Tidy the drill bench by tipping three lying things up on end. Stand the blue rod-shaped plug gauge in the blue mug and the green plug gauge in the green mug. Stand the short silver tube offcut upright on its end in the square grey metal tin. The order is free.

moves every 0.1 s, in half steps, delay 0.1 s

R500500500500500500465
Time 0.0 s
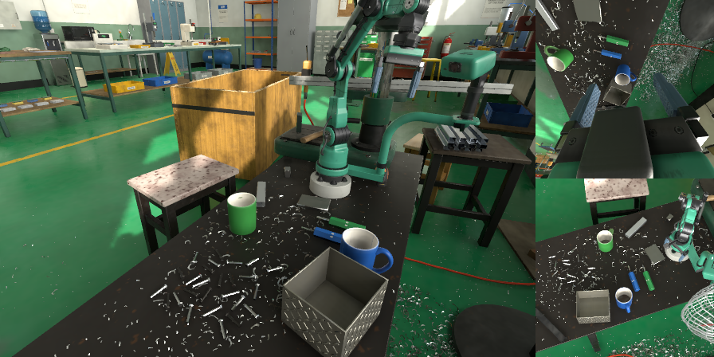C527 R571536429489599491599510489076

R498504499497504503500
R495512497493508506500
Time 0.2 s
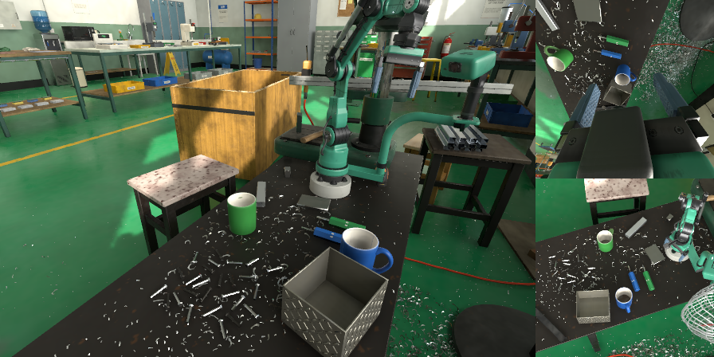C527 R571536429488599490599511489075

R492524494488516509500
R491532490482522512500
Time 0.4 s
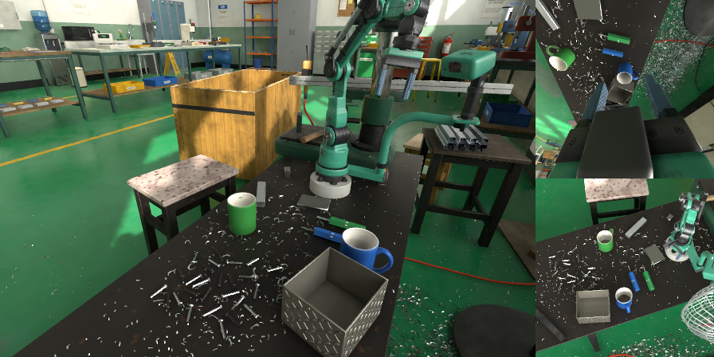C527 R570538428484598487598513483041

R489538488477526514500
R489540488477528514500
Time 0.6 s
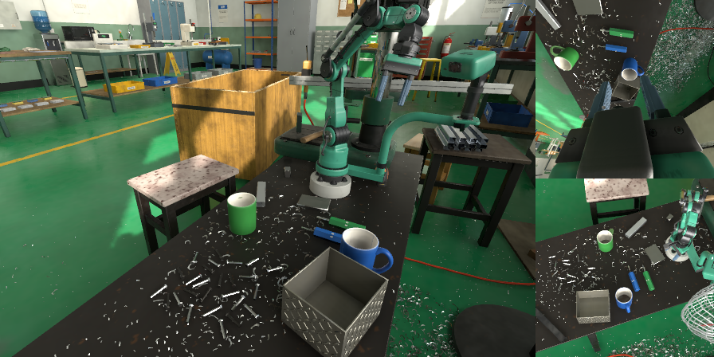C527 R569543427476595479594517470041

R489542488476530512500
R489542488476530510500
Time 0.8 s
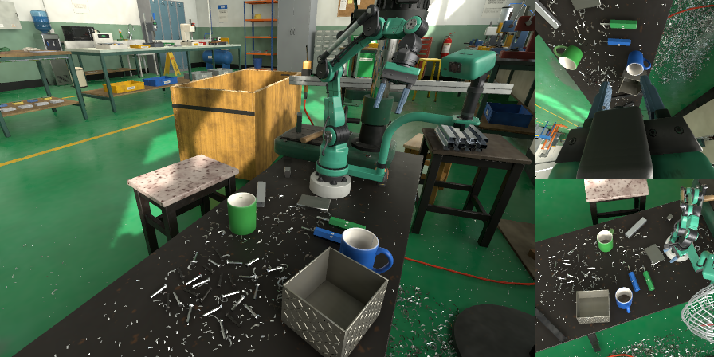C527 R568547426471592475590518461041

R489544488475530508500
R489546488477530507500
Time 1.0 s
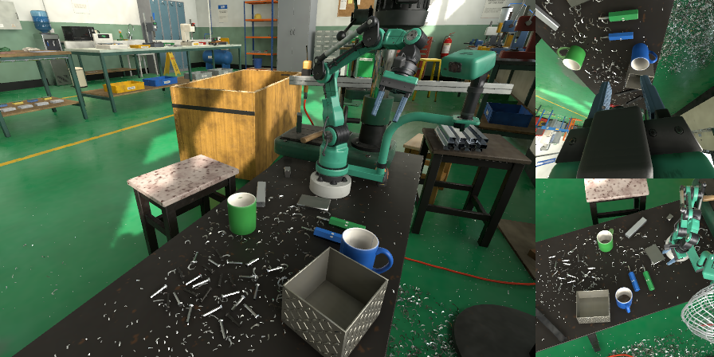C527 R567553424464588470583516447041

R489546488477532506500
R491548490476532504500
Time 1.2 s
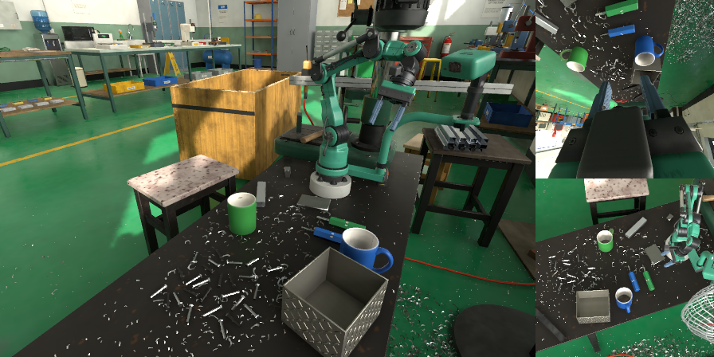C527 R565557423458585467576512437041

R491548490478532501500
R491550490480532501500
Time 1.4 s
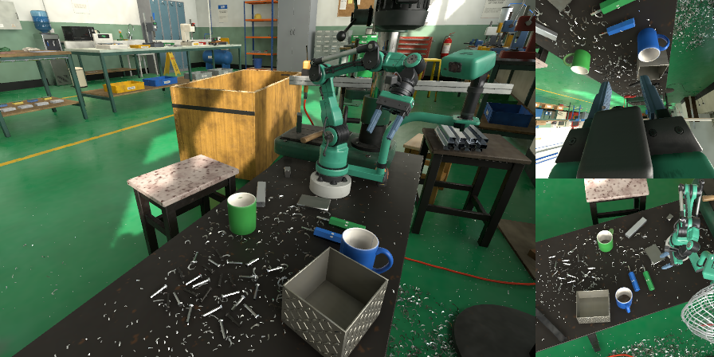C527 R565561422455582465570509429041

R493550489479534499500
R493552489481534496500
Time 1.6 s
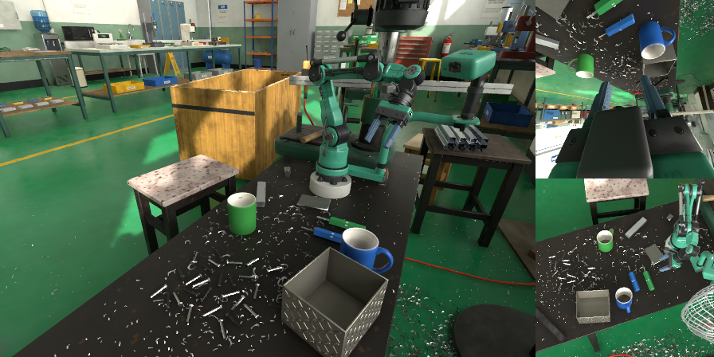C527 R564567421451580465561503421041

R493554489480534494500
R496556491482536494500
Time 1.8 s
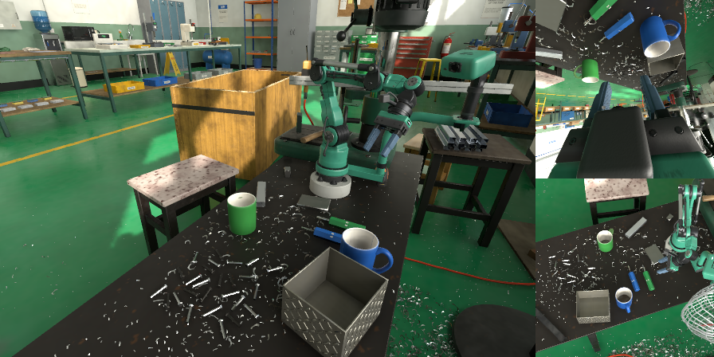C527 R563573420448578465551496414041

R496554491484536493500
R498554490486536493500
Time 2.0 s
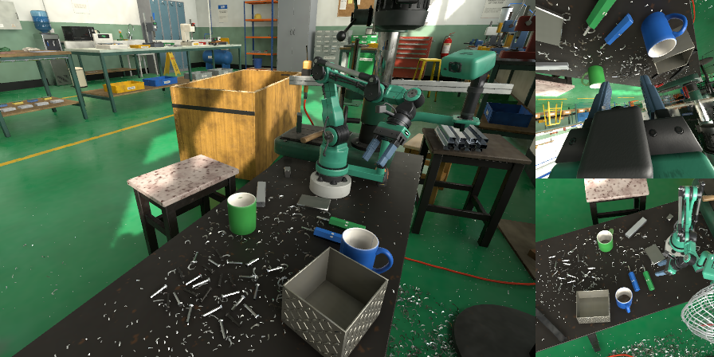C527 R563580418445577469536488407041

R498554492488536491500
R501554494489536490500
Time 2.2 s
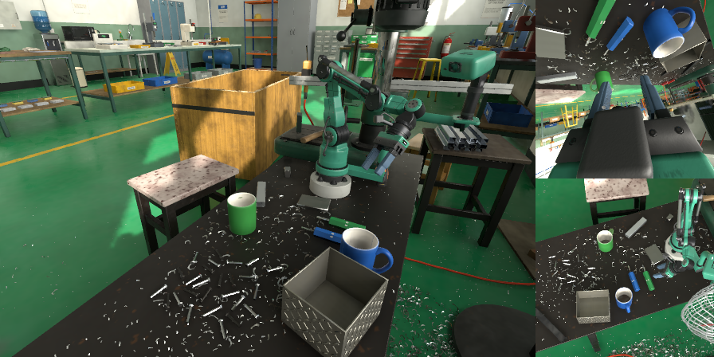C527 R562585418444578472523483404041

R501554494491538490500
R501552494493538489500
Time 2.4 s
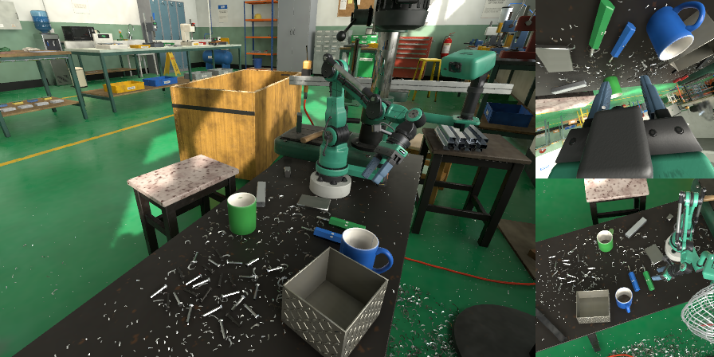C527 R562590417443579476513480403041

R503552493495538489500
R503552495498540490500
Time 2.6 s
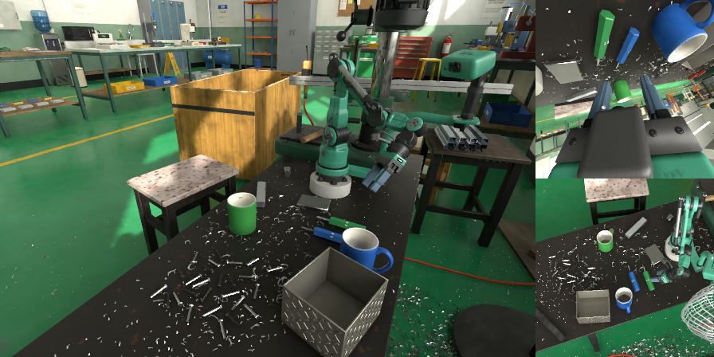C527 R563597416443581485494478403041

R505552497500540490500
R506548499500538492500
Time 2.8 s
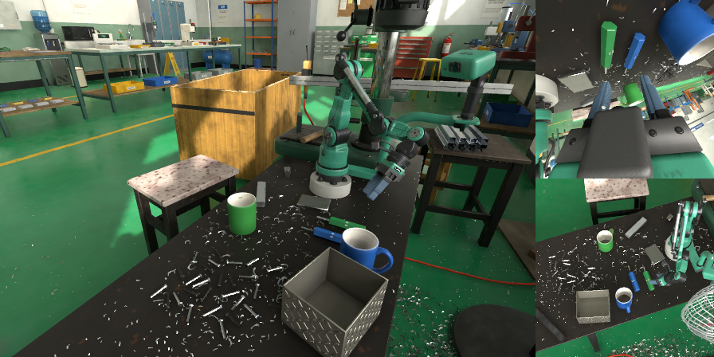C527 R563601416444582491483478404041

R506548499503538493500
R504546499503538493500
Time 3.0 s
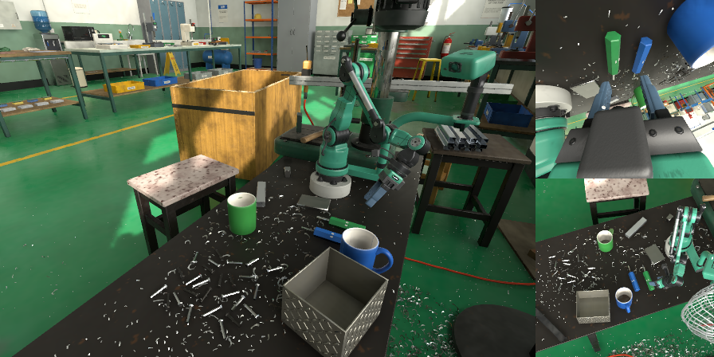C527 R564607416446584501466479408041

R502538501504532493500
R500528502505524495500
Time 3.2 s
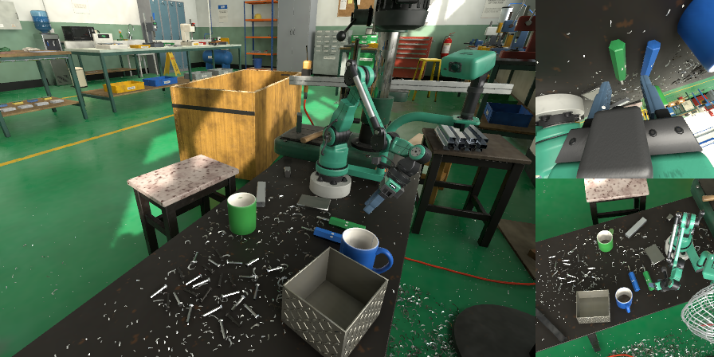C527 R564611416448585508456482412041

R499516502503514497500
R498508500500506500500
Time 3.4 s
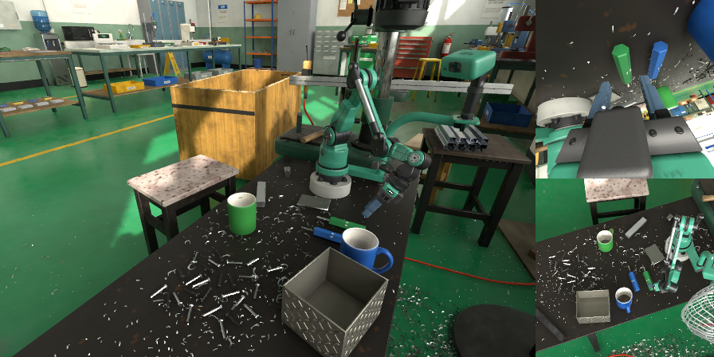C527 R564612416449585511452483414041

R500502500
hold
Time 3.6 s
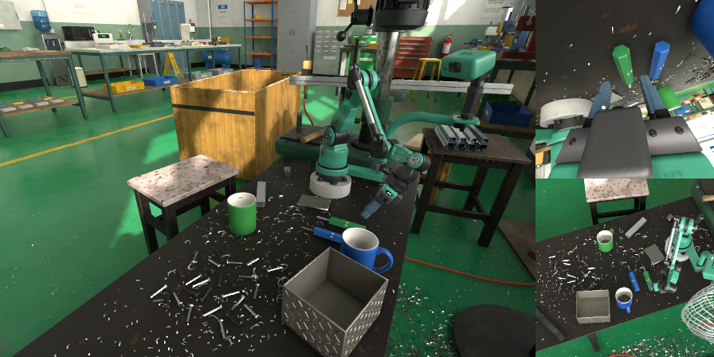C527 R564612416449585511452482414041

hold
R498508500
R492520500
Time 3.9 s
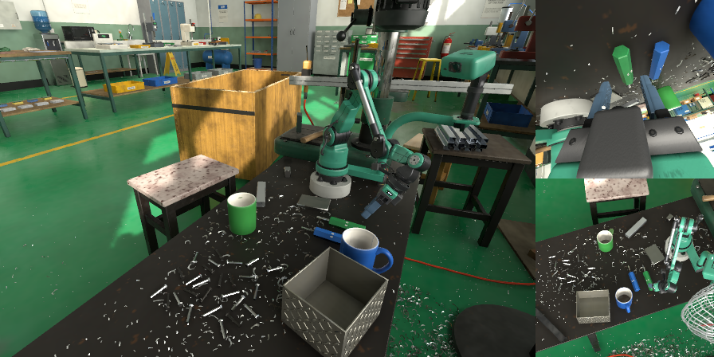C527 R564613416449585511452482414041

R485536499
R480550501
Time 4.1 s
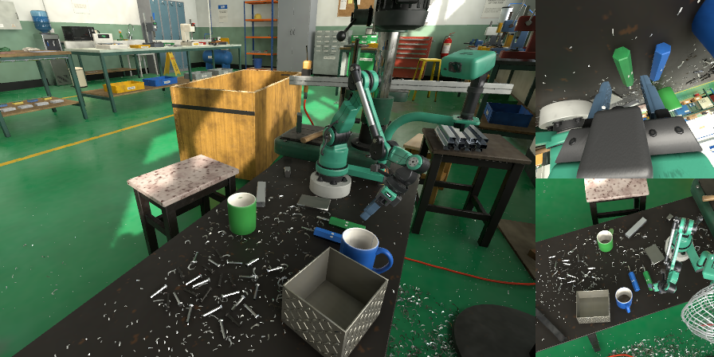C527 R562616416449585511452482414041

R480552501
R486538501
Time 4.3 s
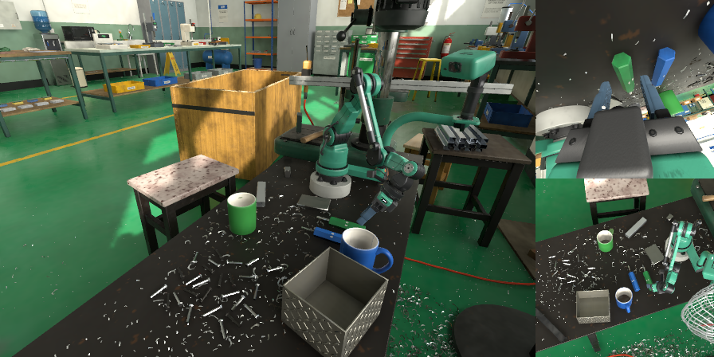C527 R560621416449585511452482414041

R492522502
hold
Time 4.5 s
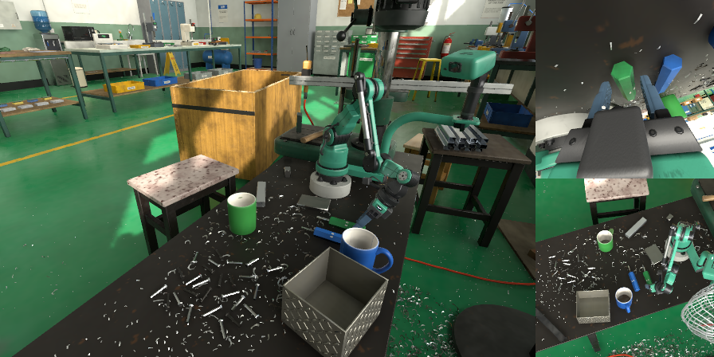C527 R559624417449585511452482414041

hold
R500500500502500500460
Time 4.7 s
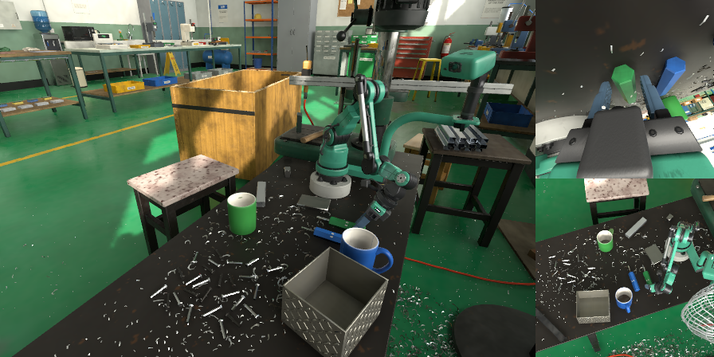C527 R559625417449585511452482414041

hold
R500500498500500500500
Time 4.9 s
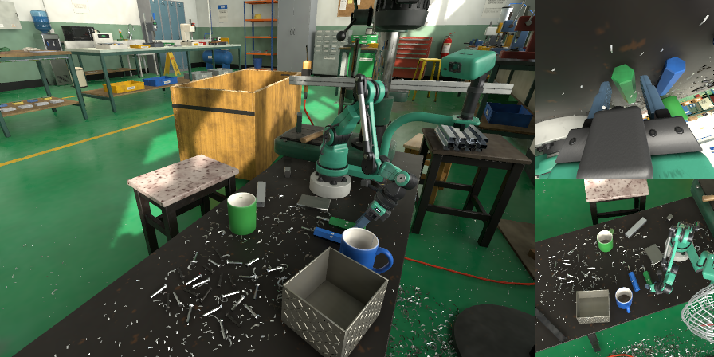C527 R559625417449585512452483414041

hold
hold
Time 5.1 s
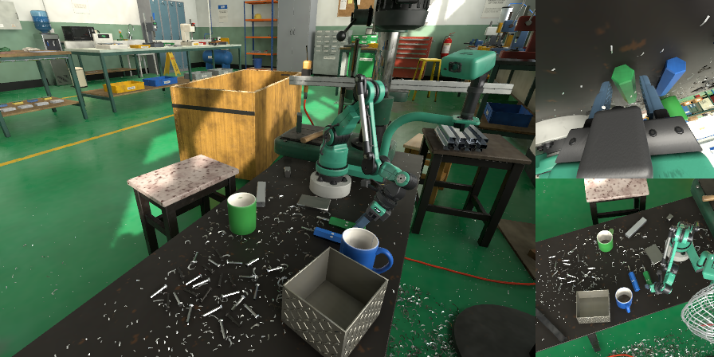C527 R559625416449585511452483414026

hold
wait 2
R504484499
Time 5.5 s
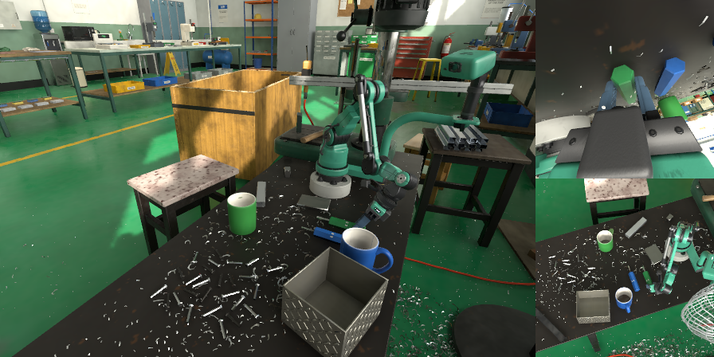C527 R559625416449585511452483414026

R506464501498502500500
R500448500487508499500
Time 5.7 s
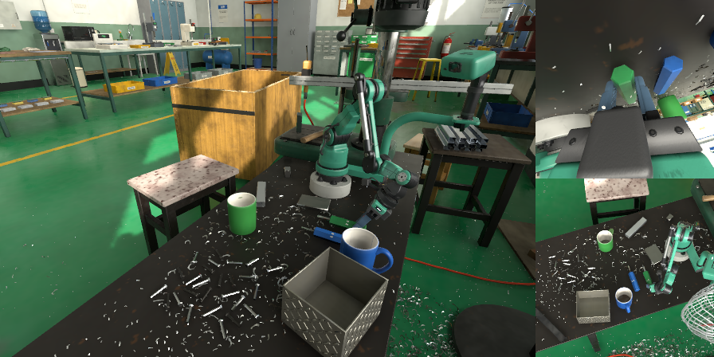C527 R559621416449585511452482414026

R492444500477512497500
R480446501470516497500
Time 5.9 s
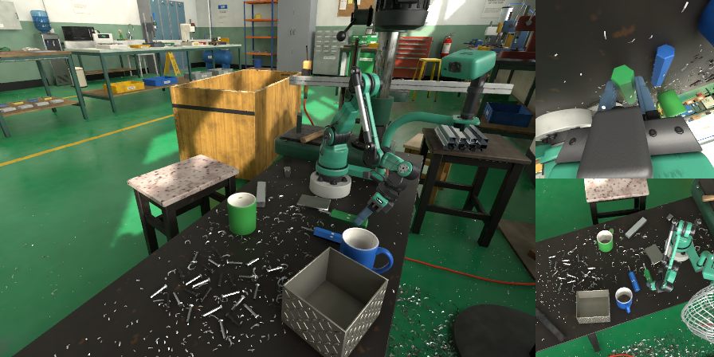C527 R558614416451587505447474419026

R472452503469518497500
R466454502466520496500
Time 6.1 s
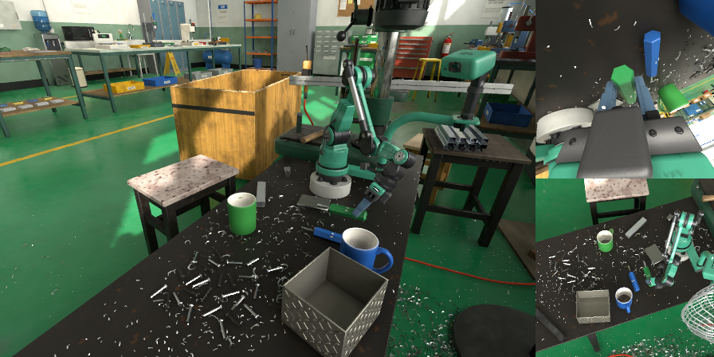C527 R556610417452588500442468425023

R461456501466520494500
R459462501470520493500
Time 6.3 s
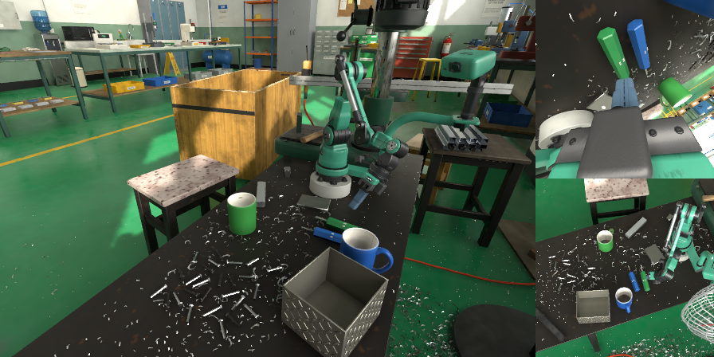C527 R551605417454588491435459436000

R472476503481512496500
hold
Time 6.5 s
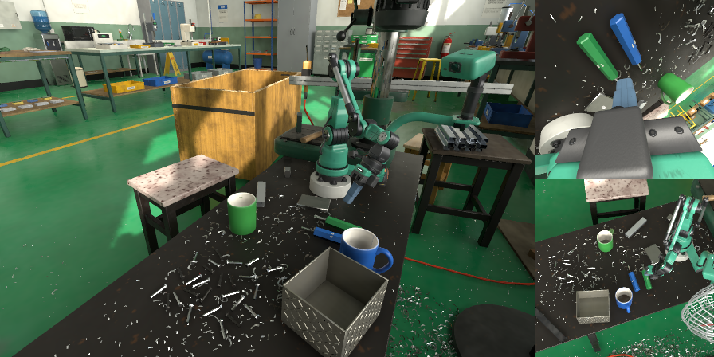C527 R549603417455588488432457441000

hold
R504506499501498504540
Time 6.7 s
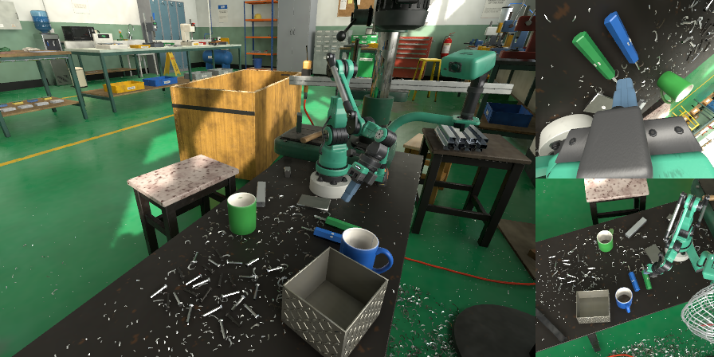C527 R548603417454588487432456441000

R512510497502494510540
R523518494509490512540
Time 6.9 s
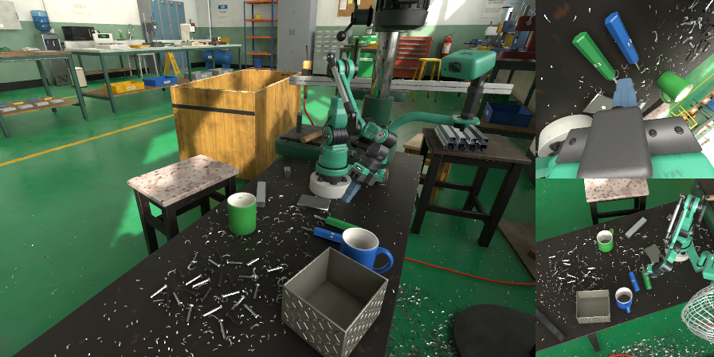C527 R550604417451586487436454439000

R535524492517486512540
R539528493526484504540
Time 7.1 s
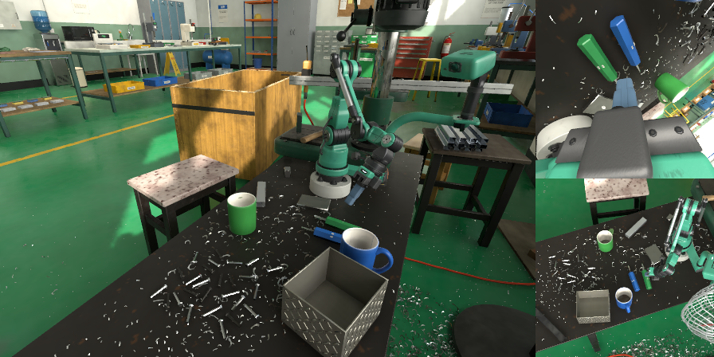C527 R554607416448585491441457432028

R536526496532486495524
R528522497532490488500
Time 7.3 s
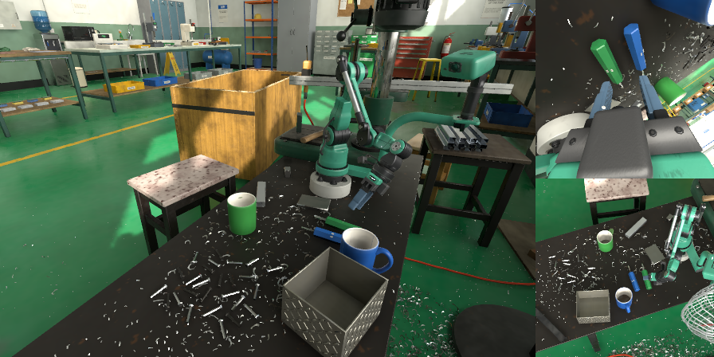C527 R557609415451587498443467425041

R520518499530492487500
R513514501522494489500
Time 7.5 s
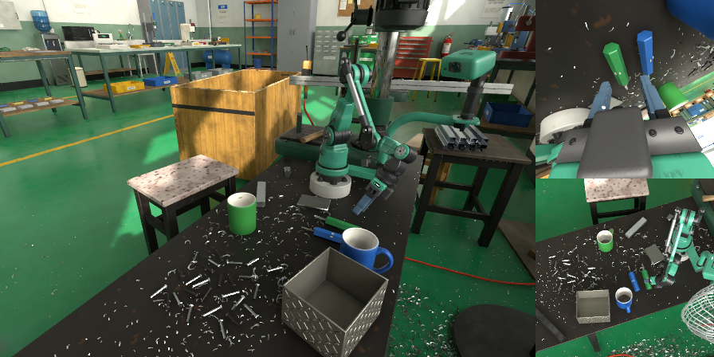C527 R559611415454589504444475421041

R506512501515496492500
R502506500507498496500
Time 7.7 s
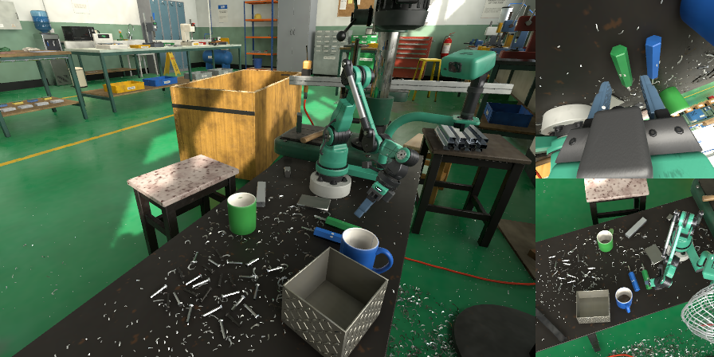C527 R560612415457590509444481419041

hold
hold
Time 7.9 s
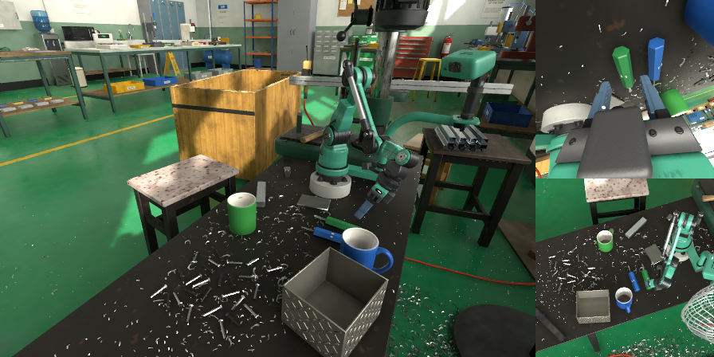C527 R560612415457590510445482419041

hold
R496514501
R492528502
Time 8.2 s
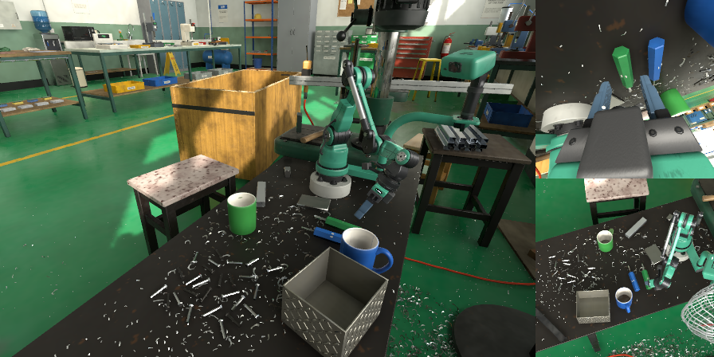C527 R559614415457590510445482419041

R486544501
R482554500
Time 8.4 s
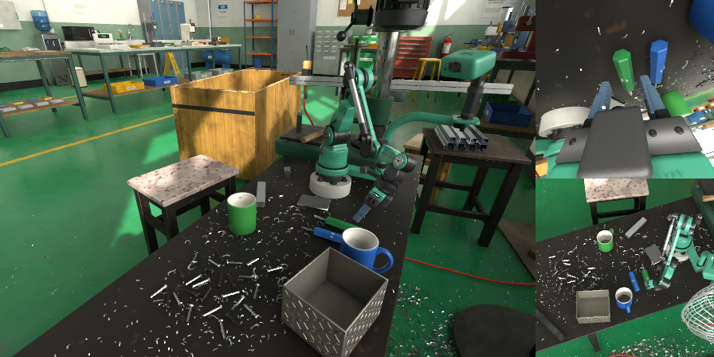C527 R558619416457590510445482419041

R484550500
R490534500
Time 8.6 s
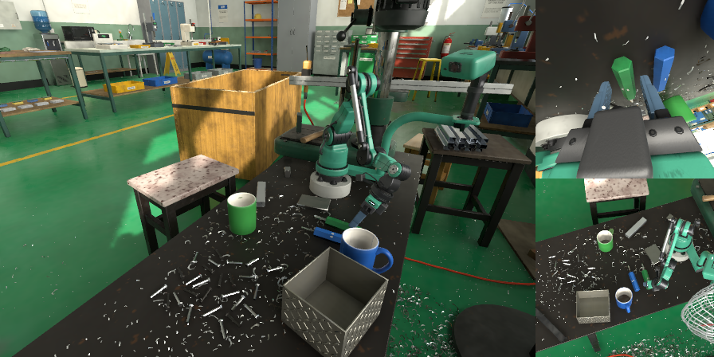C527 R556623416457590510445482419041

R494516501
R498504500
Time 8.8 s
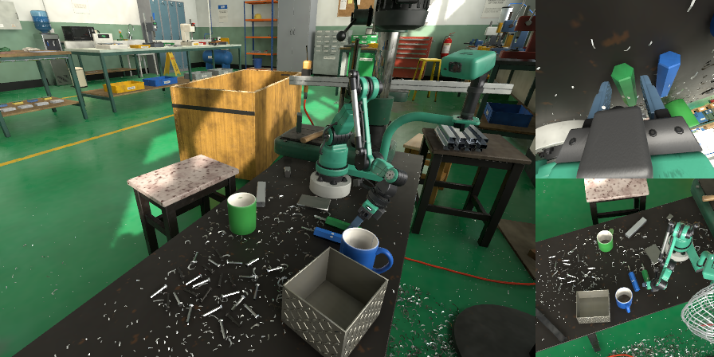C527 R555625416457590510445482419041

hold
R500500500502500500460
R500500500
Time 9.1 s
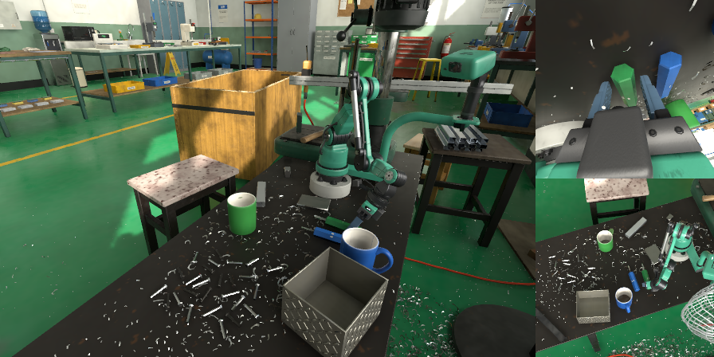C527 R556625416457590510445482419041

hold
hold
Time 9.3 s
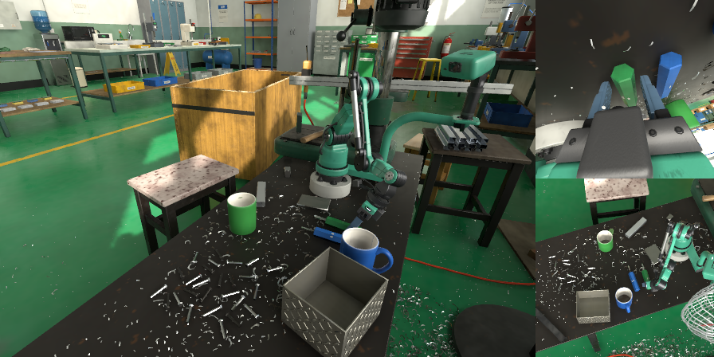C527 R555625416457590510445483419027

hold
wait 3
R502484500
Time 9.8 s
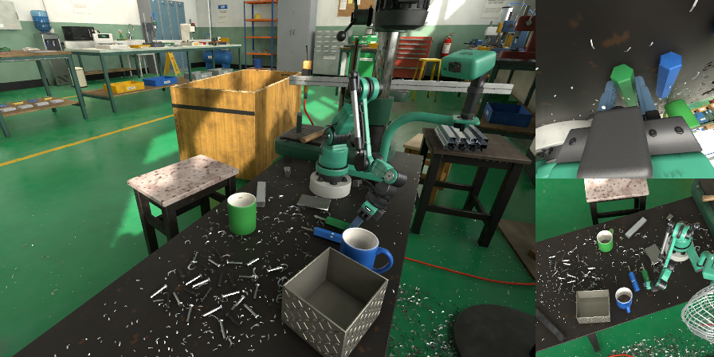C527 R556625416457590510444483419026

R504466499498502499500
R500452500487508499500
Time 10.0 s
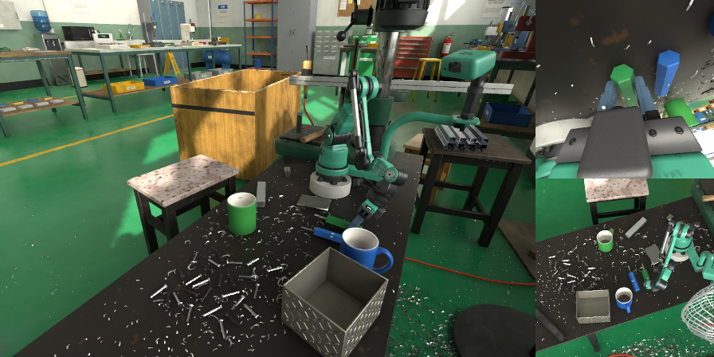C527 R556622416458590510444483419026

R492444500480514501500
R482448502473516500500
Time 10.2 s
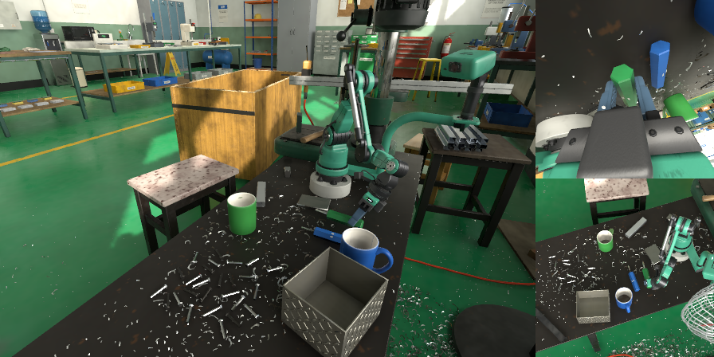C527 R555615416458591504439475425026

R474454502469518497500
R467458502469520497500
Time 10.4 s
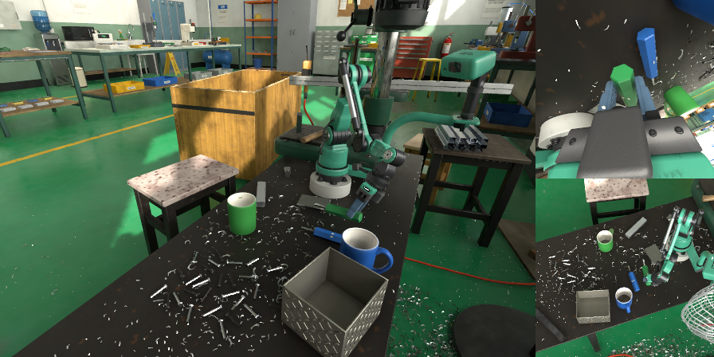C527 R552610416459591496434468432026

R465460500469520497500
R461462501468520495500
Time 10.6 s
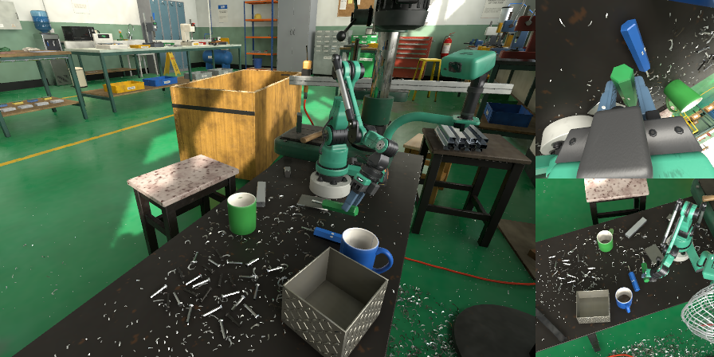C527 R548606416460591489429461441026

R458462504468520493500
R456462504468520493500
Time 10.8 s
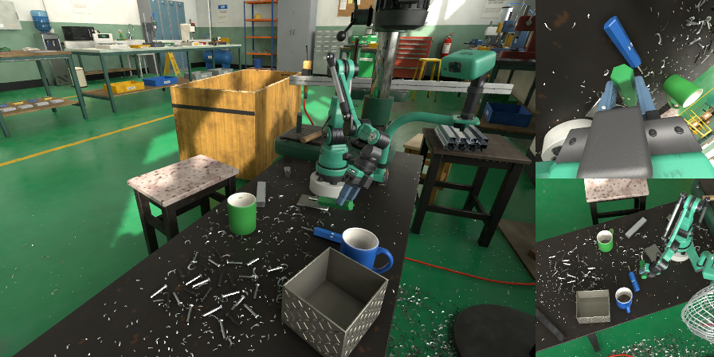C527 R543602416462590481424457452026

R455462502468520493500
R455462502470520493500
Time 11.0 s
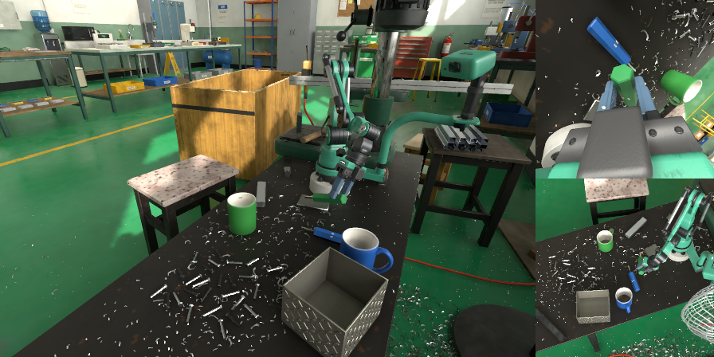C527 R540599416462589475420455460026

R451462503469520491500
R449464502469518491500
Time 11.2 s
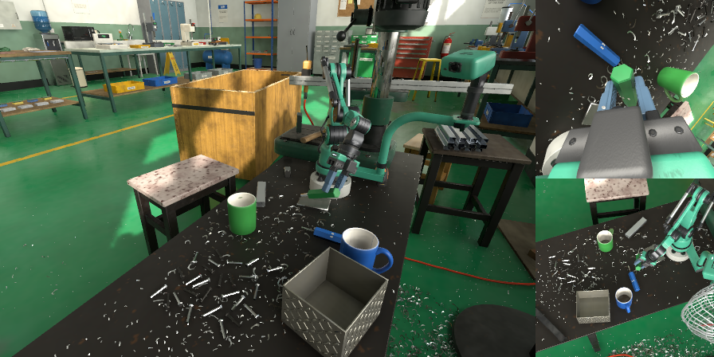C527 R535595417463587468416454471026

R447466502469518491500
R445464503469518489500
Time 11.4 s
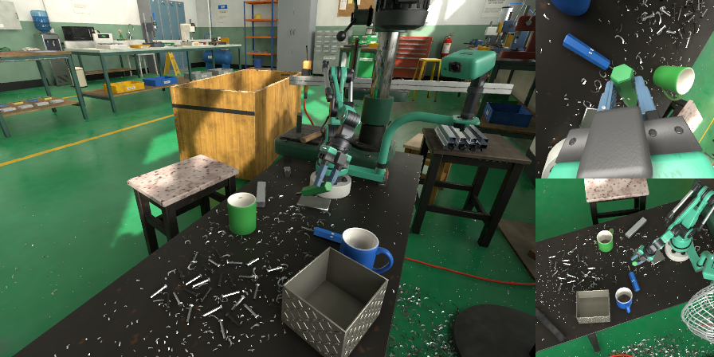C527 R530591417464585461413454481026

R441464502470518487500
R439464502470518487500
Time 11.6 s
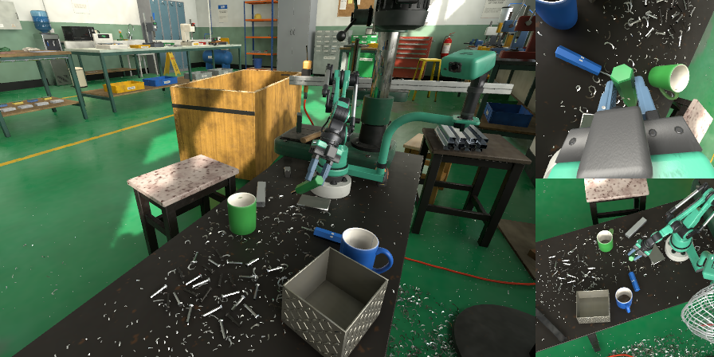C527 R522587417466581452409458495026

R439466502470518487500
R434466501470518485500
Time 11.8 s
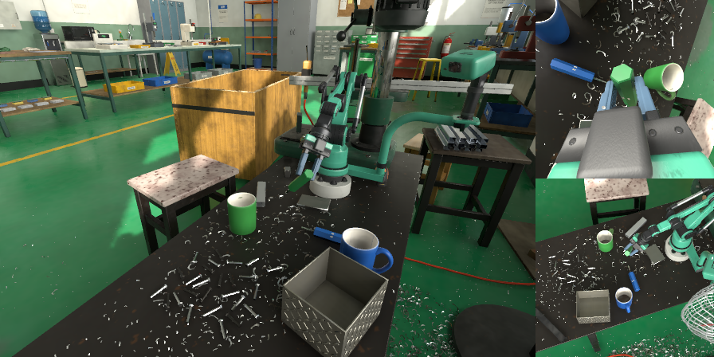C527 R517584417466578447408462502026

R431466502470518485500
R428468501470516485500
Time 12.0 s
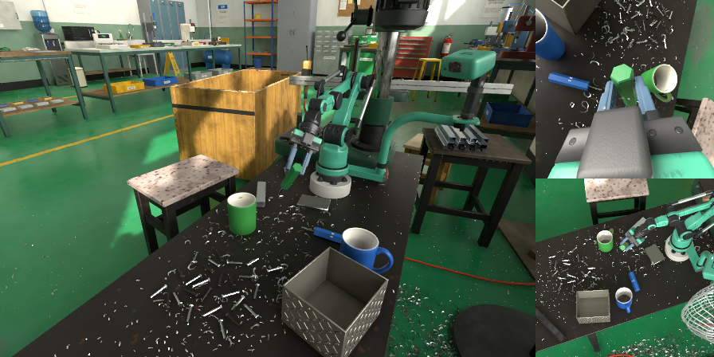C527 R510580418467574441406468512026

R424468501471516482500
R420470500471514482500
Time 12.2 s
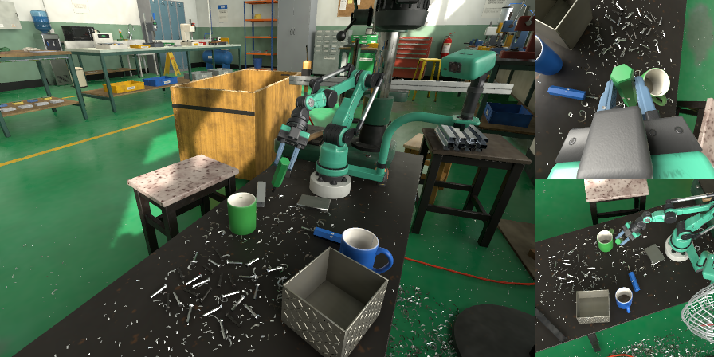C527 R500576418469568434405478523026

R416472499471514482500
R413476498471514482500
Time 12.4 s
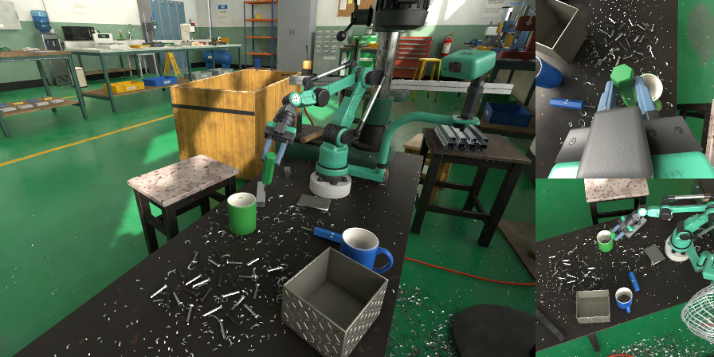C527 R493574418469564429405485528026

R417482497474512484500
R434490497480510486500
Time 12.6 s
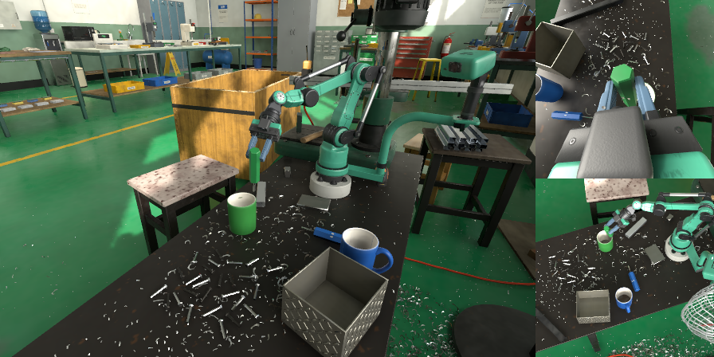C527 R482572417470557424406495534026

R450498497486508491500
R475500498493504496500
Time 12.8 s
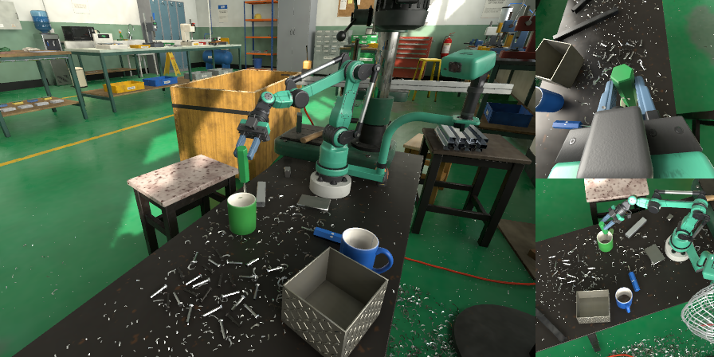C527 R478572417470555422407499536026

R492500500
hold
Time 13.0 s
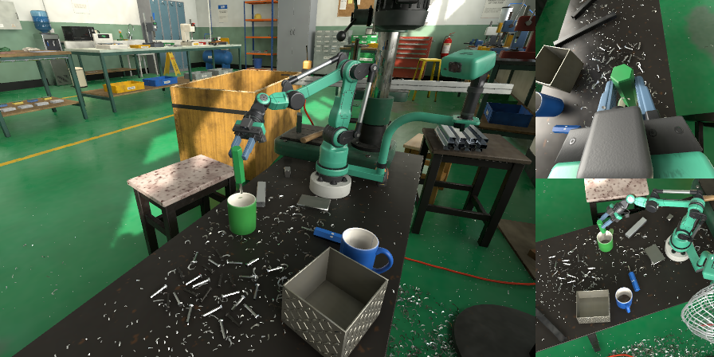C527 R478572417470555422407500536026

hold
R500512500
R500528498
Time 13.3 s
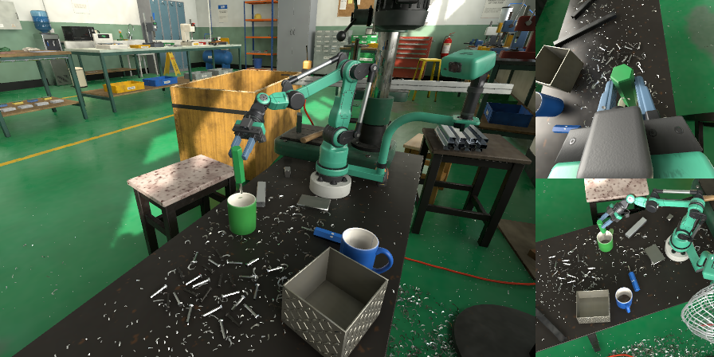C527 R478572417470555422407500536026

R500550498498500500500
R502570500
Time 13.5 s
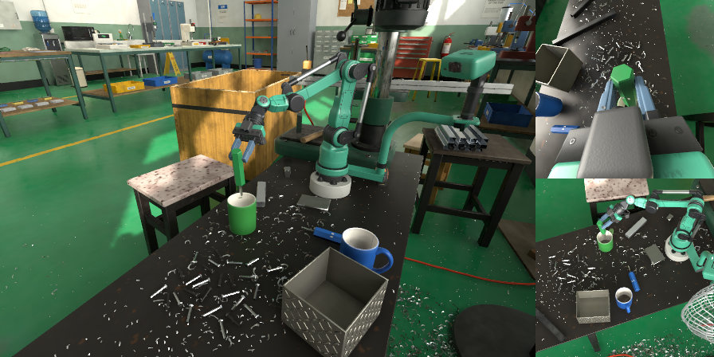C527 R478577417470554422407500536026

R500584498
R499586496
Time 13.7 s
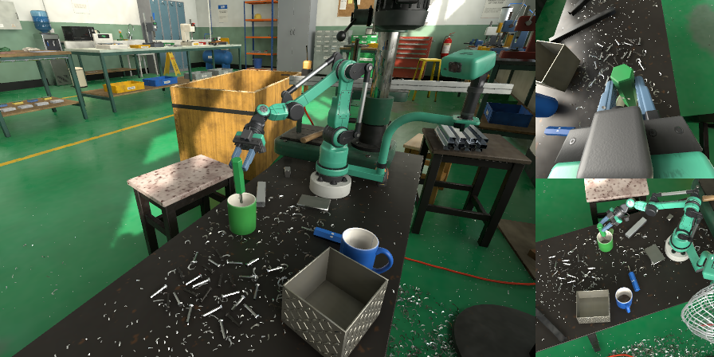C527 R478586417469554422407500536026

R499568494
R498546492
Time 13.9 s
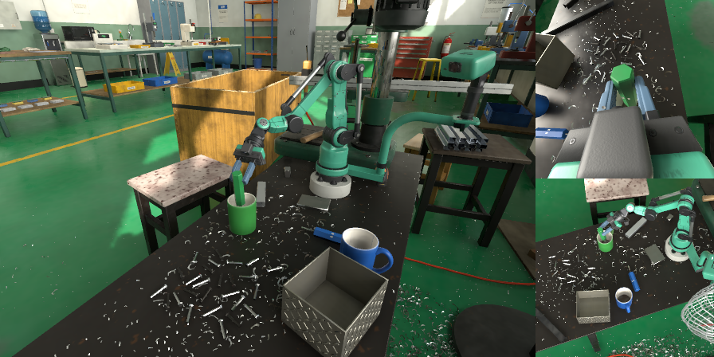C527 R477594416469554422407500536026

R496530491
R496520493
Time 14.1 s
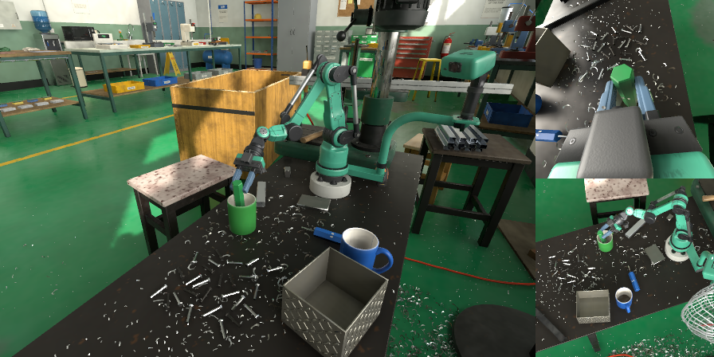C527 R477597415470554422407500536026

hold
R500502498
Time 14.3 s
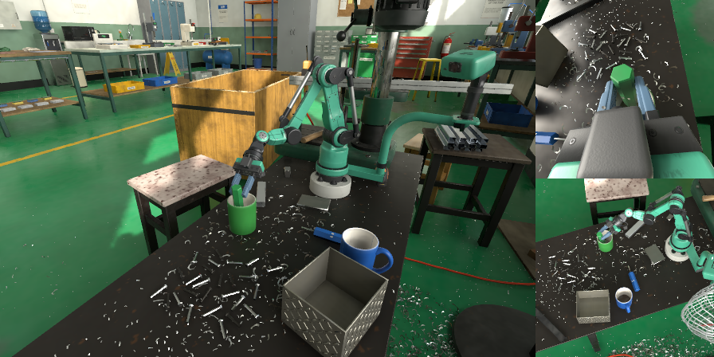C527 R477598415470554422407500536026

hold
hold
R500502500500500500518
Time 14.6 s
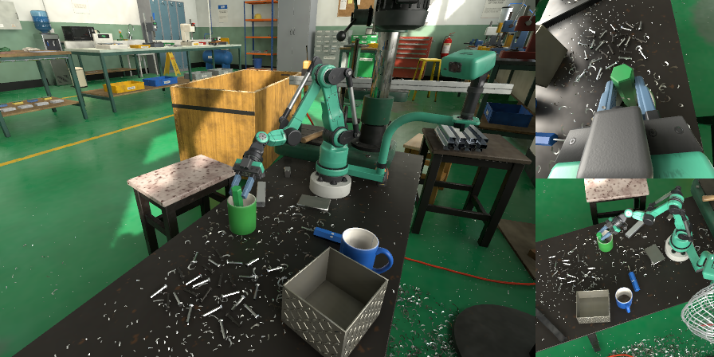C527 R477598414469554422407500536026

R500500500
hold
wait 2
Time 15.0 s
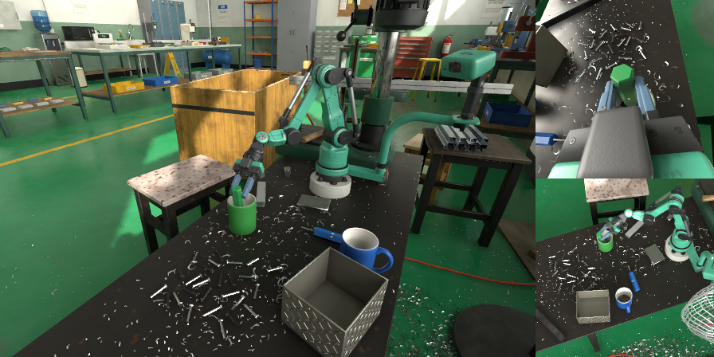C527 R477598414470554422407500536041

hold
hold
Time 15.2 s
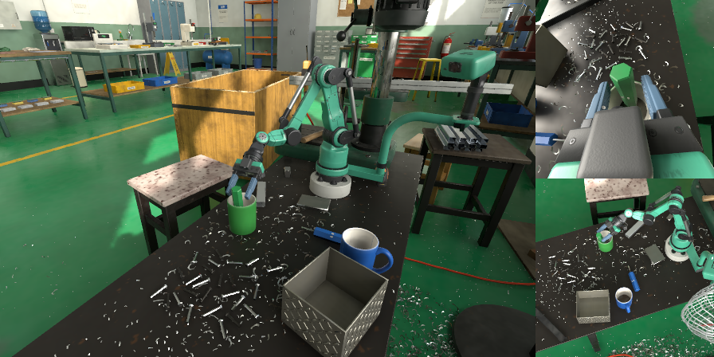C527 R477598414470554422407500536044

hold
R504486507
R506472517
R509460531509502504500
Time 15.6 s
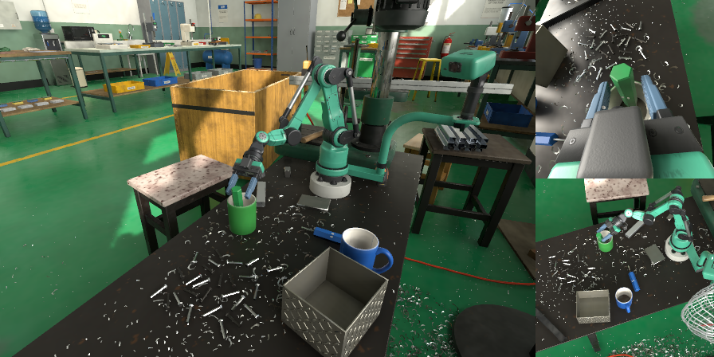C527 R477595416470554422407500536044

R511458537518504508500
R514472540527506512500
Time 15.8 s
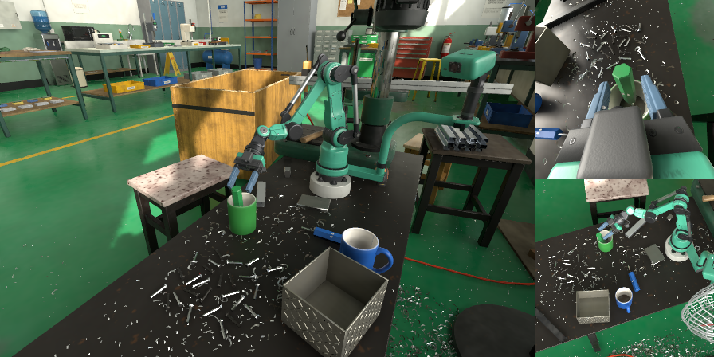C527 R478591420467558426407495537044

R512492540534506513500
R512508540536504512500
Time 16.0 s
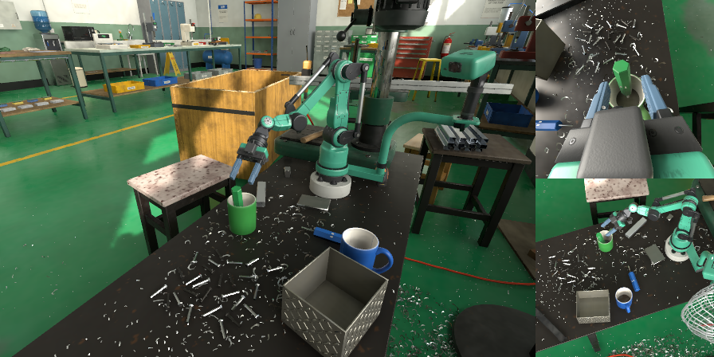C527 R480590423464563432408489538044

R513516538537504510500
R514522540539502507500
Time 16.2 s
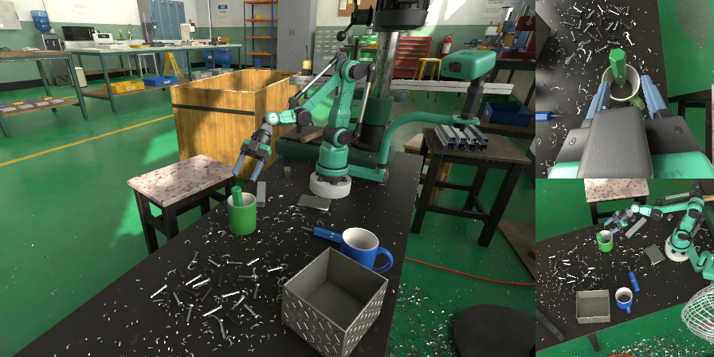C527 R481591427460570441409480537044

R514524540538500503500
R514526540537500501500
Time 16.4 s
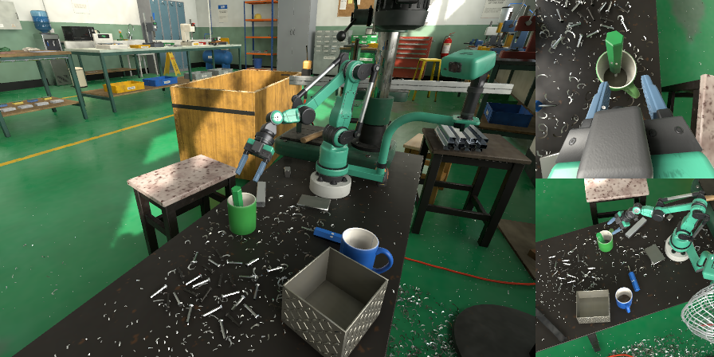C527 R483594432458578454410472534044

R515526539539500499500
R515526539540498497500
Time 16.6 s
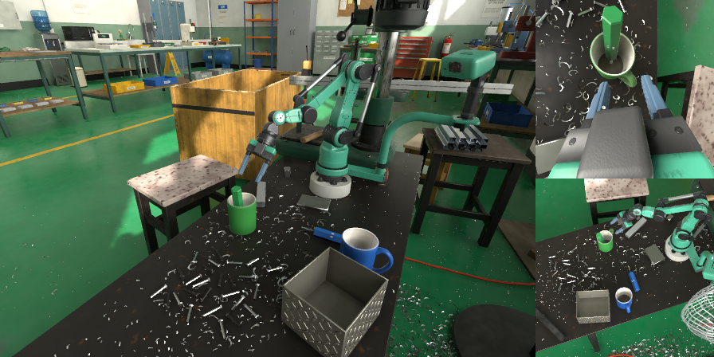C527 R484596435458582462410468530044

R515526538537496493500
R513528538537496489500
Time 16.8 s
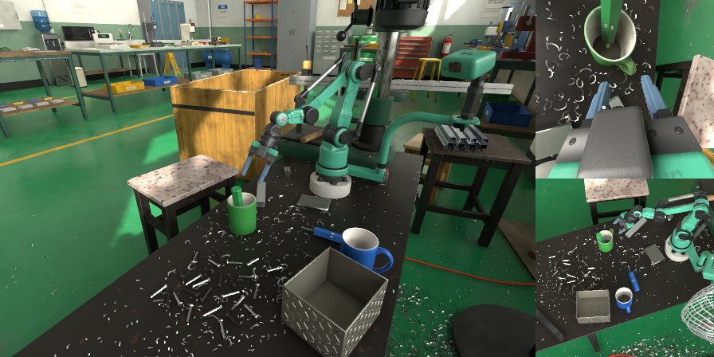C527 R486599440460589476409466524044

R515528538536496487500
R517526535536496485500
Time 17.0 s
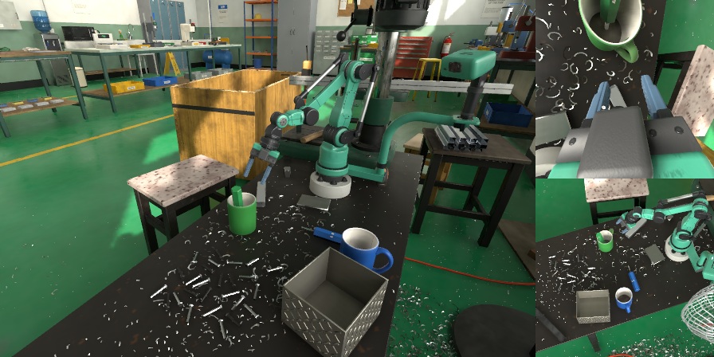C527 R487602444465593487407467518044

R517526535535494483500
R514526534534494480500
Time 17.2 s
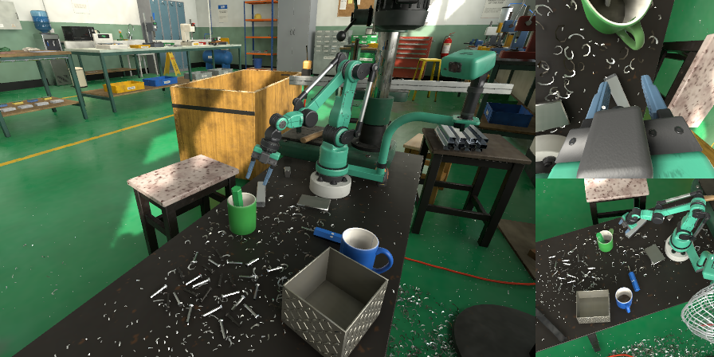C527 R489604447469595496406470514044

R513528530532494478500
R512526526527494477500
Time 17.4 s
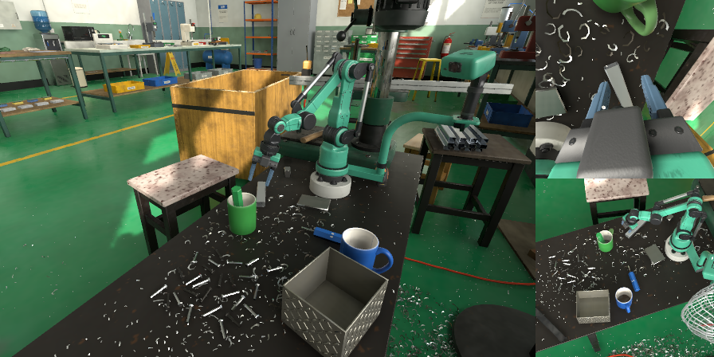C527 R490607451476597507403475508044

R511526522526494478500
R508522517520496481500
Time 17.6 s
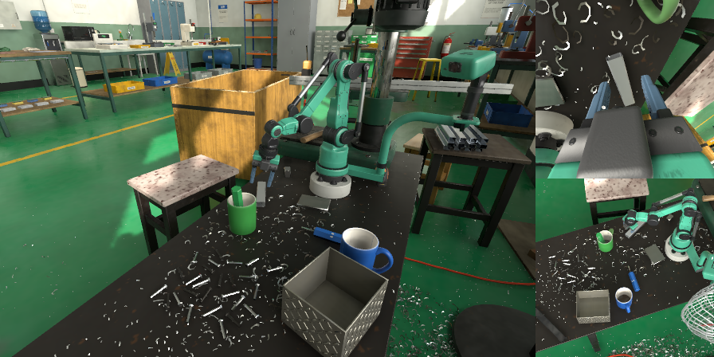C527 R492611454486597518401485503044

R504516509515498486500
R501508506508500492500
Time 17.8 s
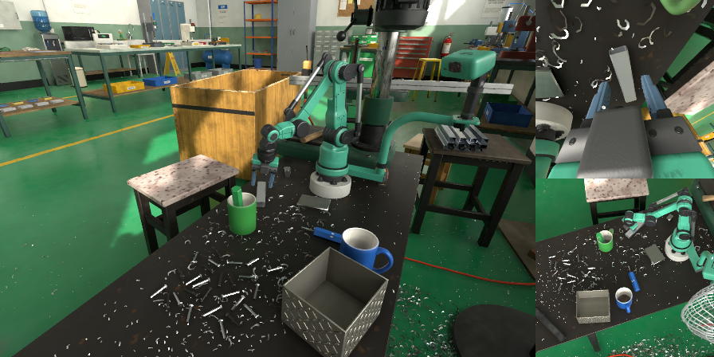C527 R492612455490597522401489502044

hold
R500500500
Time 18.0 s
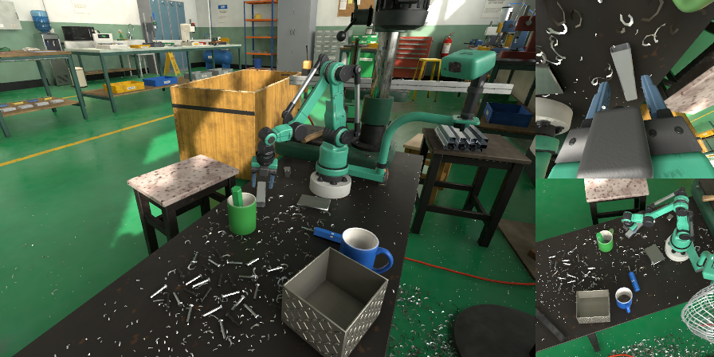C527 R492613455492597525400491502044

hold
R500502500
R498514500
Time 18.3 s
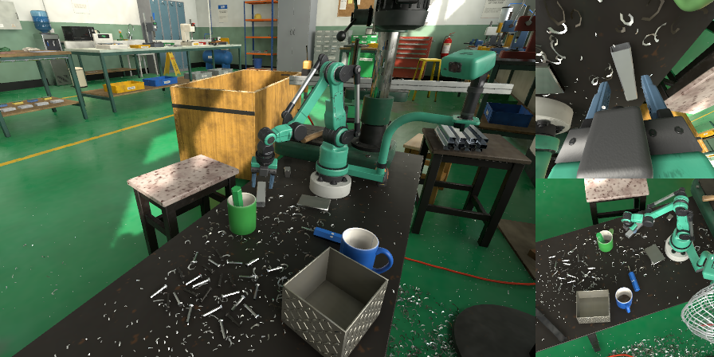C527 R492613455492597525400491502044

R497528503500498500500
R496546507
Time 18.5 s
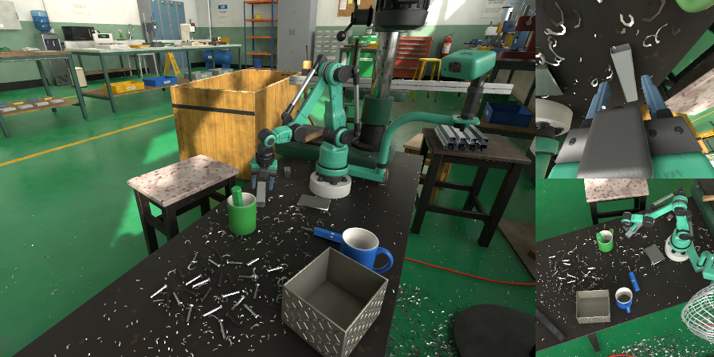C527 R492616455492597525400491501044

R496556509
R496550507
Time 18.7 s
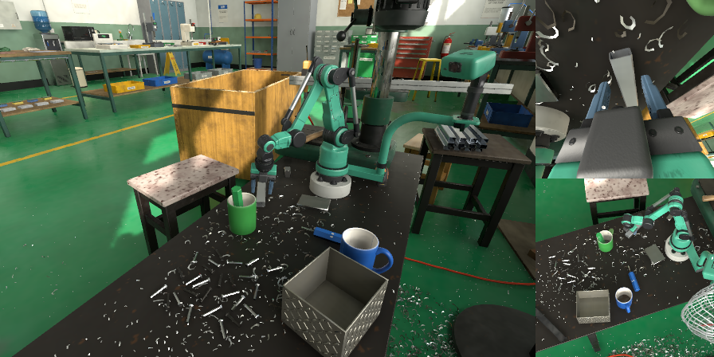C527 R491623457492597524400491501044

R497534505
R499516502
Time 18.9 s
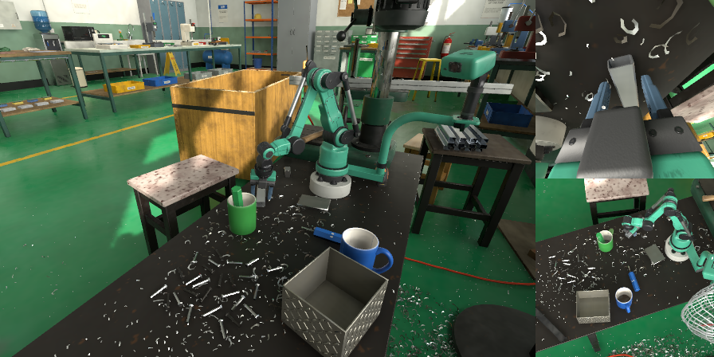C527 R491625457492597524400491501044

hold
R500500500
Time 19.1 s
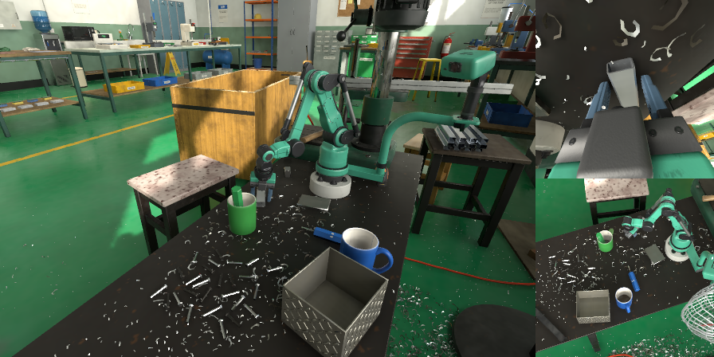C527 R491626457492597524400491501044

R500500500500500500460
R500502500500500500460
R500502500500500500460
R500500500500500500466
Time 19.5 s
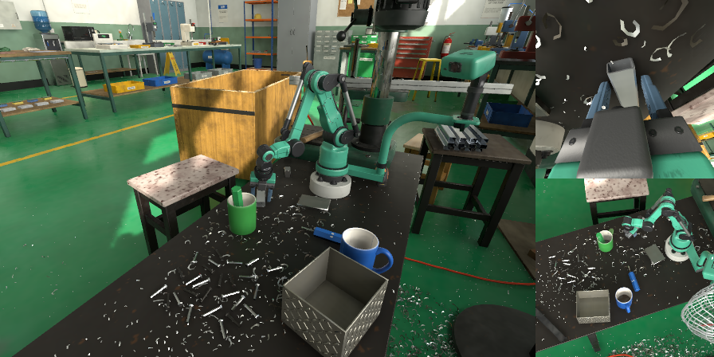C527 R491626457492597524400491501030

hold
hold
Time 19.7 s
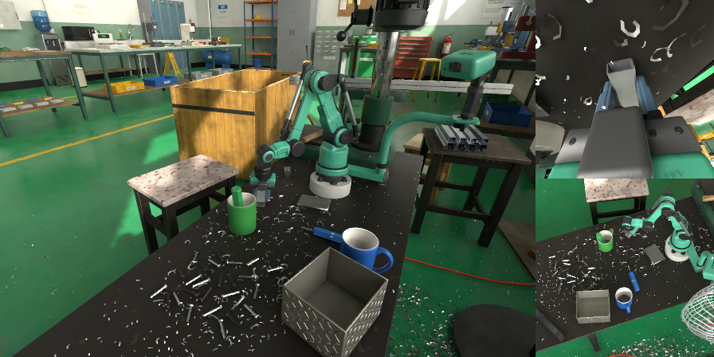C527 R491626457492597524400491501030

R500484498
R501466496499500502500
R504446483492498508500
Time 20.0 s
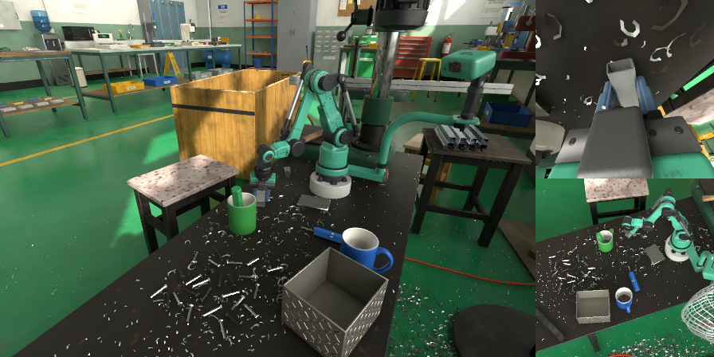C527 R491624457492597524400491501029

R507436470483498516500
R511434452476496522500
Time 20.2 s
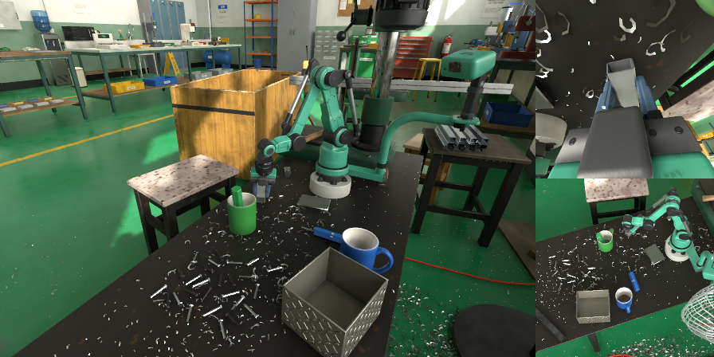C527 R492616454486597519401486501029

R514440439473496525500
R518442428469494524500
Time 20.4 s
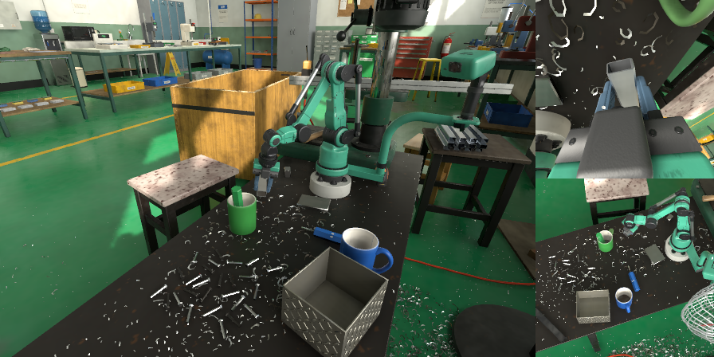C527 R493610447477597509403477501029

R520446421468494520500
R524444412465492517500
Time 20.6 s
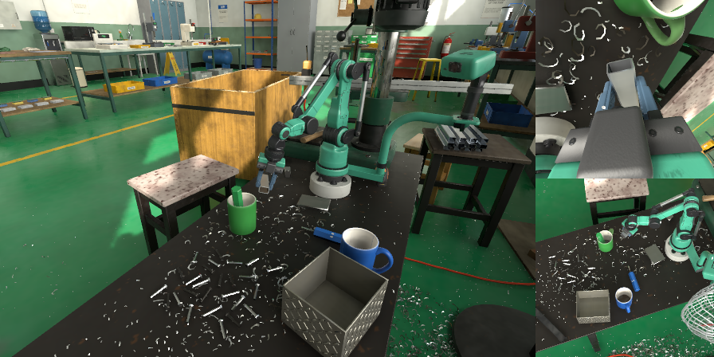C527 R495605442471596501404471501029

R527444407464492515500
R531446404463490509500
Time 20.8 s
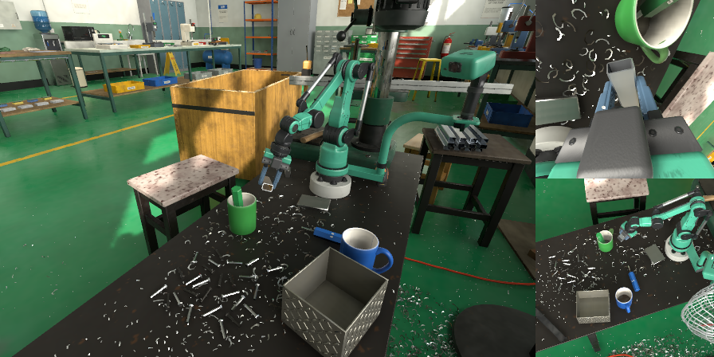C527 R498598430465592485406465503029

R530450400462488505500
R531452398463486500500
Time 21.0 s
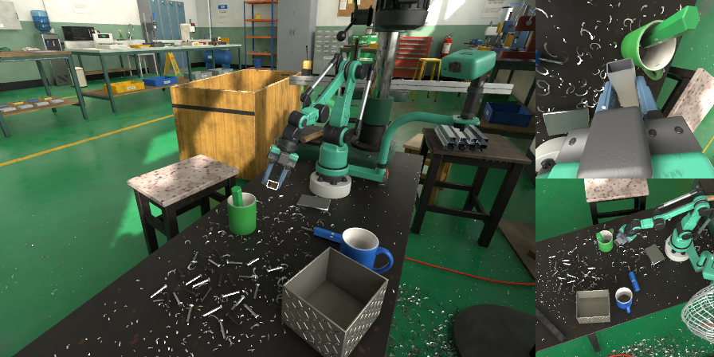C527 R501593420464589472407464504029

R533454398465484498500
R534458401466482494500
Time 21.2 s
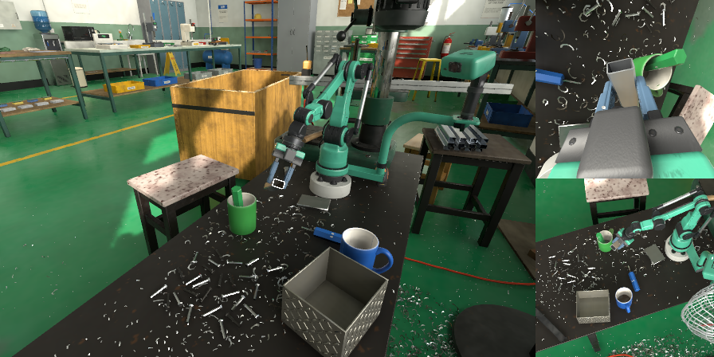C527 R505588409466585459407465504029

R535462403465482490500
R533466406466480487500
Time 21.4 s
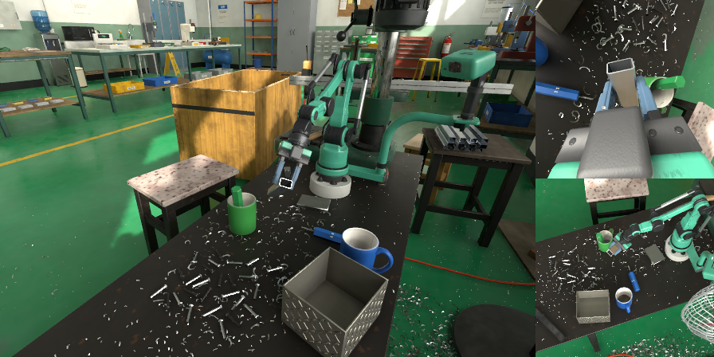C527 R507585402471581450406467502029

R532470410468480487500
R531472413470480485500
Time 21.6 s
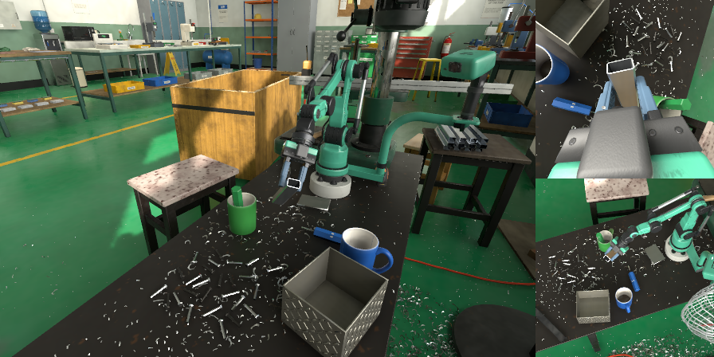C527 R512581390480574436404473498029

R530476417471480482500
R529480421471478482500
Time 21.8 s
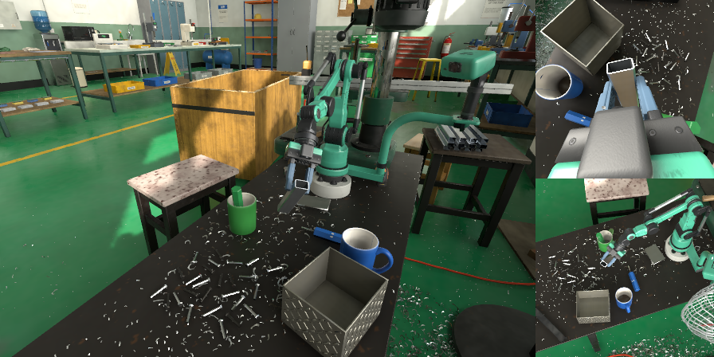C527 R515578381489568428403478494029

R530482425471478482500
R527484430471480482500
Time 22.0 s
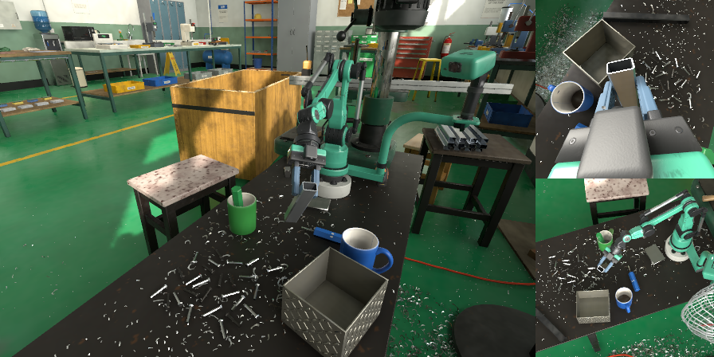C527 R517576376497563422402482490029

R527486430471480482500
R525488432471480482500
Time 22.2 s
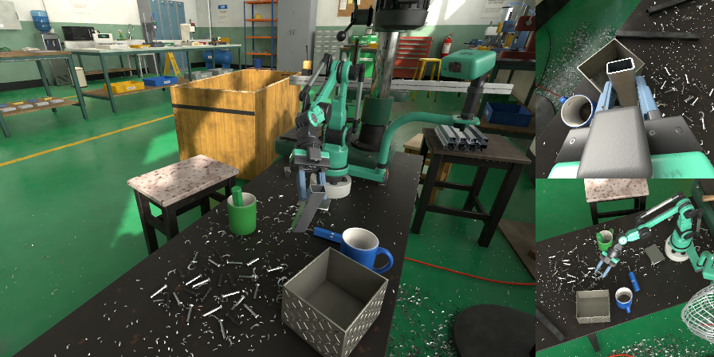C527 R521574366508552415402489483029

R526490436473480480500
R524494443473480482500
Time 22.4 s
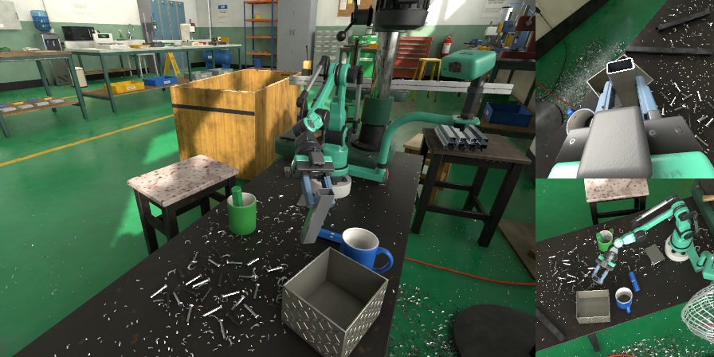C527 R523573361515545412403492479029

R523498447473482482500
R519500459478486485500
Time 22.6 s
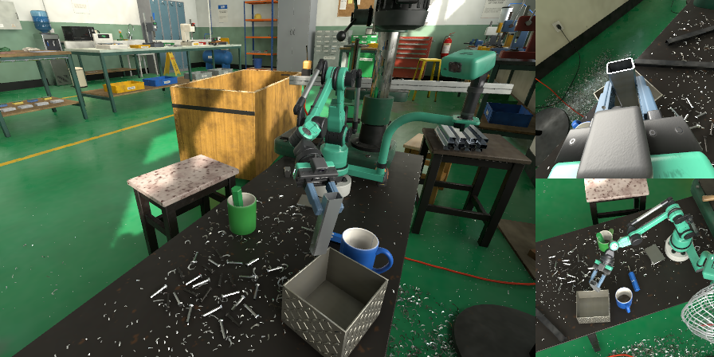C527 R525573355525535410404496472029

R513502470485490489500
R507502484491494496500
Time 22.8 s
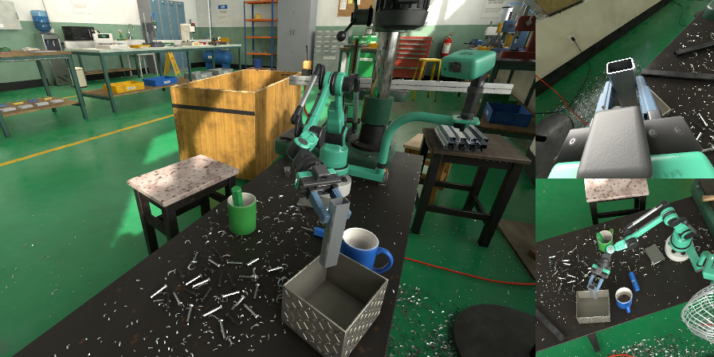C527 R527573351530527409405499468029

hold
hold
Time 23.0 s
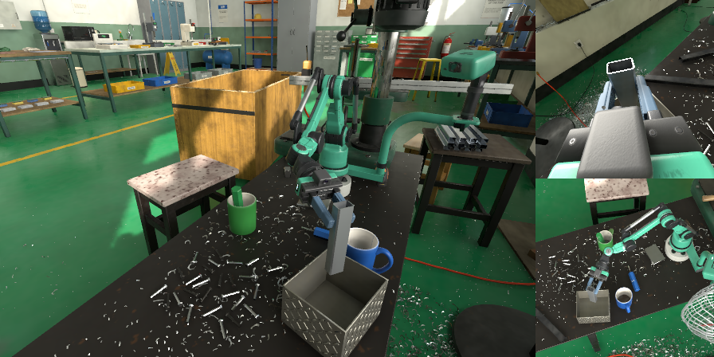C527 R528573350532524408406499467029

hold
R500514500
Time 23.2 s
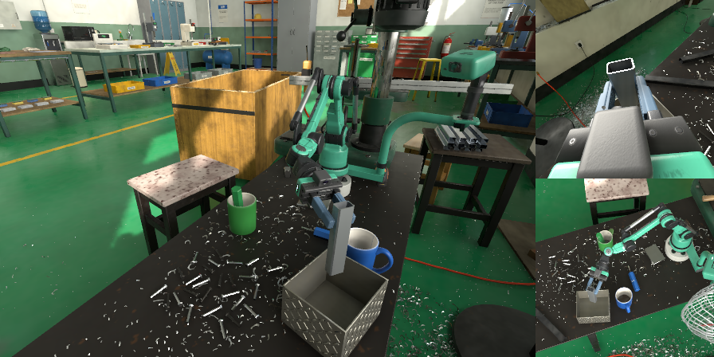C527 R528573350532524408406499467029

R500530500
R500552500
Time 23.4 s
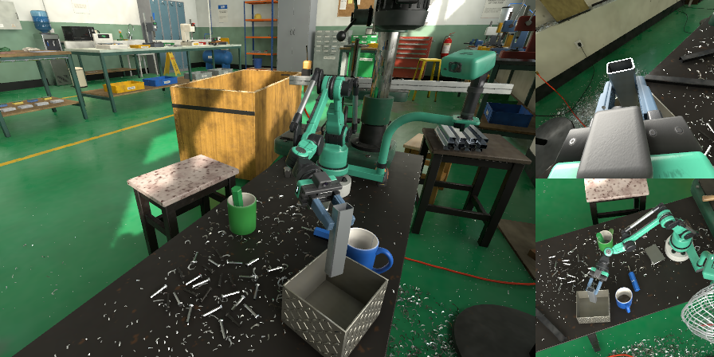C527 R528576350532524408406499467029

R498570499501500498500
R498584499
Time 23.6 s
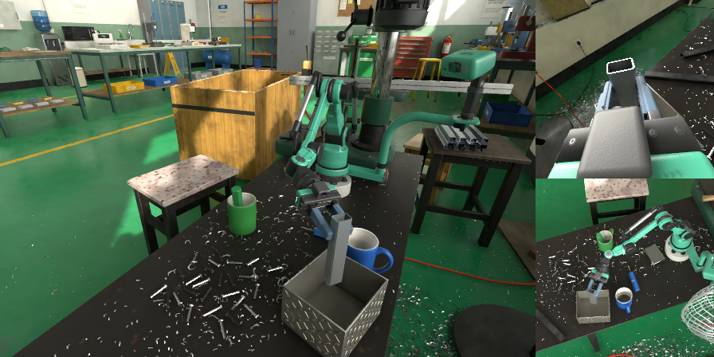C527 R528583350532524408406500467029

R500586500
R500572502
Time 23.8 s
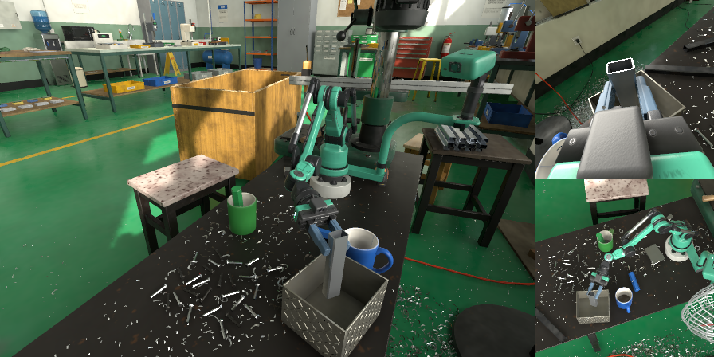C527 R528594350532524408406500467029

R500550502
R500532500
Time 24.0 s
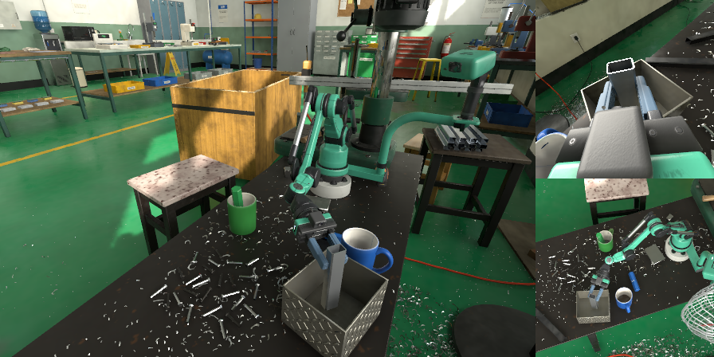C527 R528599350532524409406500467029

R500520500
R500510500
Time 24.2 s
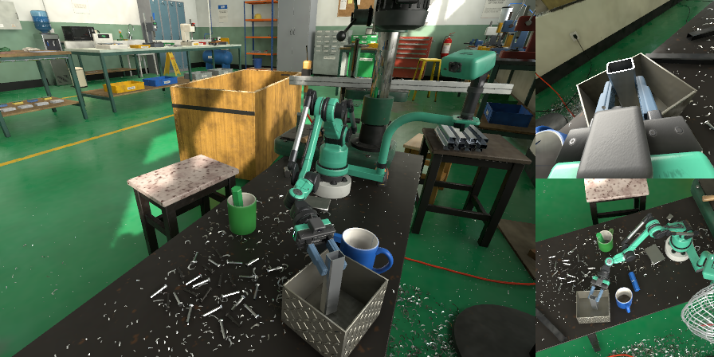C527 R528600350532524409406500467029

R500504500
hold
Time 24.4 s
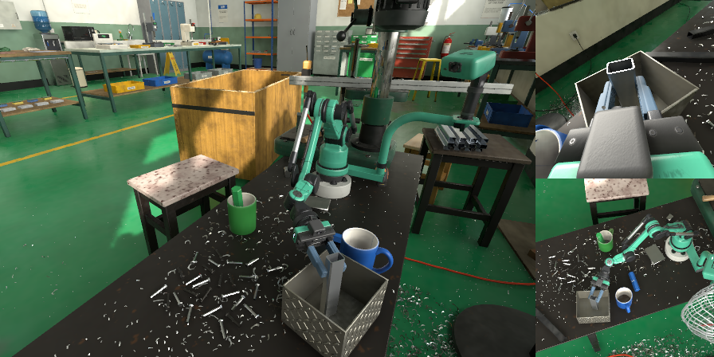C527 R528601350532524409406500467029

hold
R500500500500500500518
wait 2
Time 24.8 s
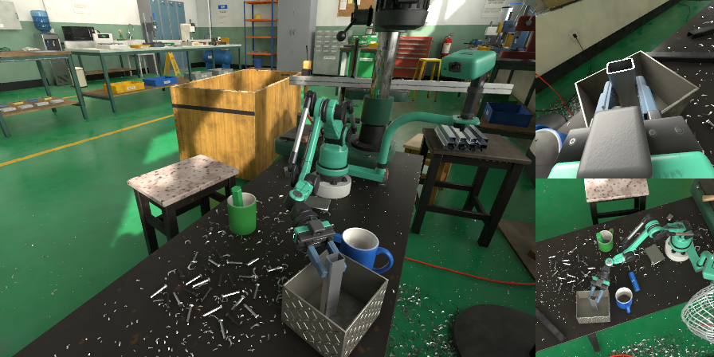C527 R528601350532524409406500467031

hold
hold
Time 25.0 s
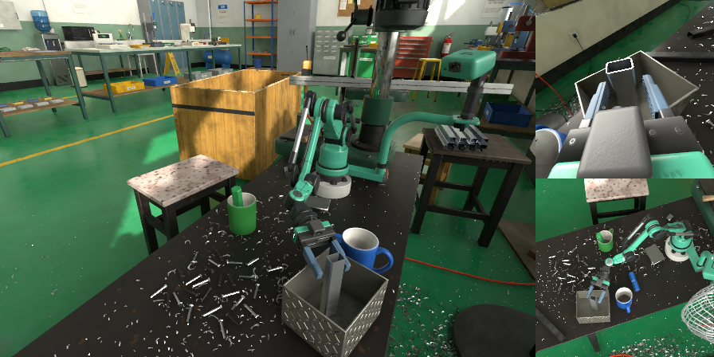C527 R528601350532524409406500467047

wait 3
R496488509
R491476523502500501500
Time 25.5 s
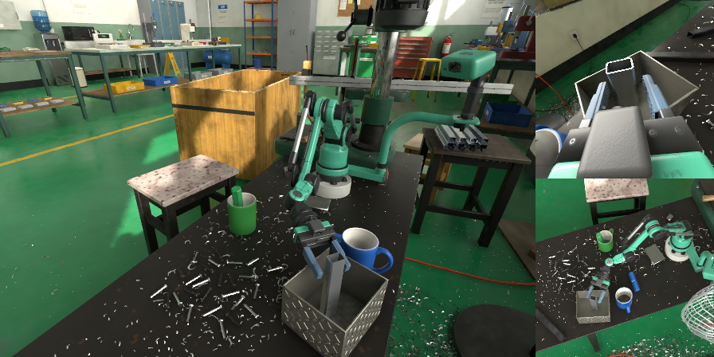C527 R527599351532525409406500467047

R488466538509496504500
R486464544516492508500
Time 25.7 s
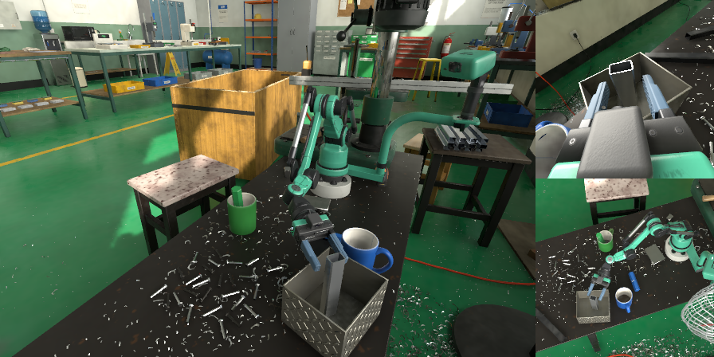C527 R526596354533527410406500466047

R489474548522490513500
R494490551526486514500
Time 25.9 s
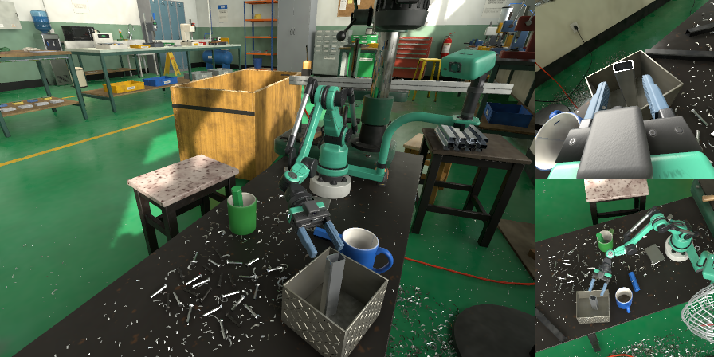C527 R525593361535538415408498461047

R498504554528484514500
R499512558530482515505
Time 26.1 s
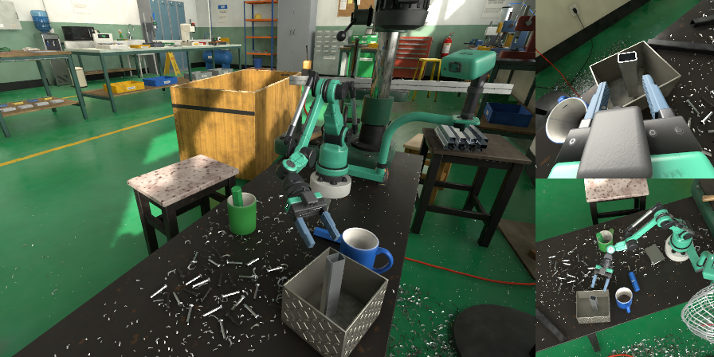C527 R525594367538548421410498456047

R500516560528480516500
R501518564528478514500
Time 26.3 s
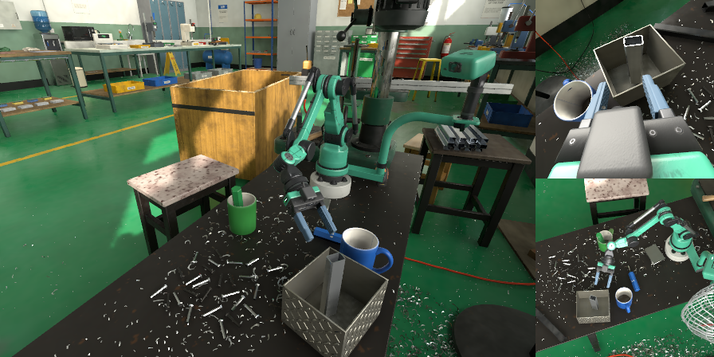C527 R525595371540556428413498450047

R502522567526476512500
R501524572524474513500
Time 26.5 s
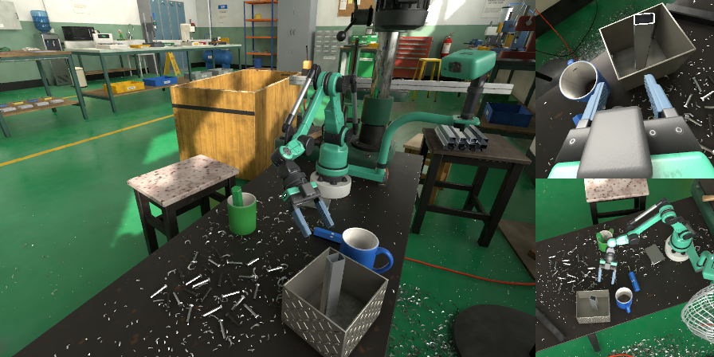C527 R525598380544566439419499441052

R500526578521472511500
R501528582519470510500
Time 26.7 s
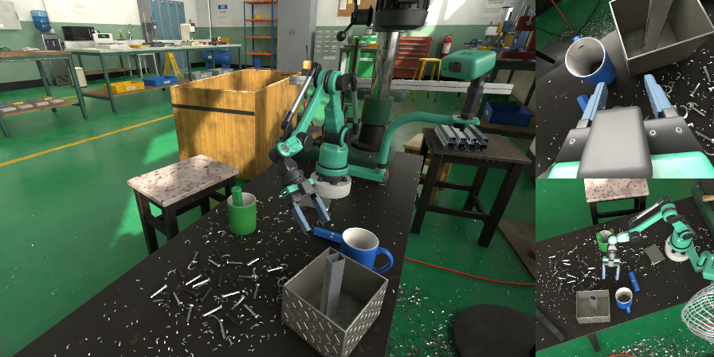C527 R525601389546572449425501433052

R502532588516468507500
R504536594512466505500
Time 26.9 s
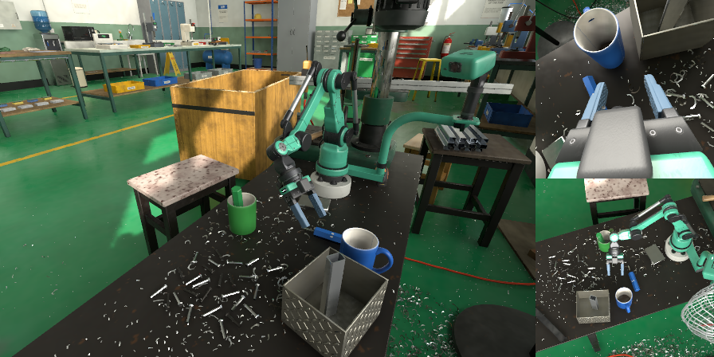C527 R525603396549575456431502427052

R505540591503466503500
R507542583499468502500
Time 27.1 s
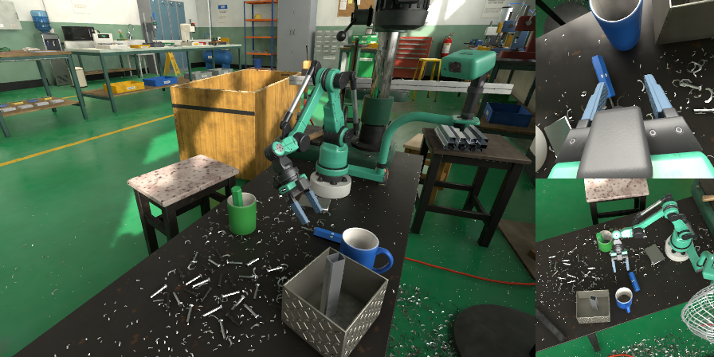C527 R526608407554577465443502418052

R508538560496476499500
R508530535494484499500
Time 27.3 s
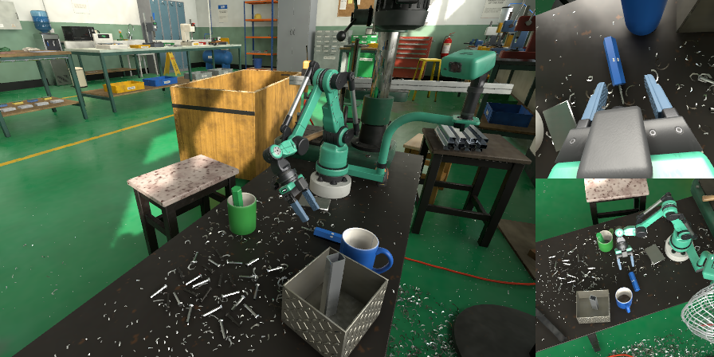C527 R526612413557576468449501414052

R505518513
R503506503
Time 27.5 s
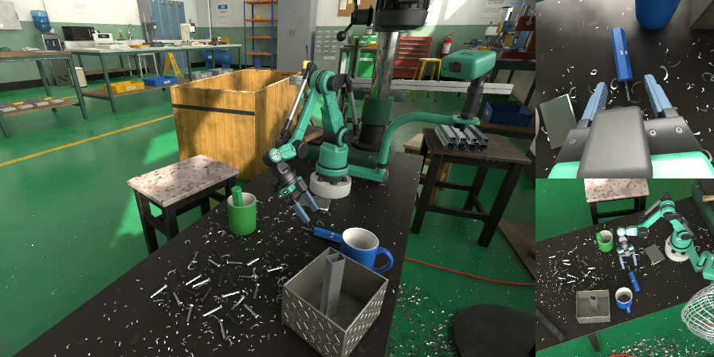C527 R527613414557575468451500413052

hold
hold
R505512497
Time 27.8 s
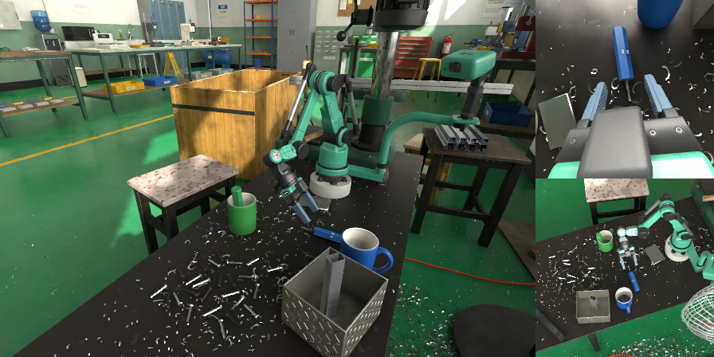C527 R527613414557576468451500413052

R511528493
R518544490
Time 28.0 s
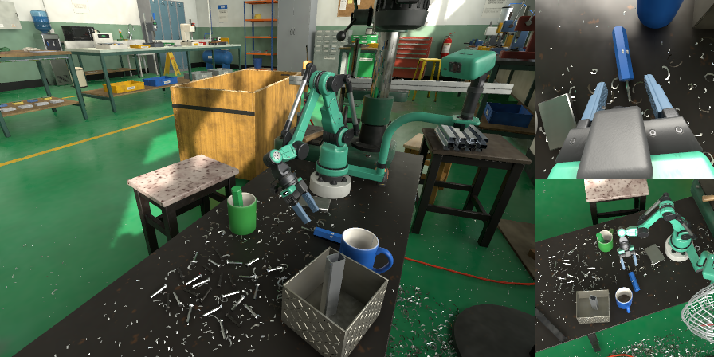C527 R528616413557576468451500413052

R522552489500498500500
R520546489
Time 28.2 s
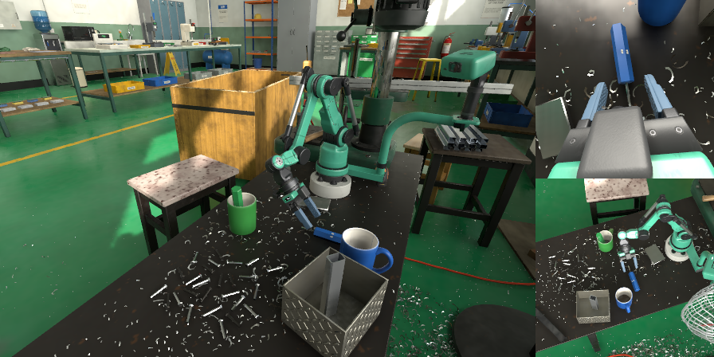C527 R530622412557575468451500413052

R515532492
R507516496
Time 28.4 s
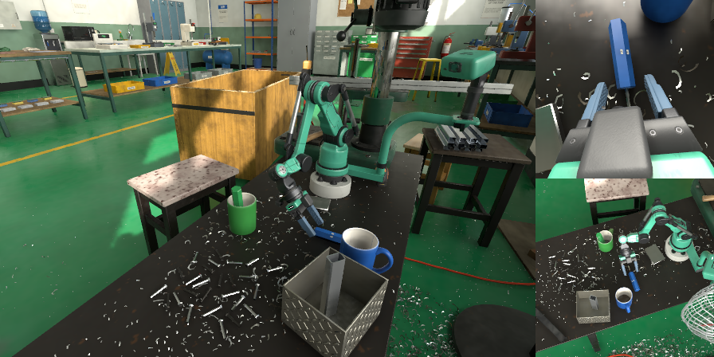C527 R532625411557575468452500412052

hold
hold
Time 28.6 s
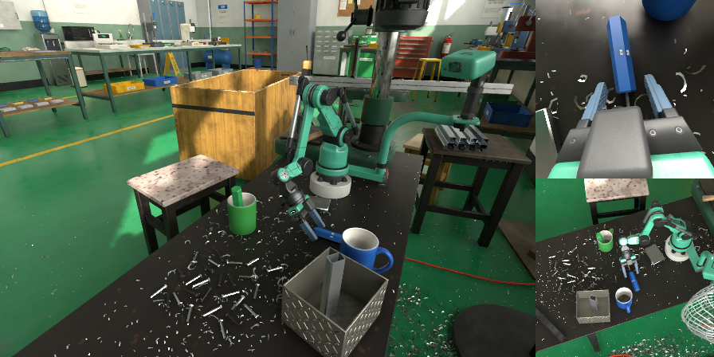C527 R532626411557575468452500412052

R500500500500500500460
R500500500500500500460
R500500500500500500460
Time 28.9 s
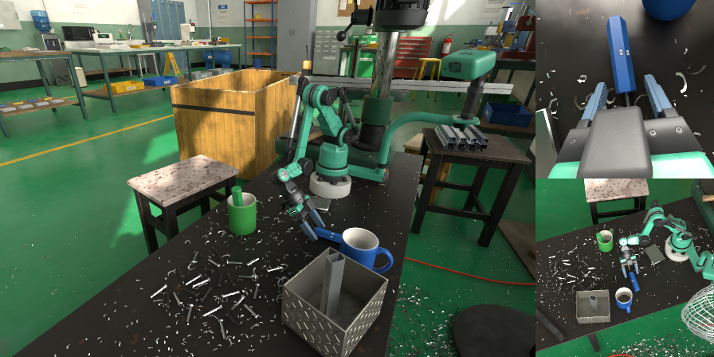C527 R532626411557575468452500412046

R500500500500500500460
R500500500500500500473
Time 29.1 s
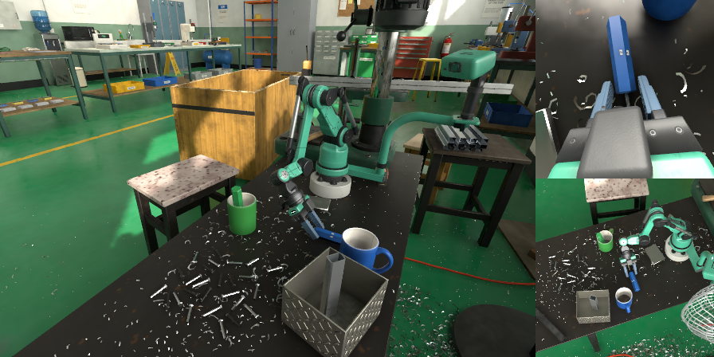C527 R532626411557575468452500412027

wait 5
R496484501
R493464504499498502500
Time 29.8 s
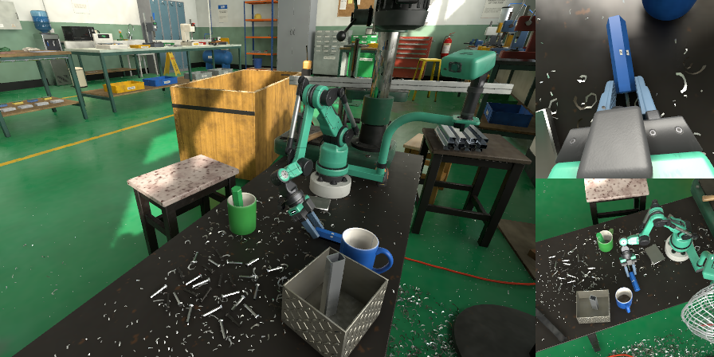C527 R532625411557576468452500412027

R494448501492492508500
R500442498485484516500
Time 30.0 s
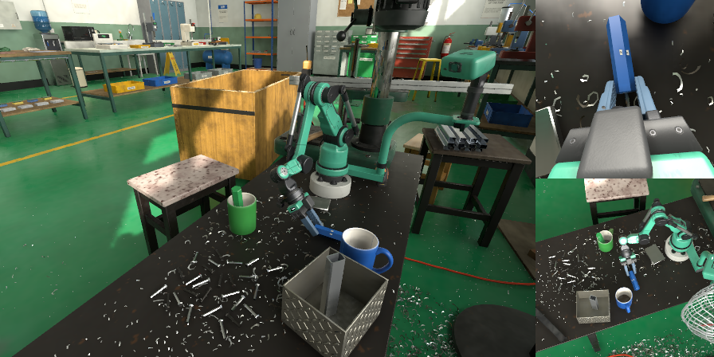C527 R531621412557576468453499412027

R504444493480480521500
R508448490479478523500
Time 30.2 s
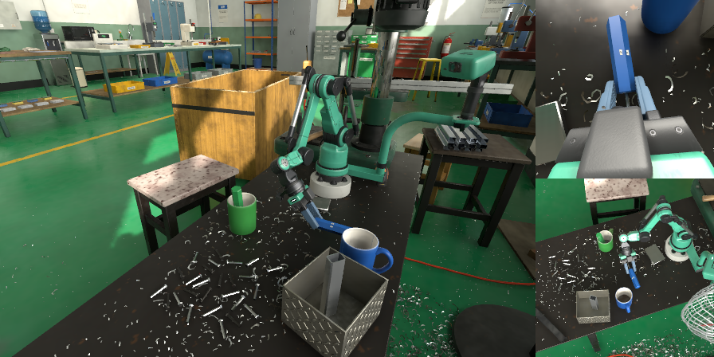C527 R532615411554578467459490409027

R511456487477478524500
R513458487477478526500
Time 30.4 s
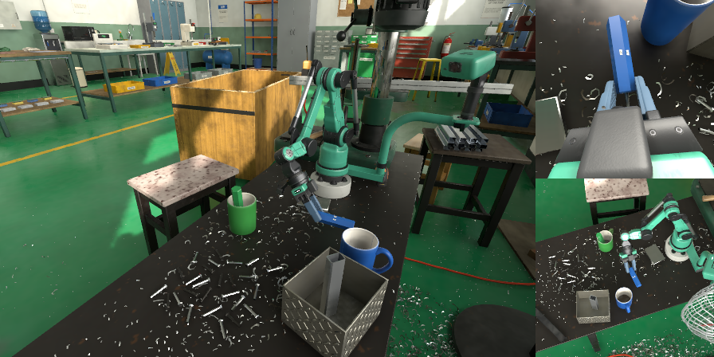C527 R533609410548580465470477407027

R515460484479480525500
R515462484479480525500
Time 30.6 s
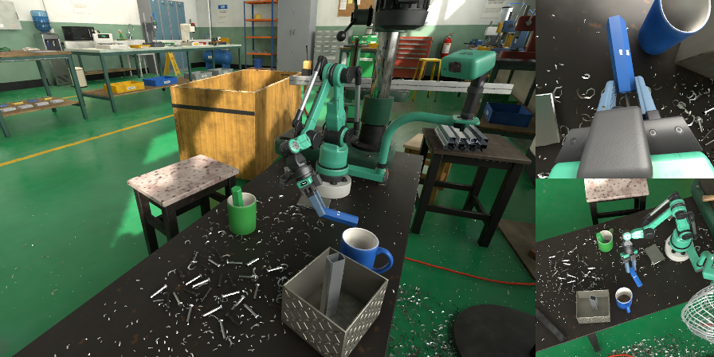C527 R534606408544582463477470407027

R514464482480478527500
R514466482482480527500
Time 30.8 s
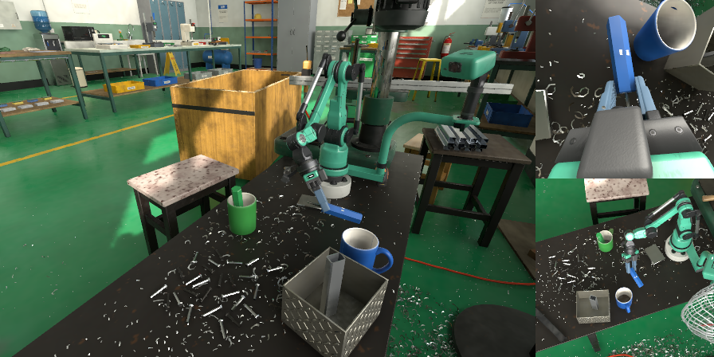C527 R536601406538583459491460409027

R514466480482480529500
R514466480482480529500
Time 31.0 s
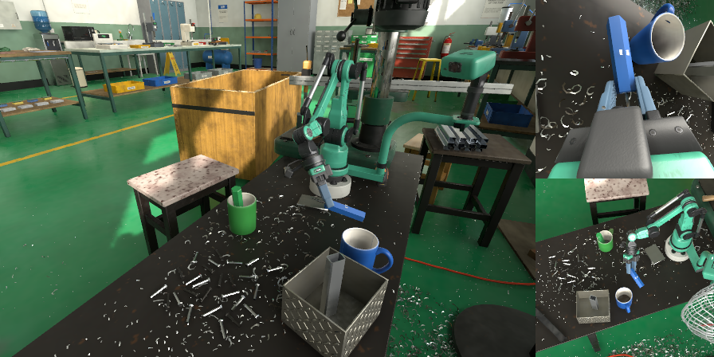C527 R537597404532584457502454411027

R514468480484480528500
R516470480484480528500
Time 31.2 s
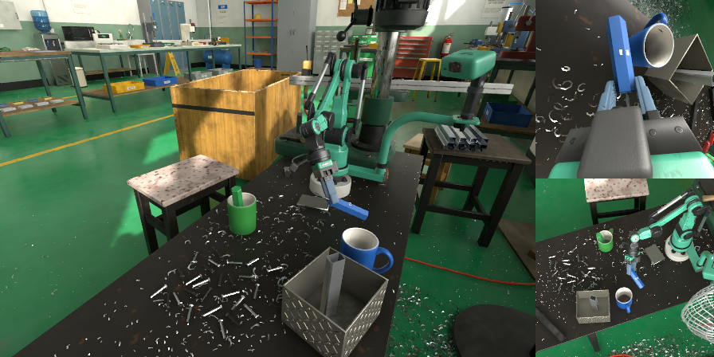C527 R538595403528585455510450414027

R513472478485480530500
R513474478485480532500
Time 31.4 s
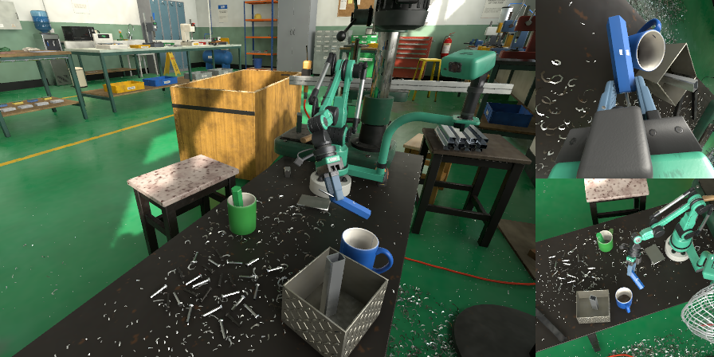C527 R540591400521585451525447419027

R513474478487480532500
R513474478487480532500
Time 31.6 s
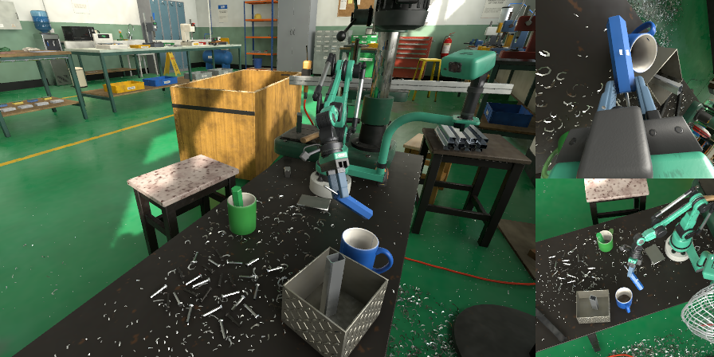C527 R542588398514584448537447424027

R513476476487480532500
R511476477489480531500
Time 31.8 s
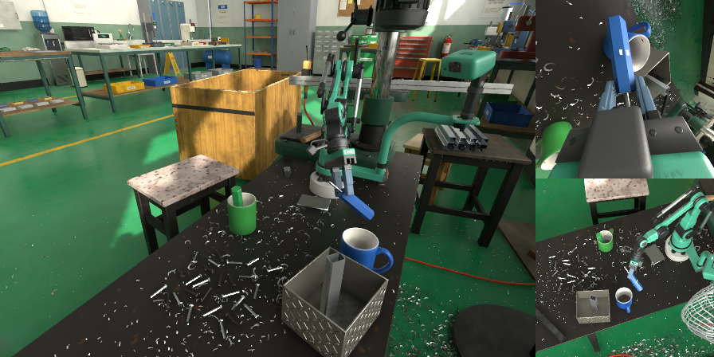C527 R542586396510584446546448428027

R511478475489482533500
R511480475489482533500
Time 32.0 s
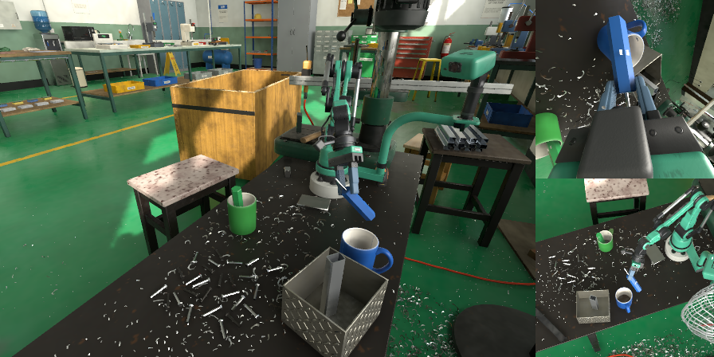C527 R544584393504582444557452433027

R512480474491482533500
R511480475492482535500
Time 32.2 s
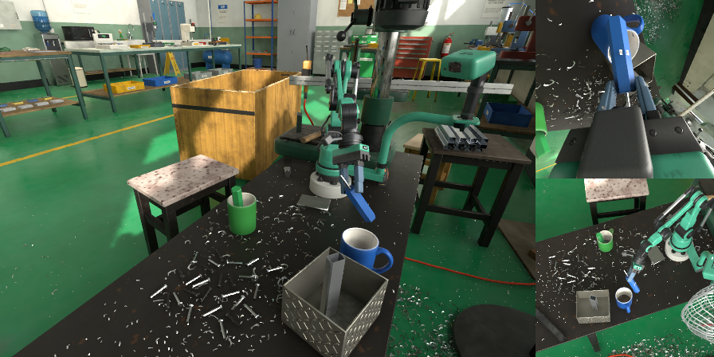C527 R545581390496580440569458440027

R510484473492482537500
R510486471492484535500
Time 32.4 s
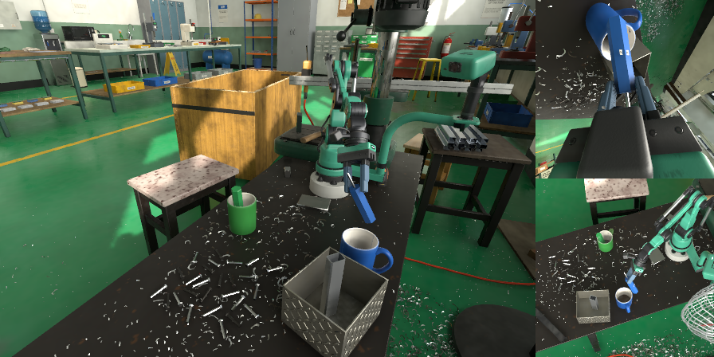C527 R546580388491578438575465445027

R508488471494484534500
R506490472496484536500
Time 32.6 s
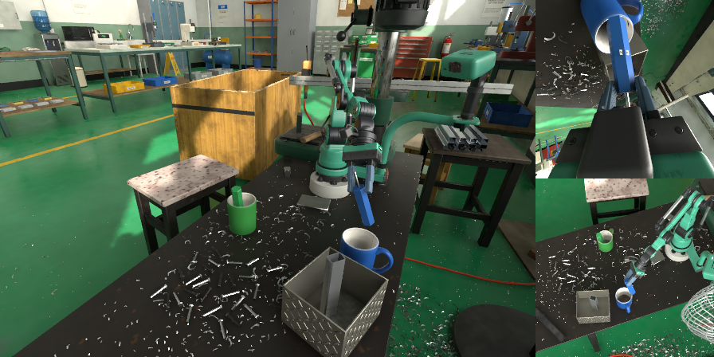C527 R547578385485575435582473450027

R506494472496486536500
R504498472495488532500
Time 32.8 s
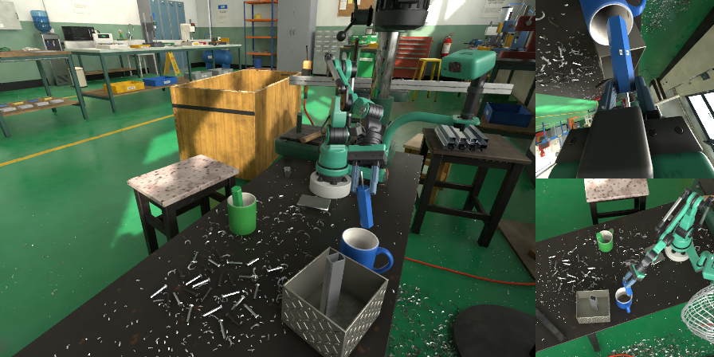C527 R547578381477571433589487456027

R503500479496490528500
R501502485499492521500
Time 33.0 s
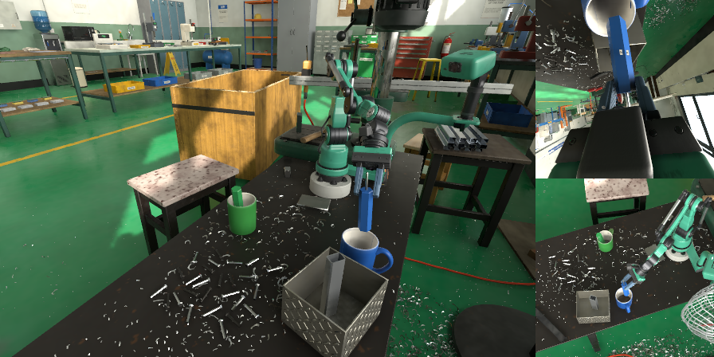C527 R548578379473567431591496460027

R500502492499496513500
hold
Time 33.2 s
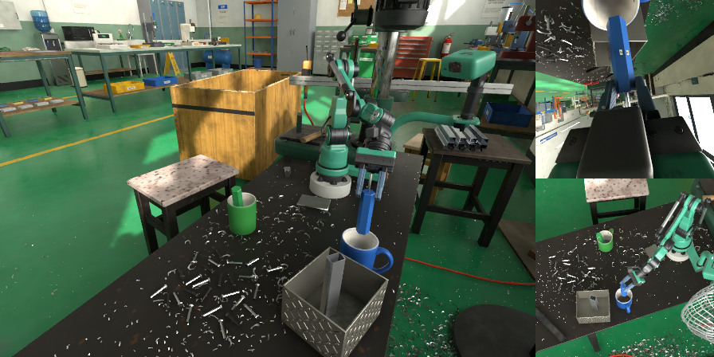C527 R548578378471566431592500461027

hold
hold
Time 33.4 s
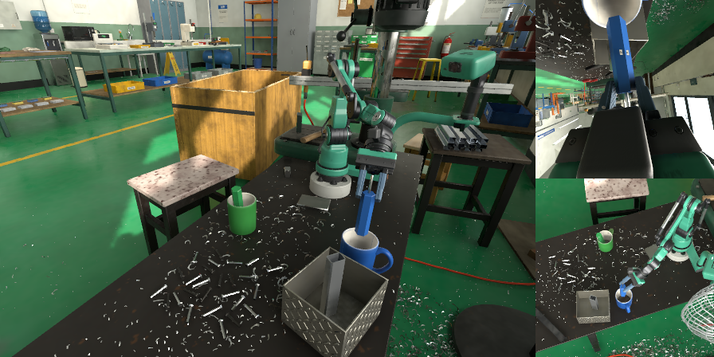C527 R548578378470565430592501461027

R500512500
R500528500
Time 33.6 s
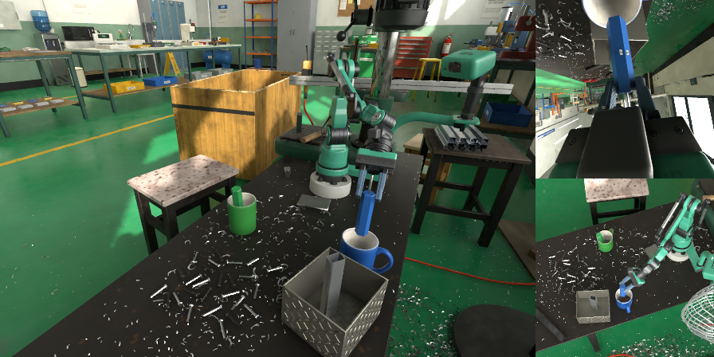C527 R548580378470565430592500461027

R500552502
R500570502
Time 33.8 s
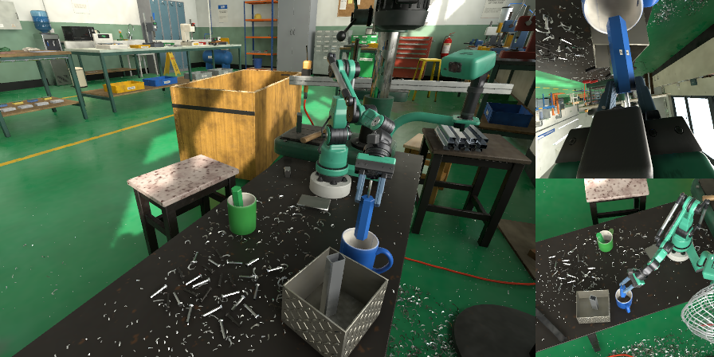C527 R548586378470565430592500461027

R500582500500498498500
R500582500
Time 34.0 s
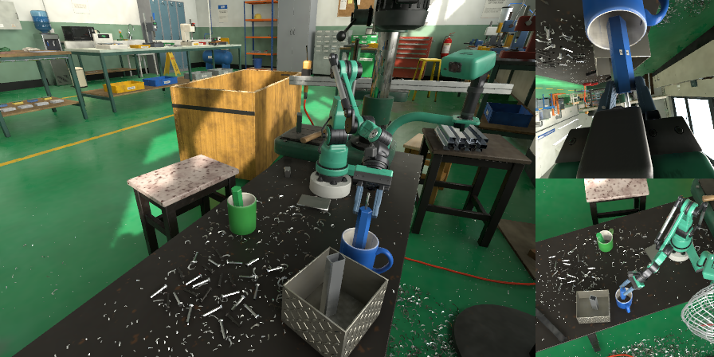C527 R548592378471565430592500462027

R500568498502500500500
R500550498
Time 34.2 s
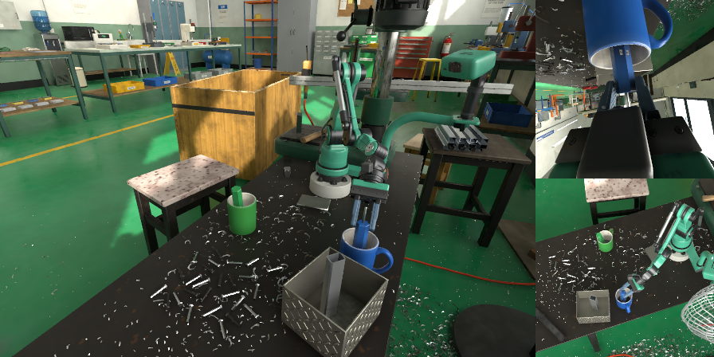C527 R548600378471565430592500462027

R500532498
R498520499
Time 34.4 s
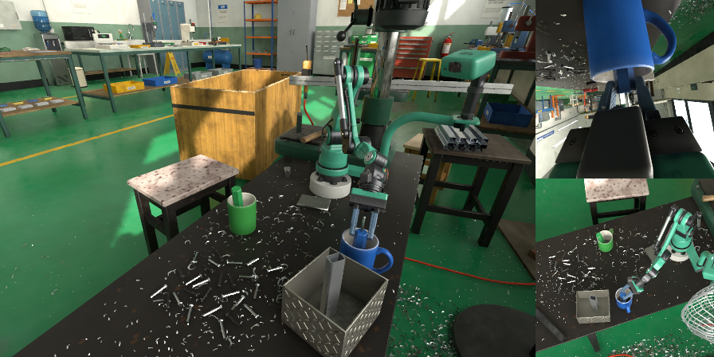C527 R548603377471566430592500462027

hold
R500502500
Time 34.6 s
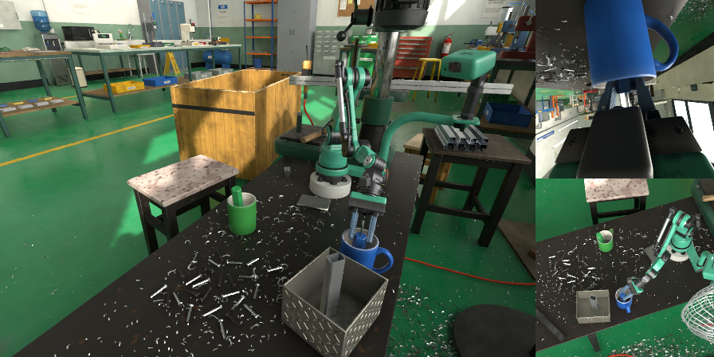C527 R547604377471566430592500462027

hold
hold
R500500500
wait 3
R500500500500500500510
R500500500500500500509
hold
hold
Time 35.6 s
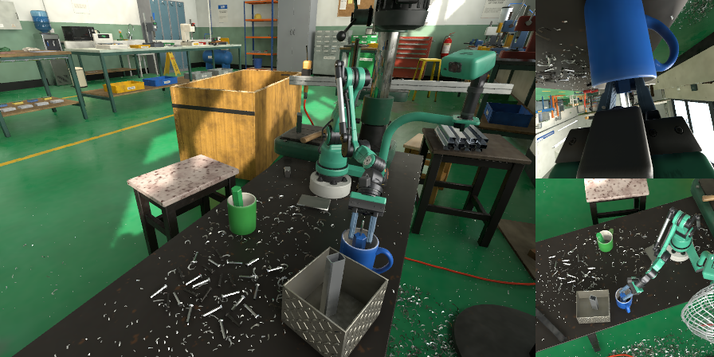C527 R547604377471566430592500462027

hold
hold
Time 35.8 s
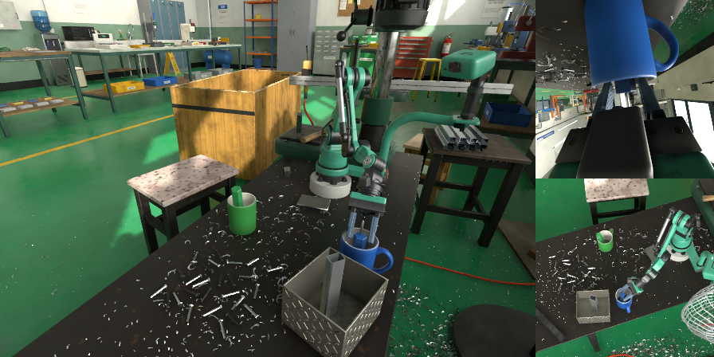C527 R547604377471566430592500462036

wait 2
R503490505
R505476511
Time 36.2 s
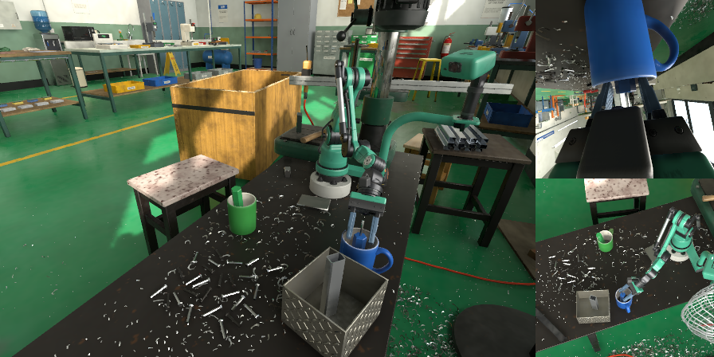C527 R547604377471566430592500462036

R507456521
R510438526500500500540
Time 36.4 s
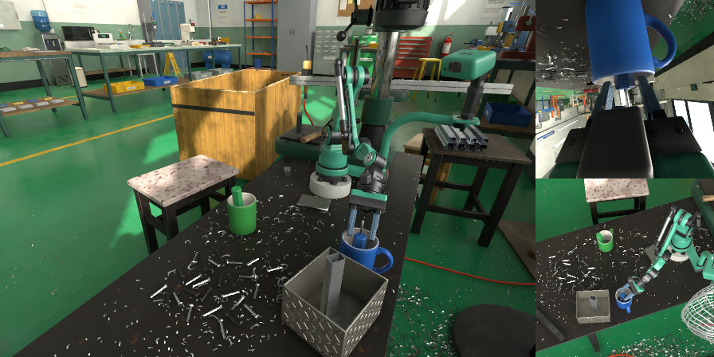C527 R548601379471566430592500462036

R513422530
R513414530
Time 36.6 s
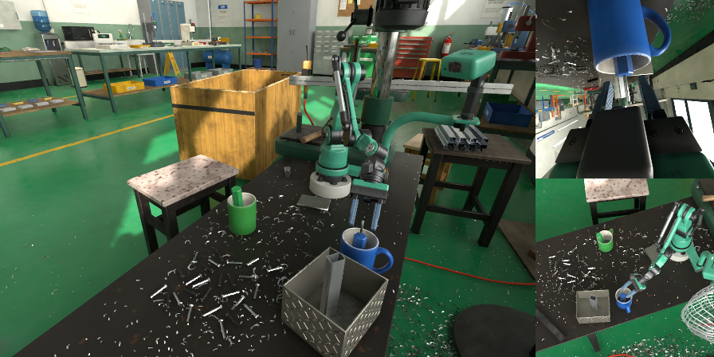C527 R550592383471566430592500462036

R511414528
R509424522
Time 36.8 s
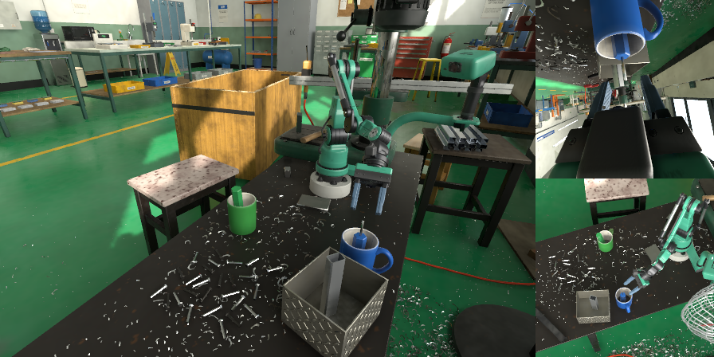C527 R551582386471566430592500462074

R506442515
R504462507
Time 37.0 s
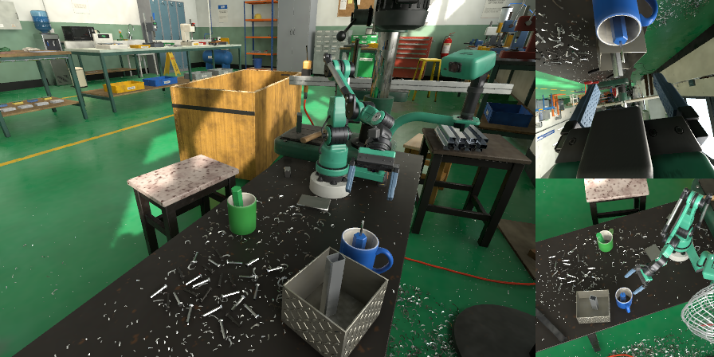C527 R552577387471566430592500462076

R501482504
R500494502
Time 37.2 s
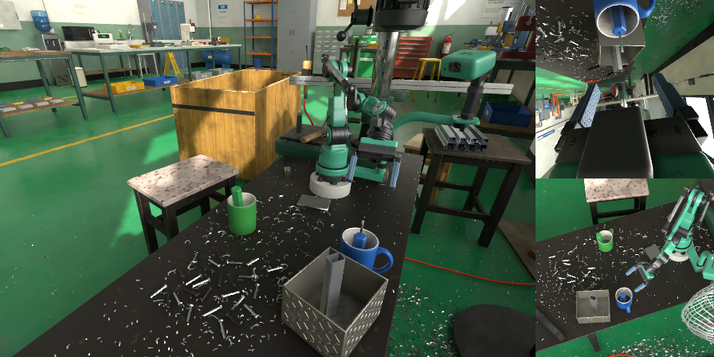C527 R552574388471566430592500462076

hold
hold
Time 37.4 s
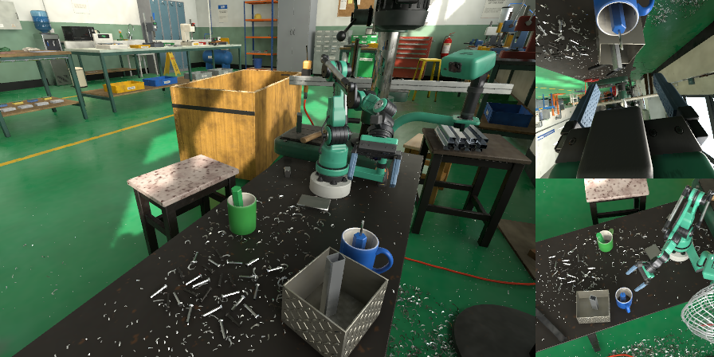C527 R552574388471566430592500462076

hold
hold
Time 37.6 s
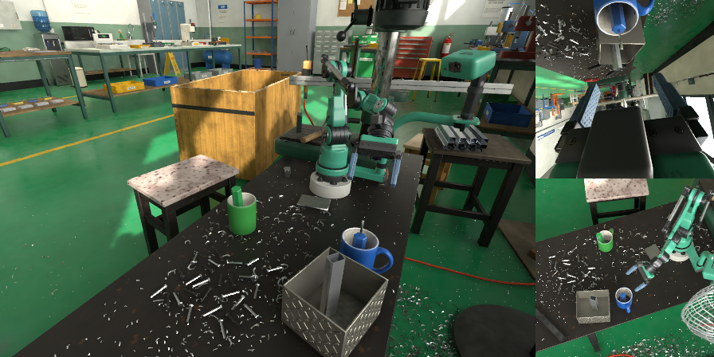C527 R552574388471566430592500462076

hold
hold
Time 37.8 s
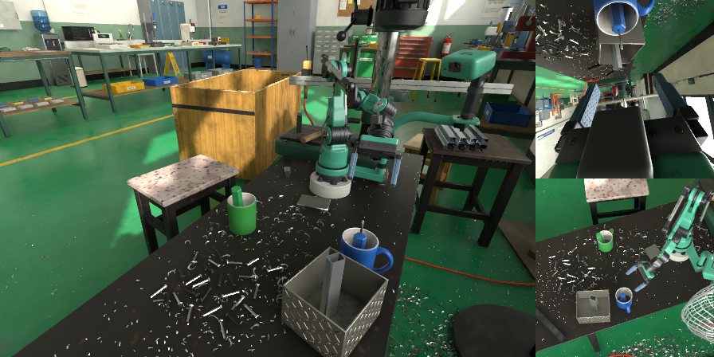C527 R552574388471566430592500462076

hold
hold
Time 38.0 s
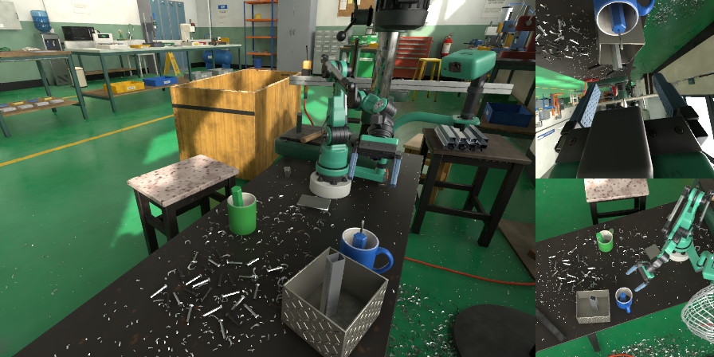C527 R552574388471566430592500462076

done
